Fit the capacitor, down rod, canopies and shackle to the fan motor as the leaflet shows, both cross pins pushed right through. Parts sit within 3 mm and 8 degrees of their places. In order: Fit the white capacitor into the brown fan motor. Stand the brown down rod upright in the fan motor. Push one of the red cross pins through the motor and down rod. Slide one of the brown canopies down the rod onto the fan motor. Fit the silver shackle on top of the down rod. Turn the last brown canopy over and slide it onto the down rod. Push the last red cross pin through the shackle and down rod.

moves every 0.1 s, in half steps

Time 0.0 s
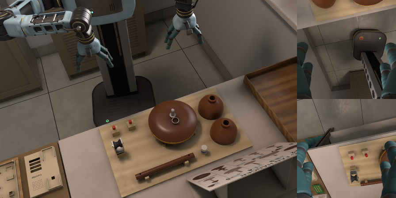C554 R432726461500600500599500514112t519434631i519566631m481566631r481434631e357681474 L521716477500600500401500486112t519566631i519434631m481434631r481566631e548661549

R498500502 L498498502
B504500503
B514501512
B526503524
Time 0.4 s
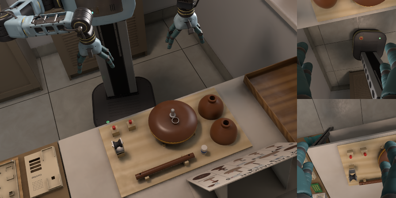C554 R433725460500600500599500515112t519434631i519566631m481566631r481434631e358681471 L522716477500600500401500485112t519566631i519434631m481434631r481566631e548661549

R501502494 B538504534
B546505540
B549505543
B546505541
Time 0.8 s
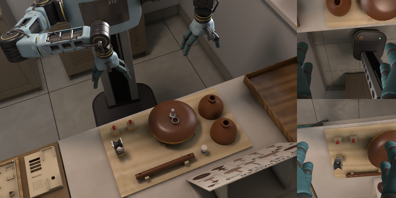C554 R452726440500600501596500527112t519434631i519566631m481566631r481434631e374681447 L539717468500600501404500473112t519566631i519434631m481434631r481566631e554661544

B540505536
B531504527
B518502516
hold
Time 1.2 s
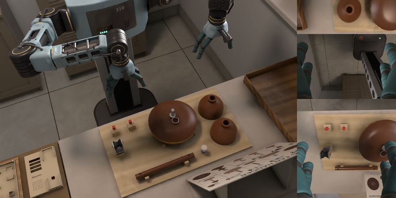C554 R464726432500600500594500534112t519434631i519566631m481566631r481434631e387680429 L549717466499600500406500466112t519566631i519434631m481434631r481566631e559662543

hold
hold
hold
hold
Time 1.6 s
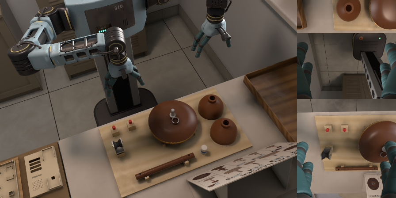C554 R463725433500600500594500534112t519434631i519566631m481566631r481434631e387680430 L547716467500600500406500466112t519566631i519434631m481434631r481566631e559661542

hold
hold
hold
hold
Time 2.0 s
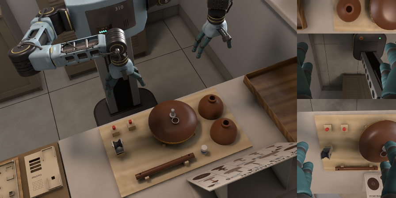C554 R463726432500600500594500534112t519434631i519566631m481566631r481434631e387681430 L548716466500600500406500466112t519566631i519434631m481434631r481566631e559661542

hold
hold
R492506497507508497500t500504500i500496500m500496500r500504500 L501502496491502505500t500495500i500505500m500505500r500495500
R485514495514518492500t500512500i500488500m500488500r500512500 L502502490479504513500t500488500i500512500m500512500r500488500
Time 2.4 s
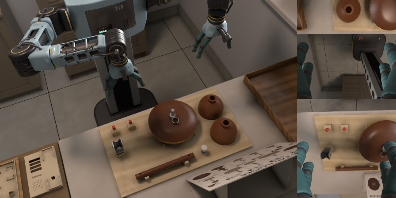C554 R463726432501600502595499532111t519436631i519564631m481564631r481436631e387681429 L548716466499600498406498467111t519563631i519436631m481436631r481564631e559662542

R475526492524534488500t500512500 L507506481464506522500t500488500i500512500m500512500r500488500
R466538486535546484500t500511500i500489500m500489500r500511500 L511508473450508532500t500489500i500511500m500511500r500489500
R459546481542556479500t500511499i500490499m500490499r500510499 L514514466438510538500t500489500i500511500m500511500r500489500
R453552480549562476500t500511500i500489500m500489500r500511500 L514518458430514540500t500489500i500511500m500511500r500489500
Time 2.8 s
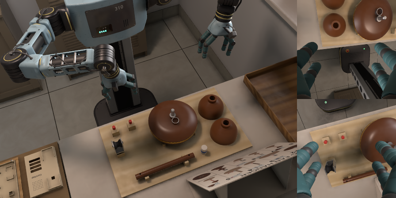C554 R459731430510598516599488511086t519450631i519552631m481552631r481448631e378687429 L550718462484596476406478473085t519550631i519449631m481449631r481551631e565677550

R451556479551566476500t500511500i500489500m500489500r500511500 L508524445423522531500t500489500i500511500m500511500r500489500
R449556477553568477500t500512500i500488500m500488500r500512500e401558529 L502530431422530519500t500489500i500511500m500511500r500489500e496710497
R449558477553568477500t500512500i500489500m500489500r500511500e404552538 L494536420425536501500t500489500i500511500m500511500r500489500e484654487
R447558478553568475500t500512500i500489500m500489500r500511500 L489538413428540483500t500489500i500511500m500511500r500489500e484594487
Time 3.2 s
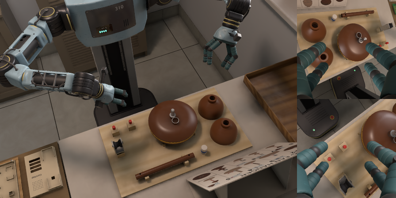C554 R451741427535586537591478465055t519466631i519537631m481537631r481463631e362697433 L551722449465573442409460505056t519535631i519463631m481463631r481537631e567711552

R447558480551570475500t500512500i500488500m500488500r500512500 L481540409435542464500t500495500i500510500m500510500r500490500e490560476
R449558481551570475500t500507500i500488500m500488500r500512500 L480540405440540451500t500496500i500505500m500505500r500495500e496536465
R449558481551570475500t500505500i500489500m500489500r500511500 L479542401450536436500i500502499m500502499r500498499e499530449
R451560481553568475500t500504500i500494500m500494500r500506500 L480548397460526428500t500493498i500507498m500507498r500493498e498532433
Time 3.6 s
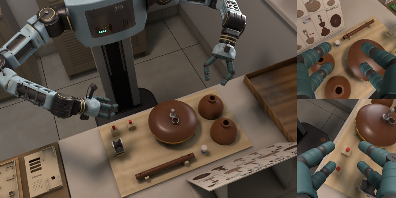C554 R444749424561568541567482428033t519476631i519524631m481524631r481476631e348704442 L548729433468562428406491534044t519529631i519469631m481469631r481531631e566719547

R451568481551566476500t500503499i500497499m500497499r500503499 L482558393479508425500t500499500i500502500m500502500r500498500e491542411
R454580484549564478500t500508498i500491497m500491497r500509497 L485566392494488430500e481552389
R464594487538550482500t500501500i500499500m500499500r500501500 L487574398513464448500
R475602494524534488500 L490580405528444470500r500501500
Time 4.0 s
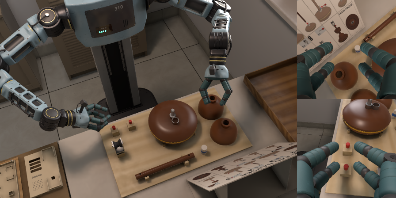C554 R438762421580550533539497408023t519480630i519520630m481520630r481480630e340709450 L546740416494567426407523528041t519528631i519471631m481471631r481529631e563727531

R484592497513518494500t500497501 L484582416537432496500
R494572501 L473582422542428517500
R498544502 L458586428539434531500
L449590434536442537500
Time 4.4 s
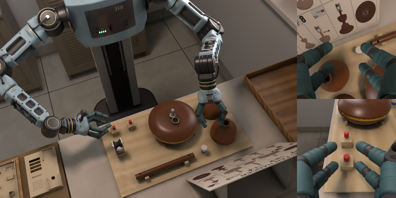C554 R437773420583547531534501406027t519478631i519522631m481522631r481478631e341713451 L542754403511582444401512498041t519529631i519471631m481471631r481529631e553734508

L454600451527458531500
L469604470517472521500
L484594487508484512500
L498574498
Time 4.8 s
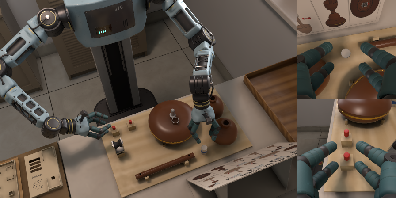C554 R437774420583547530534500406027t519478631i519522631m481522631r481478631e341714450 L537769398509588454401501483041t519529631i519471631m481471631r481529631e543737497

L501548504
hold
L501510504
hold
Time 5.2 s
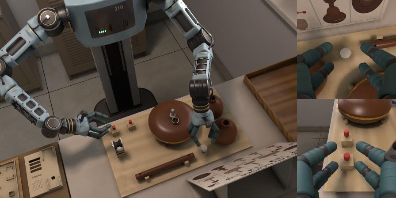C554 R437774420583547530534500406027t519478631i519522631m481522631r481478631e341714450 L537774398509588454402500482041t519529631i519471631m481471631r481529631e542739498

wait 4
R501498504 L501498504
hold
hold
L501498504
hold
hold
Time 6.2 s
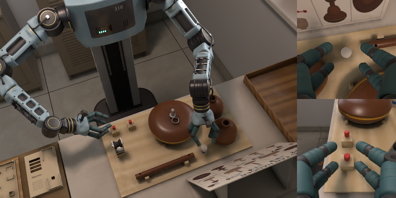C554 R437774421583547531534500406027t519478631i519522631m481522631r481478631e341714450 L537774398509588454402500482041t519529631i519471631m481471631r481529631e542739499

L501512496
L502526488
L504544478
L505554472
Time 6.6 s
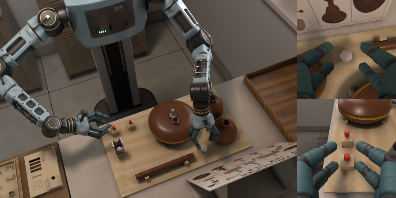C554 R437774421583547530534500406027t519478631i519522631m481522631r481478631e341714450 L537778396509588454402500482041t519529631i519471631m481471631r481529631e541739497

L505554474
L504544478
L504528489
hold
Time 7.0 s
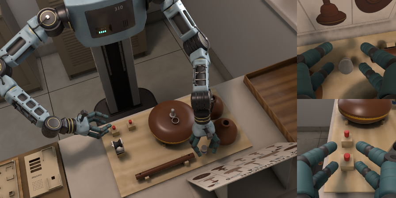C554 R437774420583547530534500406027t519478631i519522631m481522631r481478631e341714451 L538785392509588454402500482041t519529631i519471631m481471631r481529631e537740494

hold
hold
hold
L500500500t500494500i500511500m500511500r500489500
L500500500500502502500
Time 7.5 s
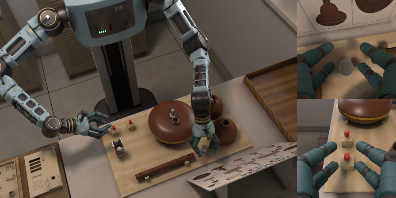C554 R437774421583547531534500406027t519478631i519522631m481522631r481478631e341714451 L538786392509588454402500482034t519526631i519475631m481475631r481525631e537740494

Lt500494500i500506500m500506500r500495500
L502500502t500494500i500504500m500504500r500496500
Lt500497499i500504499m500504499r500497499e504494499
Lt500494498i500511497m500511497r500490497
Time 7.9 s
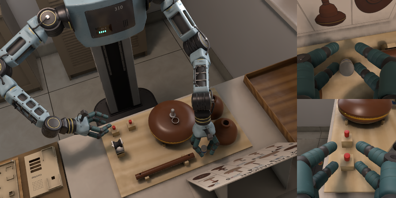C554 R437774421583547531534500406027t519478631i519522631m481522631r481478631e341714451 L538786392508588454401500483023t519520631i519481631m481481631r481520631e537739494

Lt500497499i500504499m500504499r500497499
L500496502t500494499i500507498m500509497r500492498
L500480502t500493498i500509496m500514495r500486495
L500460502t500502501i500495501m500499500r500498500
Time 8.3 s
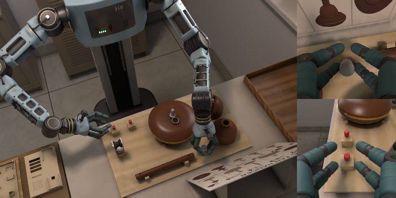C554 R437774420583547531534500406027t519478631i519522631m481522631r481478631e341714450 L538785392508588454401500483005t519513629i519491628m481483631r481519631e538739494

L499428504m500499500
L497402506i500491503r500499501
L489382514m500501500
L475376526m500502500r500498500
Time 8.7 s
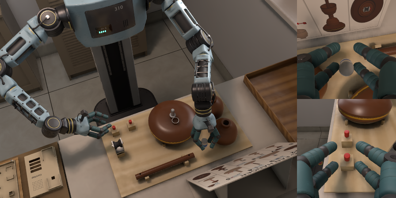C554 R437774421583547531534500406027t519478631i519522631m481522631r481478631e341714451 L538772392508588453401500483019t519518631i519483631m481480631r481519632e540736494

L453392549e521486508
L429414569r500497499e517500517
L410448586m500503499e513516529
L400474596r500497499
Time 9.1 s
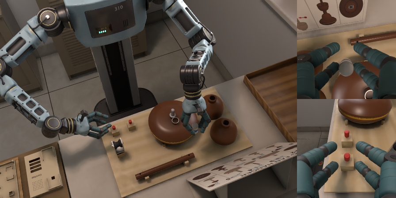C554 R437774421583547531534500406027t519478631i519522631m481522631r481478631e341713450 L526757403508588453401500483020t519518631i519482631m481481632r481519632e543735496

L400494596r500497499
L409502588m500503499
L431514567m500504499
L454522545
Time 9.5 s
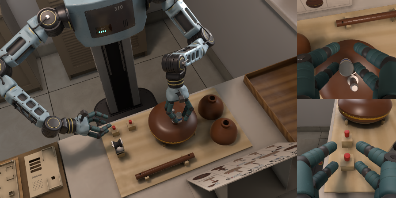C554 R437774421583547531534500406027t519478631i519522631m481522631r481478631e341714450 L513757415508588453402500483020t519518631i519482631m481481631r481519631e543741501

L475522524r500496499
Lm500504499
hold
hold
Lm500505498
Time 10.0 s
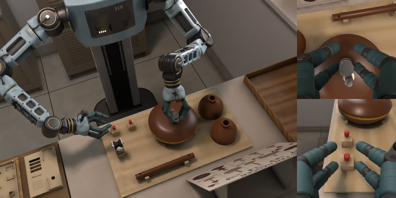C554 R437774420583547531534500406027t519478631i519522631m481522631r481478631e341714450 L511759417508588454401500483020t519518631i519482631m481481631r481519631e542742503

Lr500496498
L499502504
L500508502504500503500m500505499r500495498
L500514502506500503500
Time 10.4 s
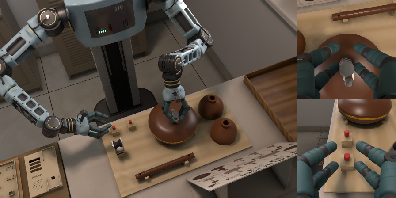C554 R437774421583547531534500406027t519478631i519522631m481522631r481478631e341714450 L511760417508588454401500483020t519518631i519482631m481482631r481519631e542743503

L502520502
L502522502
L501522504
L499518504r500494499
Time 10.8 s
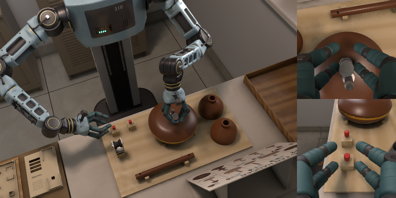C554 R437774420583547531534500406027t519478631i519522631m481522631r481478631e341714450 L511763417507590456401499483020t519518631i519482631m481481631r481519631e541743503

hold
L500504502
Lm500506498
hold
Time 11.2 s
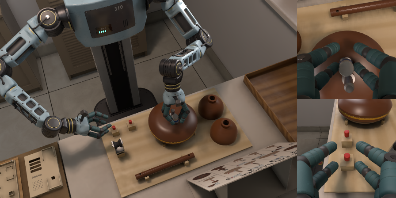C554 R437774421583547531534500406027t519478631i519522631m481522631r481478631e341714450 L510765417507590456401499483020t519518631i519482631m481481631r481518631e541744504

hold
R509506506 Lt500512500i500488500m500493499r500507499
R519514509 L502498502t500515500i500485500m500487499r500513499
R530524511 Lm500485499r500515499
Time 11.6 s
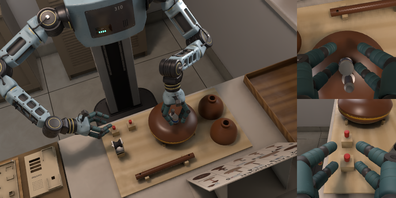C554 R438774421583547531534500406027t519478631i519522631m481522631r481478631e341714450 L510765417507590456401499483036t519527631i519475631m481477631r481523631e541744504

R536530514 Lm500489500r500511500
R536530514 Lm500495500r500505500
R530526513t500505500i500495500m500495500r500505500 L500496502
R521518510 L500480502i500499500
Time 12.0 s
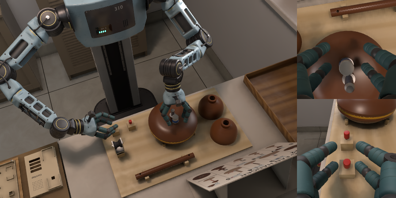C554 R443779423583547531535501406026t519479631i519521631m481521631r481479631e345717448 L511765417507590456401499483049t519533631i519468631m481467630r481533631e541744504

Rt500505500i500495500m500495500r500505500 L500460502t500495500i500505500m500504500r500495500e505484483
Rt500505500i500495500m500495500r500505500 L499432496501506496500e504470466
Rt500501499i500498499m500498499r500502499 L496414487502516490500t500495500m500504500e502458452
Rt500505498i500491497m500491497r500509497 L490432466504536478500t500496500i500504500m500504500r500495500
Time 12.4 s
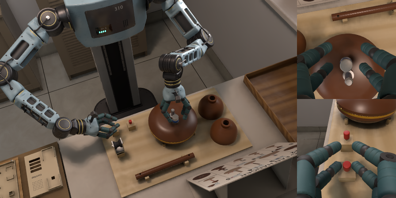C554 R445780423583547531534500406014t519485631i519516631m481516631r481485631e345718448 L510756417507590456401501486041t519528631i519471631m481470631r481529631e542740500

Rt500502500i500496499m500496499r500504499 L485464447506554468500t500499500i500501500m500501500r500499500
Rt500506499i500490497m500490497r500510497 L479494433507568461500t500496499i500506498m500506499r500494499
R500496502t500509496i500486494m500484493r500516493 L478508427508574457500t500499500i500502500m500503500r500498500
R502486502t500510495i500486493m500482492r500518492 L478514427508578455500t500496499i500507499m500506499r500494499
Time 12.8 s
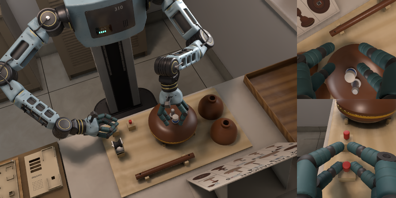C554 R445780423583547531534500406000t519491629i519506628m481513630r481487630e345718448 L508753407510590457404519518034t519525631i519475630m481474630r481525630e539733490

R502472502t500505497i500492496m500485493r500515493e496484497 L478518427508578455500t500501501i500499501m500499501r500501501
R502454502t500498501i500503501m500494498r500506498e492476499 L478518427508578455500m500499501
R502440502t500495502i500507502m500498499r500502499 L480524427508578455500
R500432502i500506502 L483550436508576457500r500501500
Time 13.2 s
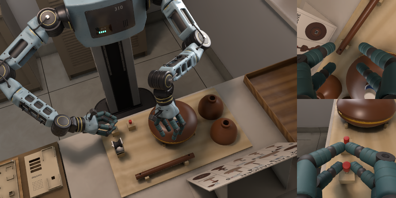C554 R445775423583547530534500406000t519491629i519507628m481513630r481487630e344715448 L504756395514589457427538556035t519526631i519475631m481474631r481525631e534726482

R500430502t500499501i500502501m500495498r500505498 L485578449507572461500
R501438504t500505499i500494498m500489496r500511496 L491602468506560467500
R501450504t500509496i500487494m500483492r500517492 L495610485503546474500
R501468504m500483493 L499598496501532482500e489522506
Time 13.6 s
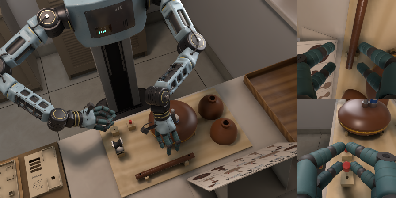C554 R445765423583547530534500406000t519492629i519505627m481513630r481487630e341711449 L502769388516588456459547578035t519526632i519475631m481474631r481525631e529726480

Rt500495503i500507504m500500501r500500501 L500576502500522488500
Rt500495503i500508504 L502546502
Rm500500501
hold
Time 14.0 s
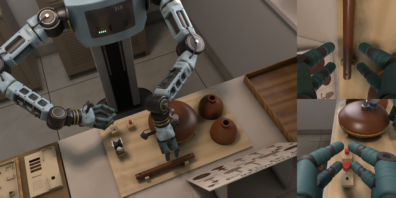C554 R445763423583547530534500406006t519488631i519511630m481514631r481486631e341711449 L502779387517587454469549582035t519526632i519475631m481474631r481525631e528729481

Rt500499500m500498500r500502500 L501502504
hold
hold
R504498501489494502500m500497499r500503499 L503510496
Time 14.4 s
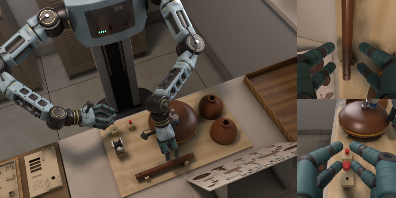C554 R445763423583547531534500406008t519488631i519512631m481514632r481486632e341711449 L502779388517587454469549582035t519526632i519475631m481474631r481525631e529729481

R508496499477488504500 L504524490
R513492498460478507500 L505540483
R516490499446472509500m500497499r500503499 L508550479
R521486498433464511500 L510548477
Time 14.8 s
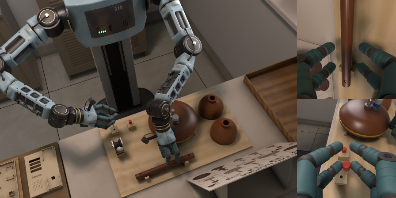C554 R446762423578555529543486411009t519487631i519512631m481514632r481486632e342710448 L503784385517588455469548582035t519526632i519475631m481474631r481525631e525729480

R523486498427460513500m500496499r500504499e518480479 L509542483500500500500t500494500i500505500m500506500r500495500
R525484498422458515500e520478477 L506526489m500511500
R525486498420458514500m500496498e520472477 L505514495t500494500i500505500m500505500
R525486498418458514500r500504498e518478481 Lt500494500i500505500m500505500r500495500
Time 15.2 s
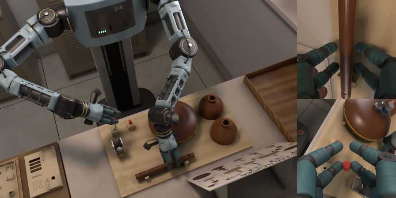C554 R449761422568570520563457435009t519487631i519512631m481513632r481486632e345706445 L504790382517588455469548582025t519521632i519479631m481481631r481521631e521730478

R525486498418456514500 Li500505500m500503500r500495500
R524486500420456516500r500505498 Lt500498500i500501500m500502500r500499500
R523486498420456516500 Lt500494497i500508497m500509497r500493497
R525486498420458514500m500496498 Lt500490496i500514495m500515494r500487495
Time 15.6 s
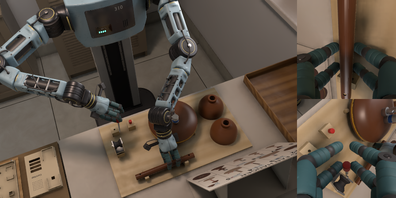C554 R453759421560580502578443475009t519487631i519512631m481513631r481487631e347704442 L504790382517588455469548582019t519517631i519482631m481483631r481518631e521730478

R525488498421456512500 L500496502t500490496i500514495m500516494r500486495
R527490499423452511500m500495498r500505498 L499480504i500514495
R527494499427444511500m500495499 L499460504t500490496i500514494m500516494r500486495
R529500497437436511500e525492482 L503430507499500506500
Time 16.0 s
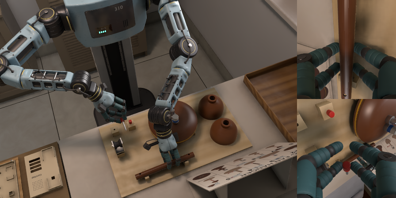C554 R457758420557580482582447521009t519487631i519512631m481513631r481487631e350703440 L504788382517588455469548582016t519516631i519484630m481484631r481516630e522730478

R531504495447426511500r500505498 L504408511498502514500m500515494r500487495
R534508494457420511500 L512394524492504533500
R536512494466416510500 L520390538489508553500
R536514492470414511500r500506498 L528392550486510571500
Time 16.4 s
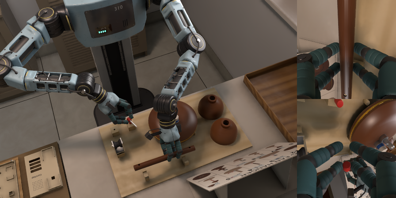C554 R461759419559579484569461560009t519487631i519512631m481513631r481487631e355702437 L504776384508588453466547581016t519516631i519484630m481484631r481516630e532728482

R536514492472414511500m500494498 L533394557484512578500e599516584
R538512492470414511500 L533398557483514584500e586518586
R538512492470412511500 L531400556481514584500
R536512492470412511500 L531400556481514586500i500514494m500516493r500486494
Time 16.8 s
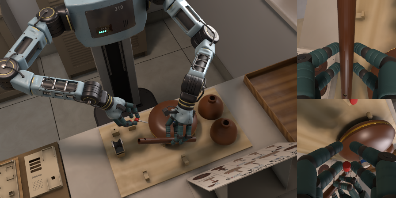C554 R467762417557582501530478593009t519487631i519512631m481513631r481487631e362702433 L508758393464576446452535581016t519516631i519484630m481484631r481516630e546731496

R536512492472412511500e572502474 L528402560481512586500i500515494
R534512494472418511500 L524408569481512586500
R532510493474424510500 L518418584481512586500r500485494
R525508496478438508500m500493498 L508436603481512582500m500517493
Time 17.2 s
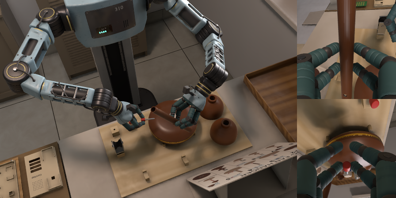C554 R473764416548587513486493599009t519487631i519512631m481513631r481487631e373702429 L511743403432546443445519581016t519516630i519484630m481484631r481516630e551737509

R519506497485454505500 L497452619483512576500
R510504500489472504500 L489466622486510569500
Rr500507498 L486478615488510559500
L487496587490508543500
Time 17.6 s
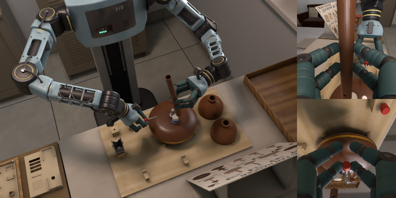C554 R475765416543589516466500594009t519487631i519512631m481513631r481487631e379703428 L510736421418512444445504583016t519516630i519484630m481484631r481516630e550746526

L490512557493506527500
Rm500493497 L492516531497502516500
hold
hold
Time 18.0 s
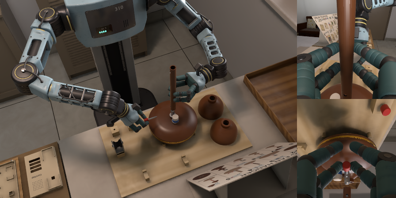C554 R475765416543589516465500594009t519487631i519512631m481513631r481487631e379703428 L509737428416500446446500584016t519516630i519484630m481484631r481516630e546750533

hold
Rr500508497
L498498502
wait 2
R496498501 L496498501
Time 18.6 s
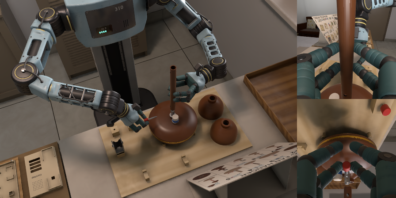C554 R475765416543589516466500594009t519487631i519512631m481513631r481487631e379703428 L509738428416500446446500584016t519516630i519484630m481484631r481516630e546750533

hold
hold
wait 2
L498502502498496500500
Rr500509496 L496508501496492497500
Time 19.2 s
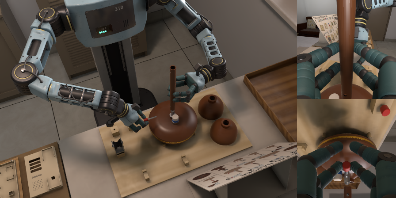C554 R475765416543589516466500594009t519487631i519512631m481513631r481487631e379703428 L508738428416500446446500584016t519516630i519484630m481484631r481516630e546750533

L496518501
R502500502 L496526501
R511504506 L498536502
R524510512r500508497 L498542502
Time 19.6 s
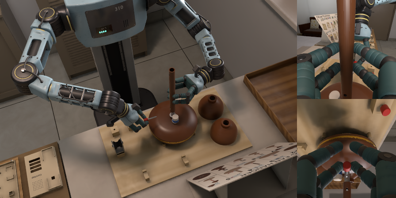C554 R476765416543589516466500594009t519487631i519512631m481513631r481488631e379703428 L508741428418500443443501582016t519516630i519484630m481484631r481516630e544752535

R540514517m500492497 L500542502
R547516520 L500540502t500492498i500512496m500513495r500488496
R547516520 L498528502t500497500i500504499m500505499r500496499
R539514519 L498518502t500501500i500499500m500499500r500501500
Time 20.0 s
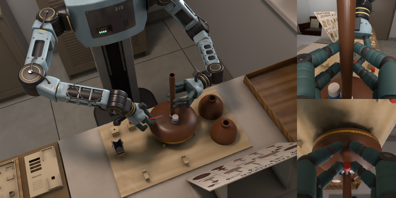C554 R482768418543589516465500594009t519487631i519512631m481513631r481488631e386705428 L508748428418500443443501582017t519516631i519483631m481484631r481517630e542754535

R526510513 Lt500503500i500497500m500497500r500503500
Lt500505500i500495500m500495500r500505500
Rm500491496 Lt500513500i500487500m500486500r500513500
Lt500511500i500489500m500488500r500511500
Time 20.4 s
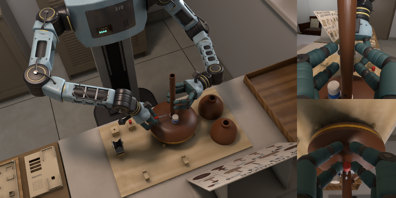C554 R486769420543589516465500594009t519487631i519512631m481513631r481488631e389706428 L508749428418500443443501582028t519522631i519478631m481478631r481522631e542754535

Lm500492500
Rm500491497 Li500497500m500497500r500503500
hold
hold
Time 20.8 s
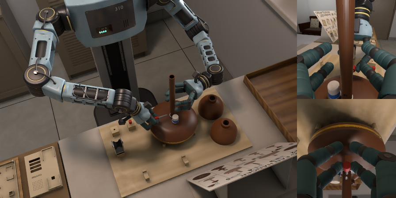C554 R486769420543589516466500594009t519487631i519512631m481513631r481487631e389706428 L508749428418500443443501582043t519530631i519470631m481471631r481530631e542754535

hold
hold
hold
hold
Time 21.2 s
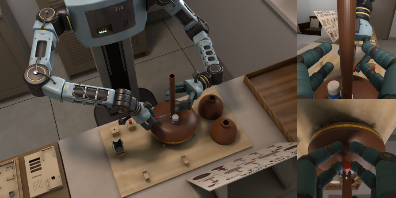C554 R486769420543589516466500594009t519487631i519512631m481513631r481488631e389706428 L508749428418500443443501582044t519530631i519470631m481471631r481530631e542754535

hold
hold
Rm500490497r500508498
hold
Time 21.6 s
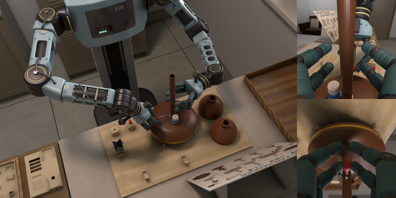C554 R486769420543589516466500594009t519487631i519512631m481513631r481487631e389706428 L508749428418500443443501582044t519530631i519470631m481471631r481530631e542754535

hold
hold
hold
Rr500509496
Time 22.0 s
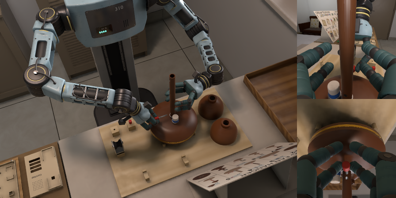C554 R486769420543589516466500594009t519487631i519512631m481512631r481486632e389706428 L508749428418500443443501582044t519530631i519470631m481471631r481530631e542754535

hold
hold
hold
Rm500492496r500510496
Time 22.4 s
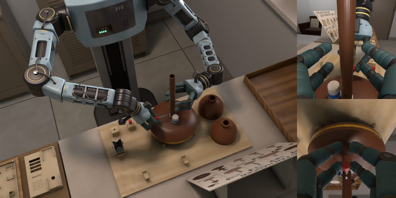C554 R486769420543589516466500594009t519487631i519512631m481512631r481487632e389706428 L508749428418500443443501582044t519530631i519470631m481471631r481530631e542754535

hold
R502498502500500498500 L503498507
R508496503503500492500e502500500 L518498515
R515496507504500490500r500510496 L540498529500496500500t500510500i500490500m500490500r500510500
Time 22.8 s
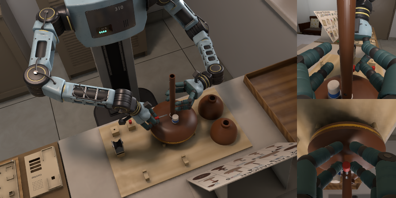C554 R486769420544588516465500594009t519487631i519512631m481512631r481487631e389706428 L509749429418500443443501582044t519530631i519470631m481471631r481530631e542754536

R521496510 L567500544500490500500t500521500i500478500m500478500r500521500
R526498513501498494500 L590504556502480498500t500530500i500468500m500468500r500532500
R528498513 L609506564505470497500t500527500i500472500m500472500r500528500
R532498514 L620508566505460497500i500481499m500481499e506476594
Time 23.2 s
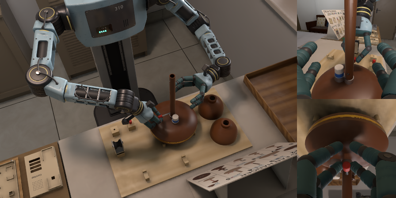C554 R490769421547587518465500594009t519487631i519512631m481513631r481487631e391706428 L522750436423501436436501577100t519559632i519443632m481443632r481557632e544751545

R536498514 L626508567505456497500r500509499
R536498516m500492497 L626514567505454497500
R534498514 L622528566505456497500
R526498513r500510495 L607548560505460497500
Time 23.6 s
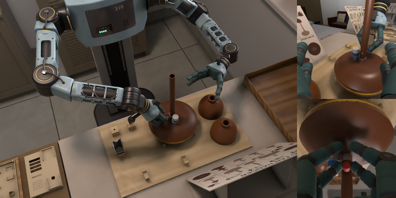C554 R496769423547587518465500594009t519487631i519512631m481513631r481487631e396707428 L542752446441505420420500559112t519566631i519434631m481434631r481566631e542748560

L579574548505472497500
L549588535502482498500
Rr500510496 L525584521
L510564512
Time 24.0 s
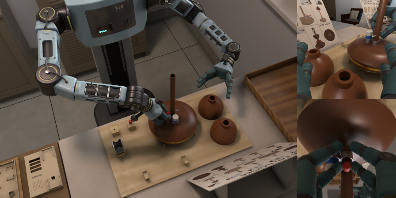C554 R498769424547586518465500594009t519487631i519512631m481513631r481487630e398707428 L553764452451506413413500549112t519566631i519434631m481434631r481566631e537750563

L501536506
Rm500491497
Rr500510497
L498500502
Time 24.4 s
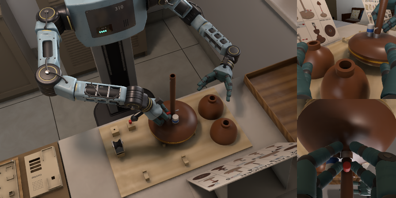C554 R498769424547586518465500594009t519487631i519512631m481513631r481487631e398707428 L553769453452506413412500548112t519566631i519434631m481434631r481566631e535752562

hold
hold
Rt500496500i500504500m500494498r500506497 L498512498e507498495
R500500502t500485500i500516500m500508499r500492498 L497526493t500496500i500504500m500504500r500496500e504504489
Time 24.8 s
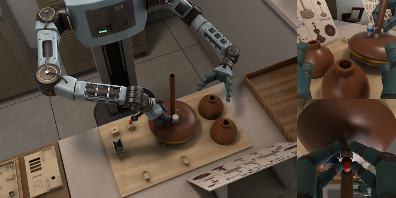C554 R498769424547586518465500594010t519487631i519513631m481513631r481488631e398707428 L553770453452506413412500548112t519566631i519434631m481434631r481566631e536751562

Rt500485500m500511499r500489498 L494546489t500496501i500507502m500506502r500493502
Rm500513499r500488499 L492558486t500497499i500504500m500503500r500497500
Rm500510500r500490501 L492558486t500497501i500507502m500507502r500493502
R496498501r500493502 L492548490t500498499i500503499m500502499r500497499
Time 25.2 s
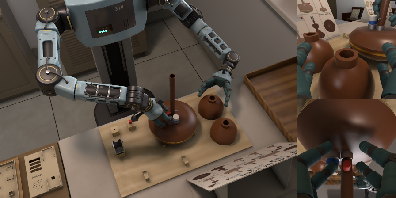C554 R499769424547586518465500594039t519472631i519527631m481525630r481477630e398707428 L553778451452506413412500548106t519562632i519439632m481439632r481561632e535754558

R486498498m500503501r500494502 L493532495502500498500t500489499i500510499m500510499r500490499
R475498492r500494502 Lt500490499i500509499r500491499
R458494486e466492496 Lt500489499i500510499m500510499r500490499
R446490482r500499500 Lt500488500i500511500m500497500r500502500
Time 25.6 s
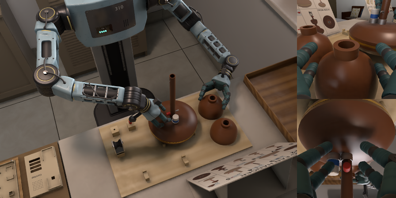C554 R496769423547586518465500594040t519472631i519528631m481528631r481471632e396707428 L552781450452507413412500548085t519551631i519449631m481444631r481555630e534755556

R440478481r500501499 L498502500t500487500i500512500
R442470482 Lt500487500i500512500r500502501
R452466483 Lt500488500i500512500
R464470487 Lt500488500i500512500
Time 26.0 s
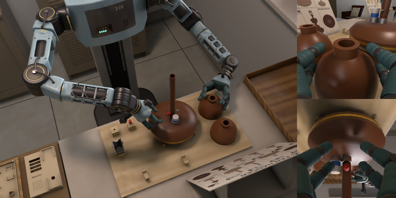C554 R487765420547586517465500594040t519472631i519528631m481528631r481472631e387705428 L552782450452507413412500548056t519535631i519463631m481441631r481557631e534755556

R475480494 Lt500488500i500512500
Lt500495500i500511500
Lt500495500i500505500
Lt500499500m500502500r500499500
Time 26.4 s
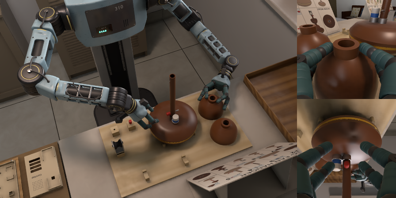C554 R484763419547586518465500594040t519472631i519528631m481528631r481472631e385704428 L552782450452507413412500548035t519525631i519474631m481441631r481557631e534755556

Lt500494499i500507498m500510502r500490502
Lt500490497i500516495m500518503r500482502
R494500501500506500500t500488500i500512500m500512500r500488500 L498488502t500487496i500521493m500523503r500477502
R486500500498516498500 L498472498
R470502497497532493500 L501444496i500519494m500522502
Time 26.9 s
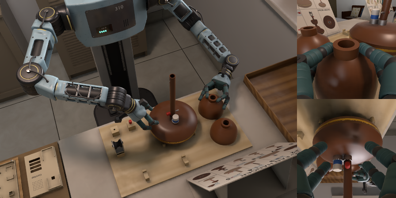C554 R484763419548586515469501595059t519462631i519537631m481537631r481463631e384704428 L553780450452507413412500548032t519523631i519475631m481444632r481555632e535754556

R454504494495548491500r500495500e435484509 L501414492
R441504492494562487500 L502386490
R434504492493570484500 L502368486
R432504492493576483500 L501358484e544460514
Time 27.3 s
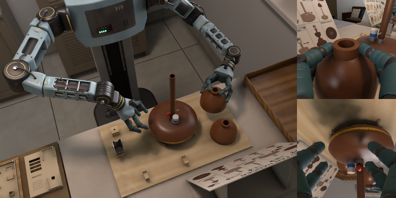C554 R476764417555584498497505600063t519460631i519540631m481540631r481461631e372701430 L553765448452508413412500548032t519523631i519475631m481444632r481555632e538751560

R430504494493578483500 L497354481498504500500e552454507
R430504492493582483500 L492352478498508502500
R428506491493584483500 L488354476498512502500
R429504487493586481500 L479354472498516502500
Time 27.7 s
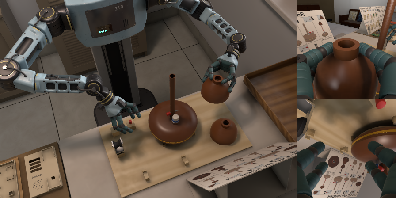C554 R464765415554578467545507589064t519460631i519540631m481540631r481460631e360704434 L552740444448507415415500552032t519523631i519475631m481444632r481555632e547743560

R429504487491586480500 L473356469498520500500e564444459
R429502486491588480500 L463360467498524500500
R429504487491588482500 L458362464500530500500
R435516487491580482500 L450366461500534500500
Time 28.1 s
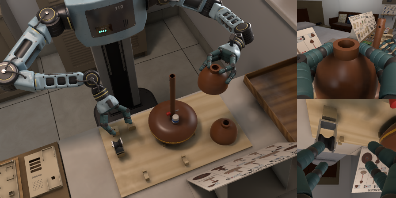C554 R454765412542572444578504563064t519460631i519540631m481540631r481460631e356710437 L548720439439507421421500562032t519523631i519475631m481444632r481554632e557734553

R445540490492568486500 L446368458500536500500
R461556493494550491500 L441374457500538500500
R476560498 L432378458498540500500
R486546500 L413392462498538500500
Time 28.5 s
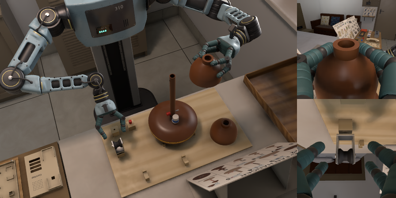C554 R446773410526567431594500535064t519460631i519540631m481540631r481460631e358717438 L537698431422507438438500578032t519523631i519475631m481444632r481554632e564726536

R494528501 L392416469498534498500
L376446480500528498500
L372478492500522500500
L384498502t500489497m500520502e489510470
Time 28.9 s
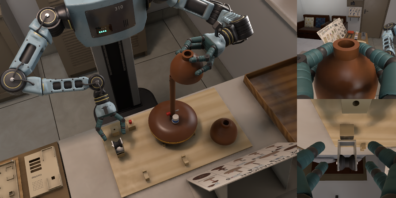C554 R446776410525567430594500534064t519460631i519540631m481540631r481460631e359719439 L521690428414508449449500586032t519523631i519475631m481444632r481554632e563724522

L408508504498508502500e492512486
L436508505498506500500
L463506504
hold
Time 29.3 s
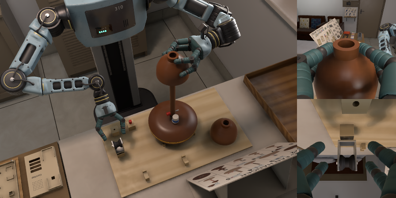C554 R446776410525567430594500534064t519460631i519540631m481540631r481460631e359719439 L509691428412508453453500588032t519523631i519475631m481444632r481554632e562725520

hold
hold
hold
R504504489 L499516504
R508512475e514498492 L499538504502500498500
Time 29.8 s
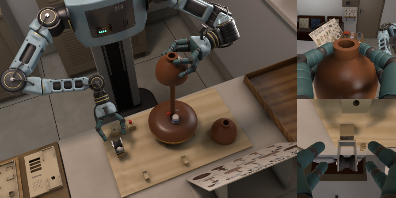C554 R446776410525567430594500534064t519460631i519540631m481540631r481460631e359719439 L508691428412508453453500588032t519523631i519475631m481444632r481554632e562726520

R516520458e520500489 L500572502
R519524449e524500488 L500596502
R519524451 L498606502
R516520458t500506500i500494500m500494500r500506500 L497602504
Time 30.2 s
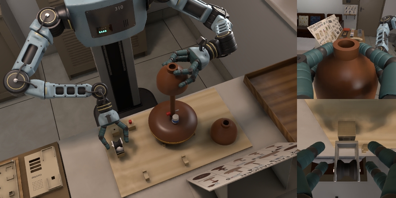C554 R449780401525567430594500534064t519460631i519540631m481540631r481460631e362719437 L509706428412508453453500588032t519523631i519475631m481444632r481554632e561731524

R509512473500500498500t500512500i500488500m500488500r500512500 L497590504500500498500
Rt500512500i500488500m500488500r500512500 L497578504i500518495r500480501
Rt500504500i500496500m500496500r500504500 L497578504
Rt500504499i500493499m500493499r500507499 L498586502
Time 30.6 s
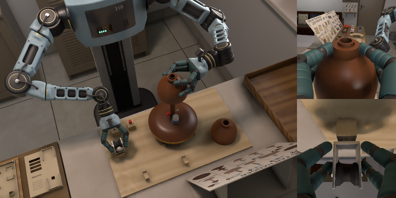C554 R450781399526567430594500534043t519471631i519530631m481530631r481470631e363720436 L508720428412509453453500588032t519523631i519475631m481444632r481554632e558735528

Rt500504500i500495500m500495500r500504500 L498606502
Rt500505499i500493499m500493499r500507499 L498626502
Rt500509498i500487497m500487497r500513497 L498640502e469542513
R500496502t500512496i500481494m500480493r500519494 L498644502e466540508
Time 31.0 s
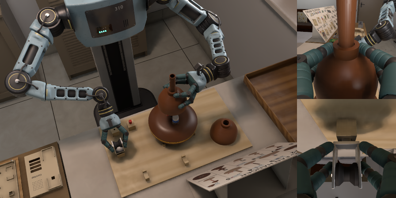C554 R450781399526567430594500534035t519474630i519526631m481526631r481474631e363720436 L508740428412509453453500588032t519523631i519475631m481444632r481554632e554742530

R500482502t500511497m500481494 L498630502e469534503
R500460500i500484495m500483495r500516495 L497612504
R498432500t500509498m500484495 L497586504
R498412502i500485496r500515496 L499564504t500492498i500513497m500514502r500485502
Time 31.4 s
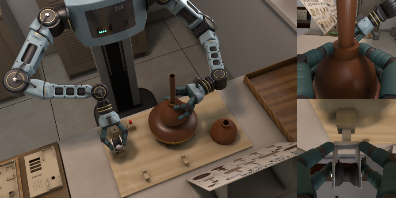C554 R450775399526567430594500534035t519475630i519526630m481525631r481475630e362718436 L508757428412509453453500588032t518523631i519475631m481444632r481554632e549747530

R498414502 L498540502t500497499i500505499m500505501r500495501
R500428502m500485496 L500522502t500501500i500499500m500499500r500501500
R500454502 Lt500503500i500497500m500497500r500503500
Lt500505500i500495500m500495500r500505500
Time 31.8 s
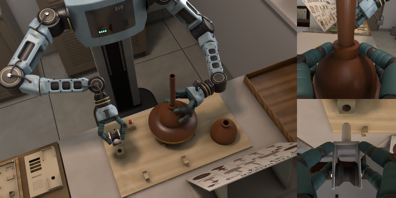C554 R450765399526567431594499534035t519475630i519526630m481526631r481475630e361713436 L508761429412509453453500588036t518525631i519473631m481442631r481556631e547748530

Lt500530500i500471499m500492500r500511500
Lt500539500i500462500r500509500
Lt500533500r500505500
hold
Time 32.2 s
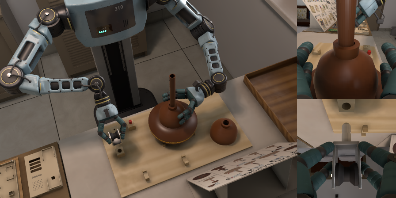C554 R450764399526567430594500534035t519475630i519526630m481526631r481475630e361713436 L508761428412509453453500588109t518564632i519438632m481434631r481566631e547748530

hold
L513496508
L527492517
L553488532
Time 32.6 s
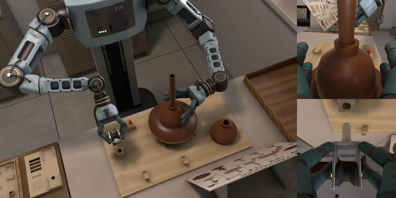C554 R450764399526567430594500534035t519475630i519526630m481526631r481475630e361713436 L511761430412509453453500588112t518566631i519434631m481434631r481566631e548748531

L576486542500498500500
L598486542500492500500
L614484532500482502500
Rt500508498i500486496r500514496 L620490509498466502500e518480536
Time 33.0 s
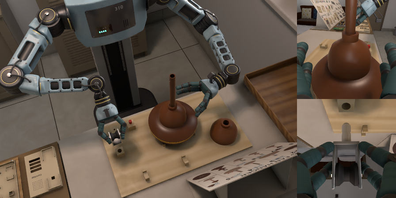C554 R450764399526567430594500534035t519475630i519526630m481526631r481475630e361713436 L524759435414509450450500586112t518566631i519434631m481434631r481566631e551745536

L621492483498450502500
L618498462498438502500
L616500451498430502500
L617502446498428502500
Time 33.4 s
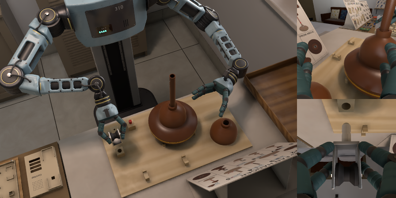C554 R450764399526567430594500534035t519475630i519526630m481526631r481475630e361713436 L546758429436508424424500565112t518566631i519434631m481434631r481566632e552744541

L613506447498428502500
L595528456500440500500
L571550468500454500500
L542560481500470500500
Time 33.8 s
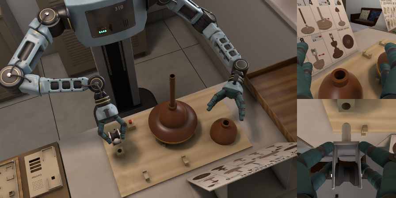C554 R450764399526567430594500534035t519475630i519526630m481526631r481475630e361713436 L561763422461507408408500539112t518566631i519434631m481434631r481566632e550747541

L520554489
L505536495
hold
L498506502
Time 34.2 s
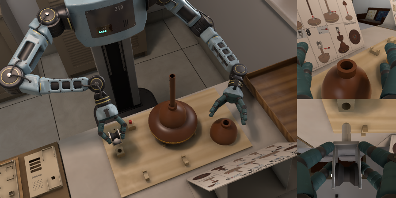C554 R450764399526567430594500534035t519475630i519526630m481526631r481475630e361713436 L563769421466507406406500534112t518566631i519434631m481434631r481566632e546750539

hold
hold
hold
L496510499
L494526497t500496500i500504500m500504500r500496500
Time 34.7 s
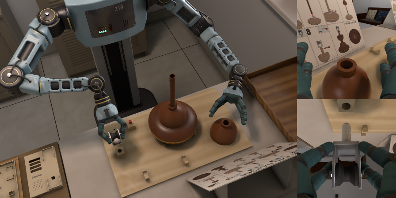C554 R450764399526567430594500534035t519475630i519526630m481526631r481475630e361713436 L563769421466507406406500534112t518566631i519434631m481434631r481566632e546750539

L493546493t500496501i500506502m500507502r500494502e486510473
L494558489t500497500i500503500m500504500r500497500e484512465
L494556489t500497501i500507502m500506502r500494502
L494548491t500498499i500502499m500501499r500499499
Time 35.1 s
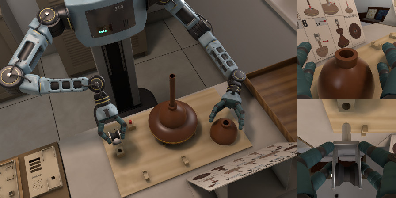C554 R450764399526567430594500534035t519475630i519526630m481526631r481475630e361713436 L562778419466507406406500534106t518562632i519439632m481439632r481561632e544752534

L495530495t500490499i500509499m500509499r500492499
L496516497i500508498r500493498
Lt500490499i500510499m500509499r500492499
Lt500489500i500511500m500495500r500503500
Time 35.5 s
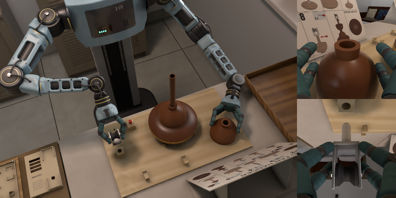C554 R450764399526567430594500534035t519475630i519526630m481526631r481475630e361713436 L562782418466507406406500534087t518551631i519449631m481445631r481556631e542753532

Lt500488500i500512500m500495500r500503500
Lt500488500i500512500
Lt500488500i500511500
Lt500488500i500512500r500501500
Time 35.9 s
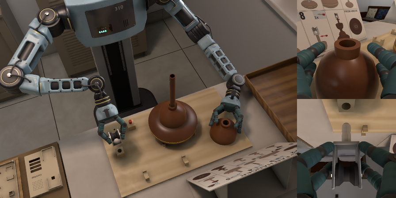C554 R450764399526567430594500534035t519475630i519526630m481526631r481475630e361713436 L562782418466507406406500534059t518537631i519462631m481440631r481559631e542753532

Lt500488500i500512500
Lt500490500i500512500
Lt500495500i500505500
Lt500497500i500505500
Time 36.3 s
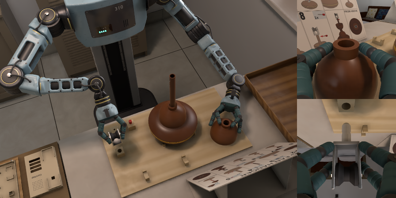C554 R450764399526567430594500534035t519475630i519526630m481526631r481475630e361713436 L562782418466507406406500534036t518525631i519473631m481440631r481560631e542753532

Lt500496499i500506498m500508502r500492502
Lt500491497i500514496m500517503r500483503
R498488502 L498490502t500487496i500520494m500524503r500476503
R498470502 L498472502t500487496i500519494m500521502
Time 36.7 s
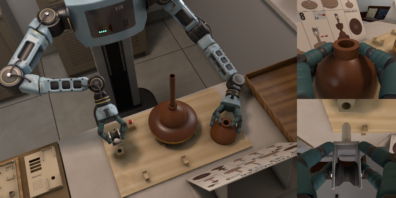C554 R450763399526567430594500534035t519475630i519526630m481526631r481475630e361713436 L562781418466507406406500534032t518524631i519475631m481444632r481555632e542753532

R500440502e497472495 L496448501499502492500r500481502
R501408504498498500500e499458494 L492422501498504477500
R506384511500492500500 L484410499495506457500m500519502
R511366518500486500500 L476412496495510436500
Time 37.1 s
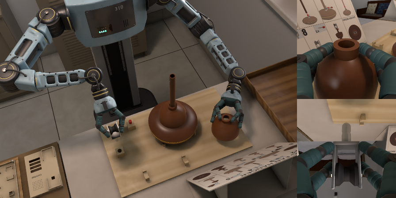C554 R451749399527567431593500536035t519475630i519526630m481526631r481475630e360708435 L561770418466511407407513536032t518524631i519476631m481444632r481555632e546750536

R519358528500478500500 L471420493495512422500
R528356537498468500500 L469426492495512414500
R535360545498460500500 L467428492495514412500e558430516
R541364554500450500500 L467426492494514410500e561420511
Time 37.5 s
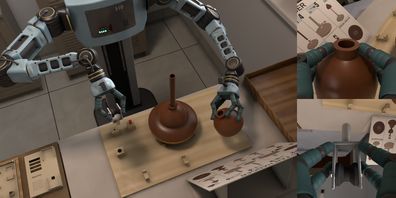C554 R455727405538567436586500551035t519475630i519526630m481526631r481475630e358699435 L556759416468525409426553541032t518524631i519476631m481444632r481555632e554742541

R546368559500446500500 L467428492494514410500
R550368564500442500500e506450499 L467428494494514410500
R550370564498442500500e513448498 L468428494493514411500
R552370564498440498500 L468426494493512411500
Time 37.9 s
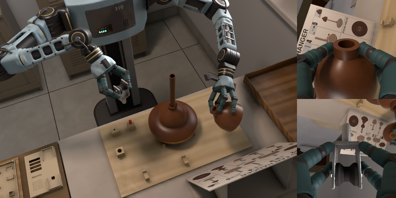C554 R464707415555567451566500575035t519475630i519526630m481526631r481475630e359691435 L551748415477537410464583543032t518524631i519476631m481444632r481555632e563728541

R550374562500442498500 L470420497487510412500
R548378559500444498500 L473412501474506416500
R542394552500452498500 L479404506459504422500
R533416542498462498500 L481396513445502431500
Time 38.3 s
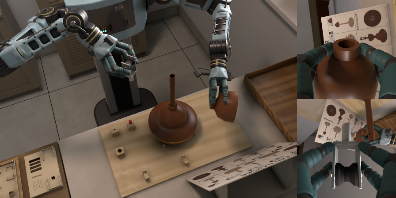C554 R471689424567567469542500591035t519475630i519526630m481526631r481475630e365684434 L548735414490531406506595531032t518524631i519476631m481444632r481555632e565723541

R521444530498474498500 L485392518434502438500
R511468518 L486390522429502443500
L490392523427502444500
L492392523426502446500
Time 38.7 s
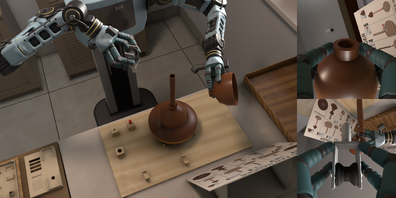C554 R474684427570567474534500594035t519475630i519526630m481526631r481475630e368682433 L546717417493497400537593494032t518524631i519476631m481444632r481555632e561730546

R498498502 L490396523427504444500
L484402524429506441500
R498500502500500500500 L465416524438514436500
L441438526451524430500
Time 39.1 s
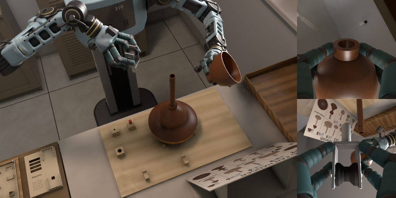C554 R474684427570567474534500594035t519475630i519526630m481526631r481475630e368682433 L542701420481466408562568462032t518524631i519476631m481444632r481555632e556738546

L416460526467532425500
L398478527477536421500
L387488529486538420500
L383494528490540419500
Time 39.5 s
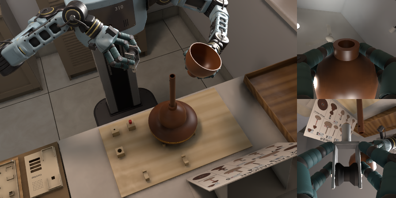C554 R474684427570567474534500594035t519475630i519526630m481526631r481475630e368682433 L525697424450469419575532442032t518524631i519476631m481444632r481555632e562729544

L392500528493538422500t500488497i500517495m500518502
L404506526496534428500
L429516520498524445500
L457528515498514465500
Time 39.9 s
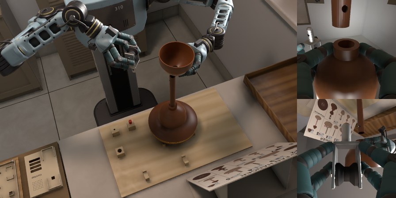C554 R474684427570567474534500594035t519475630i519526630m481526631r481475630e368682433 L510698428429489430570503428032t518524631i519476631m481444632r481555632e567715540

L478530508
L491522505
L495510503500502498500
hold
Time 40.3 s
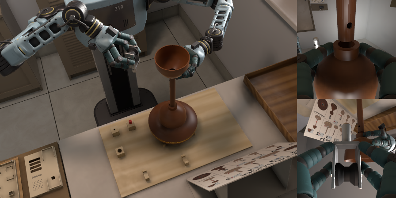C554 R474684427570567474534500594035t519475630i519526630m481526631r481475630e368682433 L509702428427492432568500427032t518524631i519476631m481444632r481555632e568715540

hold
Lt500489497m500517502r500482501
hold
L500500502
L500502502
L500508502
L497512504
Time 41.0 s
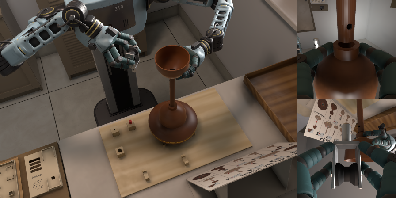C554 R474684427570567474534500594035t519475630i519526630m481526631r481475630e368682433 L509703428427492432568500427032t518524631i519476631m481444632r481555632e568715540

L497514504
L497514504
L498510502
hold
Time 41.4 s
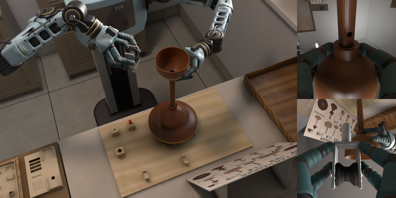C554 R474684427570567474534500594035t519475630i519526630m481526631r481475630e368682433 L509705428427492432568500427032t518524631i519476631m481444632r481555632e567716540

hold
hold
hold
L497514504
L497532504
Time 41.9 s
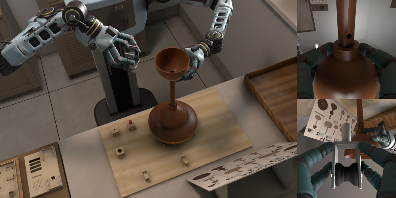C554 R474684427570567474534500594035t519475630i519526630m481526631r481475630e368682433 L509706428427492432568500427032t518524631i519476631m481444632r481555632e567717540

L497562504
L500586502
R498498502 L500608502
L498620502
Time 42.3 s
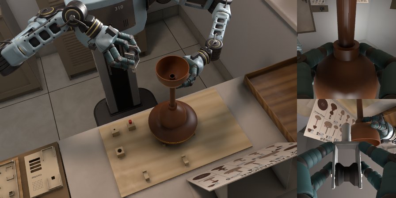C554 R474684427570567474534500594035t519475630i519526630m481526631r481475630e368682433 L509717428427492432568500427032t518524631i519475631m481444632r481555632e565722541

L497628504
R500498502 L495626503500500500500
R511502504 L497612504
R528508505 L497592504
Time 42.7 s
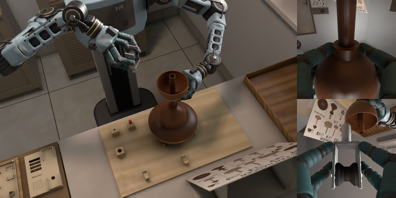C554 R474684427570567474534500594035t519475630i519526630m481526631r481475630e368682433 L509737428427492432568500427032t518524631i519475631m481444632r481555632e561732541

R552518507500504500500 L497570504
R572524507500512500500 L498552502t500492498i500512497m500512502r500487502
R586524509500530500500e589466491 L498534502t500497500i500504500m500504501r500496501
R591518512500548500500 L500518502t500501500i500499500m500499500r500501500
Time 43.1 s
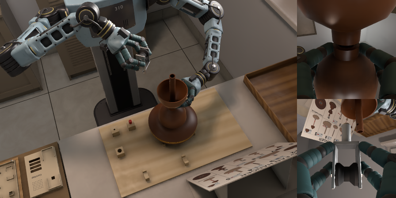C554 R484687427568567471539500592035t519474630i519526630m481526631r481475630e378680431 L509747428427492432568500427033t518524631i519475631m481443632r481555632e558737541

R585510513498566498500 Lt500503500i500497500m500497500r500503500
R577504514496576497500 Lt500505499i500495499m500495500r500505500
R569502512496580497500 Lt500530499i500471499m500493500r500509500
R565500511496580497500 L499498504t500539500i500462500
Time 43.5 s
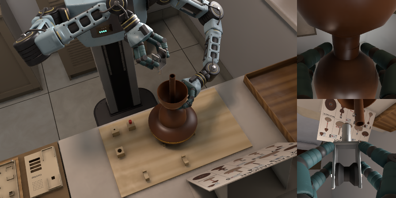C554 R497689428553567448570500571035t519474630i519526630m481526631r481475630e398671433 L509748429427492432568500427050t518533631i519467631m481438632r481561632e557737541

R559500510496576497500 L510500514t500530500i500470500r500505499
R551500509496568497500 L526500527t500513500i500481499
R535510508498550498500 L550502549t500505500
R521518508498530498500 L569498567t500503500
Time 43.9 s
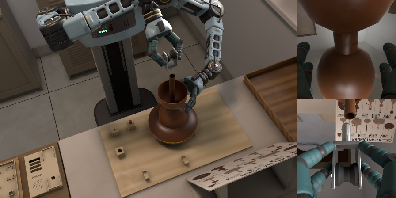C554 R506690429530567432592500540035t519475630i519526630m481526631r481475630e418665442 L513748432427492432568500427112t518564632i519436631m481434632r481565631e558735544

R508518503 L585486582r500501500
R500510502498506498500 L588468587
L581444579
L565428566498500502500e532374538
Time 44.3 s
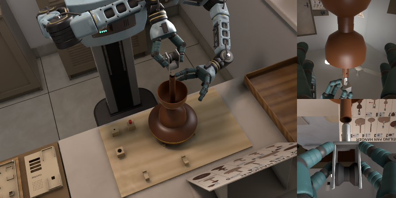C554 R507692429526566429594500534035t519474630i519526630m481526631r481475630e421666443 L527745445428493431569500427112t518566631i519434631m481434632r481566631e562723555

L543434546e525390519
L522450526e517420507
Re501496504 L506470513e508462501
hold
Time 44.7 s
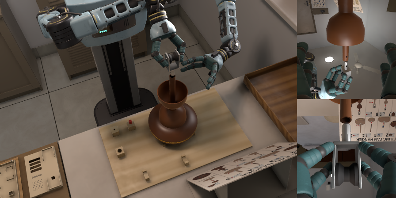C554 R507692429526566429594499534035t519474630i519526630m481526631r481475630e421666443 L532737450428492432569500427112t518566631i519434631m481434632r481566631e566708557

hold
hold
hold
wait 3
L495496503
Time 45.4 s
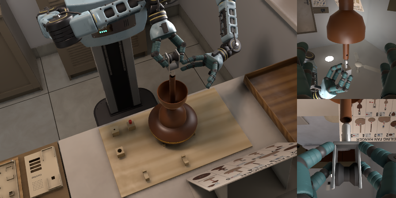C554 R507692429526566429594500534035t519474630i519526630m481526631r481475630e421666444 L532736451427491432568500427112t518566631i519434631m481434632r481566631e566708557

hold
hold
hold
hold
R495506503502500502500
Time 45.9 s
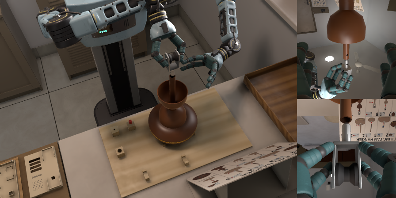C554 R507692429526566429594499534035t519474630i519526630m481526631r481475630e421666444 L532736451427491432568500427112t518566631i519434631m481434632r481566631e566708557

R495514503502498502500
R495522503
R495526503
R495534503
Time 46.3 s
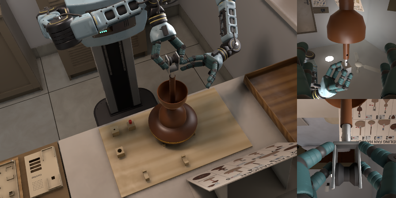C554 R507695429526567430594500535035t519474630i519526630m481526631r481475630e420667443 L532736451427491432568500427112t518566631i519434631m481434632r481566631e566708557

R496540501
R496542501
R498538502
R496526501
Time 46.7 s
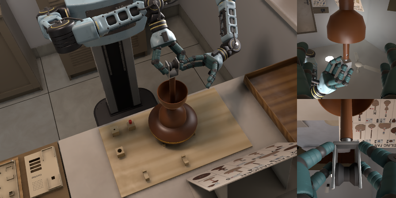C554 R507703429526567430594500535035t519474630i519526630m481526631r481475630e421669442 L532736451427491432568500427112t518566631i519434631m481434632r481566631e566708557

hold
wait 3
R498498502t500504499i500492498m500492498r500508498
Rt500500499i500499500m500501500r500501500
Rt500498500i500502500m500502500r500498500
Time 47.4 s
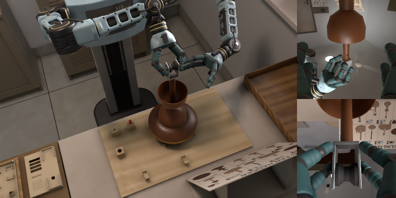C554 R507704429526567430594500535036t519474630i519526631m481526631r481474631e421670441 L532736451427491432568500427112t518566631i519434631m481434632r481566631e566708557

Rt500496500i500504500m500504500r500496500
Rt500489501i500511500m500511500r500489500
Rt500482501i500519500m500518500r500481500
Ri500516500r500484500
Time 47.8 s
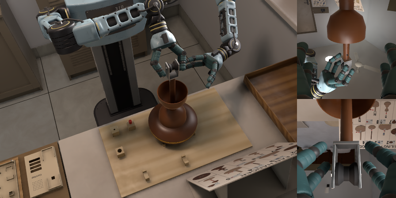C554 R507704429526567430594500535063t519460631i519539631m481539631r481461631e421670441 L532736451427491432568500427112t518566631i519434631m481434632r481566631e566708557

Ri500510500m500510500r500490500
Rt500497500
hold
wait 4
R492494511498496500500
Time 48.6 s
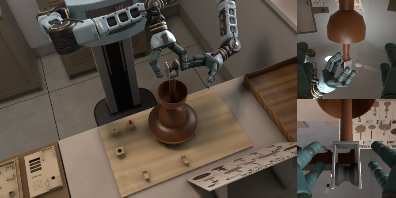C554 R507704429526567430594500535075t519454631i519545631m481545631r481455631e421670441 L532736451427491432568500427112t518566631i519434631m481434632r481566631e566708557

R485488526494490497500
R471480552491478494500
R458472578485464491500e448476487
R439486581498464489500t500512500i500488500m500488500r500512500
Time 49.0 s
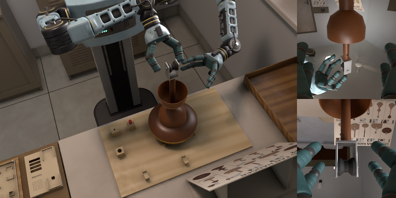C554 R503701437537562431588500547074t519454631i519545631m481545631r481455631e416668440 L532736451427491432568500427112t518566631i519434631m481434632r481566631e566708557

R421520559524476488500
R410560525554492491500t500511500i500488500m500488500r500512500
R406588494576506495500t500512500i500488500m500488500r500512500
R406602477587514499500t500512500i500488500m500488500r500512500
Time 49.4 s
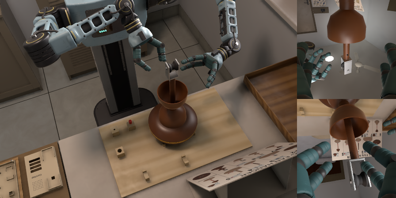C554 R490709442544575451585482549044t519470631i519531631m481531631r481470631e402674432 L532736451427491432568500427112t518566631i519434631m481434632r481566631e566707557

R408608470591518500500t500502500i500497500m500497500r500503500
R412606470592522498500t500506498i500490498m500490498r500510498
R416602471590530494500t500502499i500498499m500497499r500502499e383600496
R426594473587538491500t500508499i500490498m500490498r500510498e391590507
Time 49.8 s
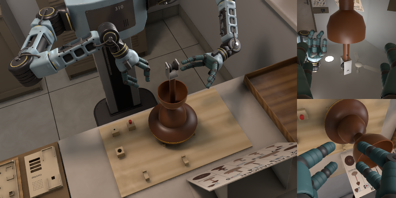C554 R477726437542590488589462523030t519476630i519523630m481523630r481477630e383692428 L532736451427491432568500427112t518566631i519434631m481434632r481566631e566707557

R435586474583544488500t500502501i500499501m500499501r500501501e403580518
R443580476580550486500t500502500i500495499m500495499r500505499e406570526
R448574475576554485500t500499501i500501501m500501501r500499501e415564532
R450572475574556485500i500502501m500502501r500498501
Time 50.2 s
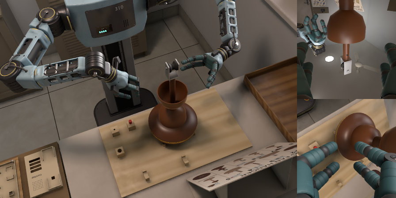C554 R469738434548587512588454485025t519479631i519520630m481519630r481480630e367703431 L532736451427491432568500427112t518566631i519434631m481434632r481566631e566708557

R451570477572556484500
R451570477572558484500
R451570477572558484500m500501500
R453572480572558484500
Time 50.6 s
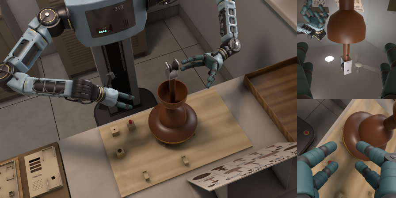C554 R461750430563572529570464438028t519478631i519522631m481522631r481478631e355712438 L532736451427491432568500427112t518566631i519434631m481434632r481566631e566708557

R453574480572556484500
R458584483570554484500
R466598486564550485500
R475600492553542489500
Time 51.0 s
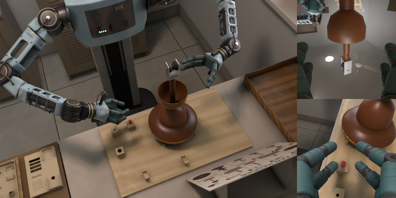C554 R456763428578553533545489412028t519478631i519522631m481522631r481478631e348718446 L532736451427491432568500427112t518566631i519434631m481434632r481566631e566708557

R487588496538532492500
R492562501523520496500
R498536502
hold
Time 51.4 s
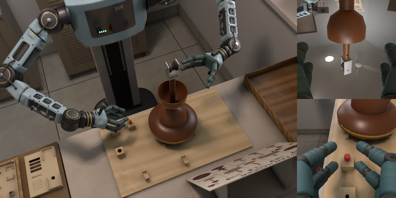C554 R455773427583547531535500406028t519478631i519522631m481522631r481478631e347724449 L532736451427491432568500427112t518566631i519434631m481434632r481566631e566708557

hold
hold
hold
R507506505
R517514507e514506492
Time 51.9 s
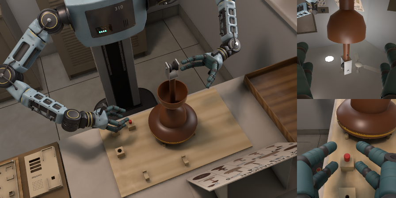C554 R455774427583547531535500406028t519478631i519522631m481522631r481478631e347724449 L532736451427491432568500427112t518566631i519434631m481434632r481566631e566708557

R529526511e522514490
R534532514e526518488
R534530514e526520490
R528526513t500506500i500495500m500495500r500505500e522516492
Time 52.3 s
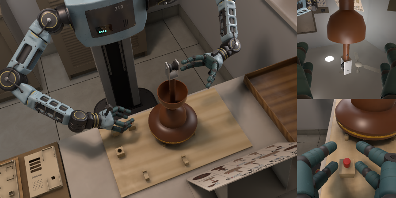C554 R460778429583547531535500406028t519478631i519522631m481522631r481478631e351727447 L532736451427491432568500427112t518566631i519434631m481434632r481566631e566707557

R517516509
R509510506t500506500i500495500m500495500r500505500
Rt500505500i500495500m500495500r500505500
Ri500495500m500495500r500505500
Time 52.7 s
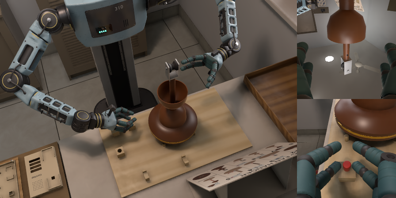C554 R462780430583547531535500406016t519485631i519517631m481517631r481483631e353728447 L532736451427491432568500427112t518566631i519434631m481434632r481566631e566708557

Rt500504498i500495498m500495498r500505498
Rt500501500i500497500m500497500r500503500
hold
hold
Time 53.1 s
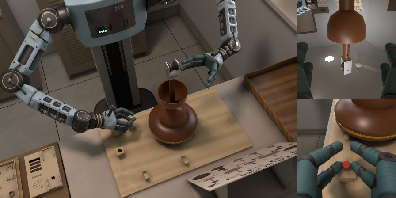C554 R462781430583547531535500406009t519487631i519513631m481514631r481486631e353728447 L532736451427491432568500427112t518566631i519434631m481434632r481566631e566708557

Rm500498500r500502500
hold
Rm500497500
R498496502m500497499r500503499
R500480502
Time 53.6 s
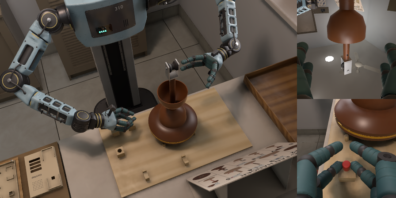C554 R462780430583547531535500406009t519487631i519512631m481514632r481486632e353728447 L532736451427491432568500427112t518566631i519434631m481434632r481566631e566708557

R500462502m500497499
R500438502m500497499r500504499
R498422502498500500500
R498410500487494502500
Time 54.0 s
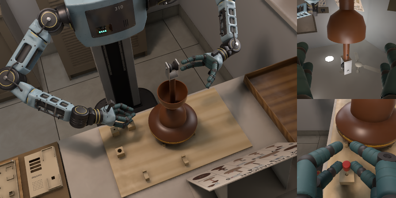C554 R462771430583548530535500406009t519487631i519512631m481513632r481486632e351725446 L532736451427491432568500427112t518566631i519434631m481434632r481566631e566708557

R498406498473486503500m500496499
R501414496454474508500m500496498r500504498
R501426494437464511500
R503436494427460513500r500505498
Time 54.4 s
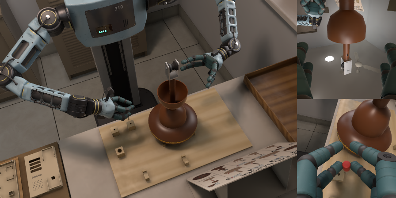C554 R462758429576558528548479415009t519487631i519512631m481513631r481487631e350718444 L532736451427491432568500427112t518566631i519434631m481434632r481566631e566708557

R503440494423458513500e515454474
R503442494422458515500
R501442494422456515500m500495499
R501444496420456514500
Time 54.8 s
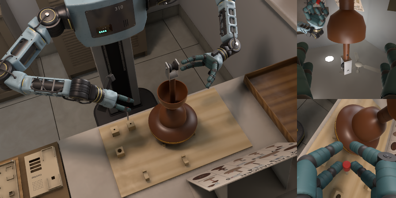C554 R463749428566574516567452444009t519487631i519512631m481513631r481487631e352711440 L532736451427491432568500427112t518566631i519434631m481434632r481566631e566708557

R501444496420456514500r500505498
R501444496420458514500m500495498
R501444496420458514500
R501444494422458515500r500506498
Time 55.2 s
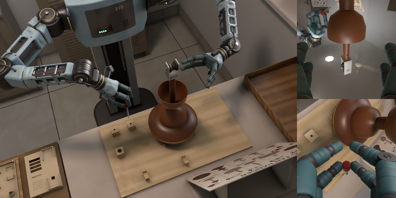C554 R463741426558581496580442486009t519487631i519512631m481513631r481487631e355706437 L532736451427491432568500427112t518566631i519434631m481434632r481566631e566708557

R503446494423454513500
R505448495427448511500
R509450494433442511500m500494498e512470492
R516454491443432510500
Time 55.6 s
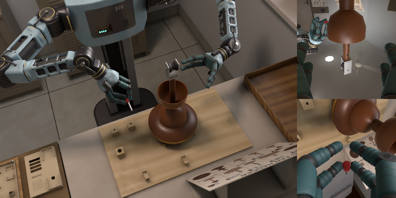C554 R464733425557580480581450531009t519487631i519512631m481513631r481487631e357701436 L532736451427491432568500427112t518566631i519434631m481434632r481566631e566708557

R522458488454426510500
R527462484464420510500
R529466483468416511500
R531466483470414511500
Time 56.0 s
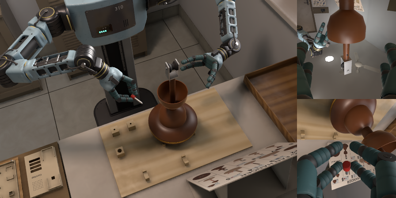C554 R468728423559580487564464567009t519487631i519512631m481513631r481487631e361698434 L532736451427491432568500427112t518566631i519434631m481434632r481566631e566708557

R533466486470414511500
R533464486472414511500m500493498
R533464486472414511500r500507498e565482479
R533466486472412511500
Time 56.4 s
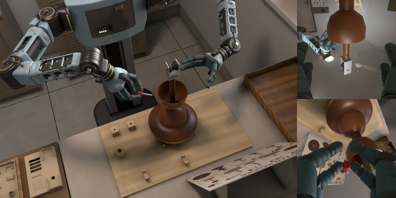C554 R474722420555583504522482596009t519487631i519512631m481513631r481487631e370697430 L532736451427491432569500427112t518566631i519434631m481434632r481566631e566708557

R535466486472414511500m500493497
R540470491472418509500 L497498504
R545474496474426510500
R546484504481442507500
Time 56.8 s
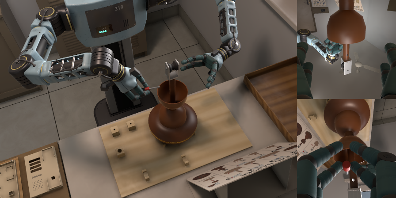C554 R481717418546588514479496598009t519487631i519512631m481513631r481487631e383694428 L532736451427491432568500427112t518566631i519434631m481434632r481566631e566708557

R545494510485460505500
R530498511491478503500
hold
Rr500508497
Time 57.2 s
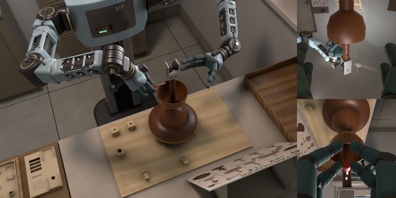C554 R486717420542589516466499594009t519487631i519512631m481513631r481487631e392692427 L532736451427491432568500427112t518566631i519434631m481434632r481566631e566708557

hold
hold
hold
R505496505501502496500
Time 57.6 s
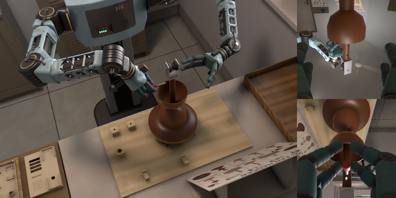C554 R486717420542589516466500594009t519487631i519512631m481513631r481487631e392692427 L532736451427491432568500427112t518566631i519434631m481434632r481566631e566708557

R513494506501502494500
R521494510
R522496512501502496500
R526496513r500508497
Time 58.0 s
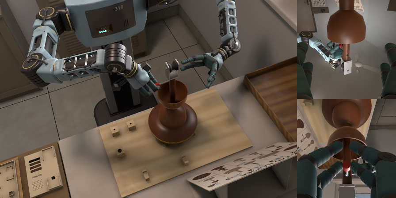C554 R489716421545588516467500594009t519487631i519512631m481513631r481487631e393692427 L532736451427491432568500427112t518566631i519434631m481434632r481566631e566708557

R530498513e526490503
R534498514
R536498516m500492498
R534498516
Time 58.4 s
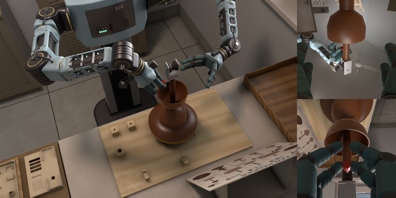C554 R495716423545588516467500594009t519487631i519512631m481513631r481487631e398691428 L532736451427491432568500427112t518566631i519434631m481434632r481566631e566708557

R528498513
R519500509m500492497r500509497
hold
hold
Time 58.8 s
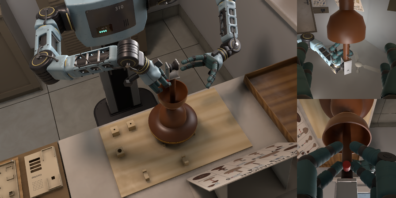C554 R499716424545588516467500594009t519487631i519512631m481513632r481487631e401691429 L532736451427491432568500427112t518566631i519434631m481434632r481566631e566708557

hold
Rm500492496r500509496
hold
Rt500489500i500511500m500504497r500496497
R498498502t500485500i500516500m500511498r500489498
Rm500513498r500487498
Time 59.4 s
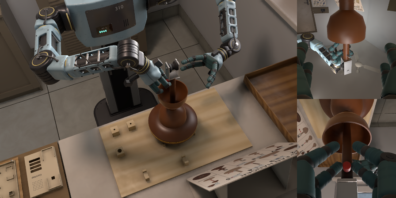C554 R499716424545588516467500594024t519479632i519520631m481516630r481484629e402691429 L532736451427491432568500427112t518566631i519434631m481434632r481566631e566708557

Rm500512500r500488500
R498498502m500507502r500492502
hold
R492498501
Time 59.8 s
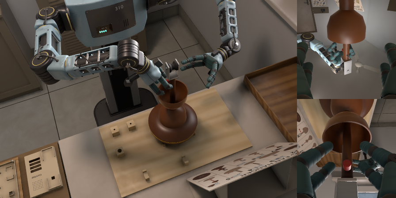C554 R499716424545588516467500594040t519472631i519528631m481528631r481473630e402691429 L532736451427491432568500427112t518566631i519434631m481434632r481566631e566708557

R478498496
R461496489t500490500i500510500m500510500r500490500
R446494482
R431484478
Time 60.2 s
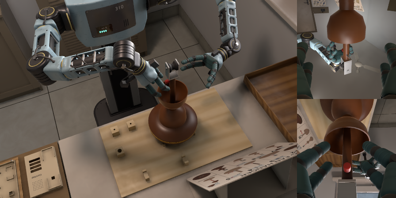C554 R495716423545588515467500594052t519466632i519534631m481534631r481466631e398691428 L532736451427491432568500427112t518566631i519434631m481434632r481566631e566708557

R421470474
R417460473e441488500
R419454474e445486502
R429458477e453486504
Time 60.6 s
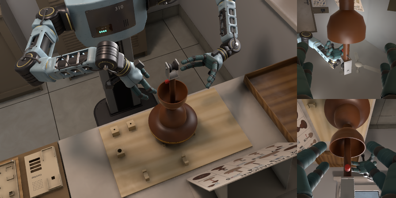C554 R482711419546588515467500594059t519463631i519538631m481537631r481462631e388690428 L532736451427491432568500427112t518566631i519434631m481434632r481566631e566707557

R444466482e465490504
R462476487
hold
hold
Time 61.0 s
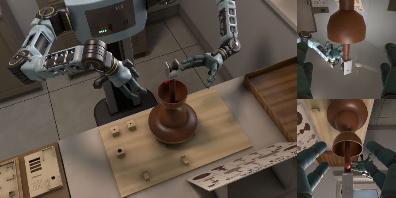C554 R475706416545588515467500594059t519463631i519538631m481537631r481462631e383689428 L532736451427491432568500427112t518566631i519434631m481434632r481566631e566707557

hold
hold
hold
hold
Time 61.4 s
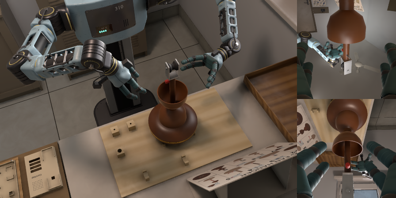C554 R475706416545588516467500594059t519463631i519538631m481537631r481462631e383689428 L532736451427491432568500427112t518566631i519434631m481434632r481566631e566707557

hold
hold
hold
hold
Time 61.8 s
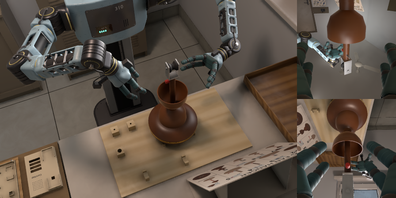C554 R475706416545588516467500594059t519463631i519538631m481537631r481462631e383689428 L532736451427491432568500427112t518566631i519434631m481434632r481566631e566707557

done
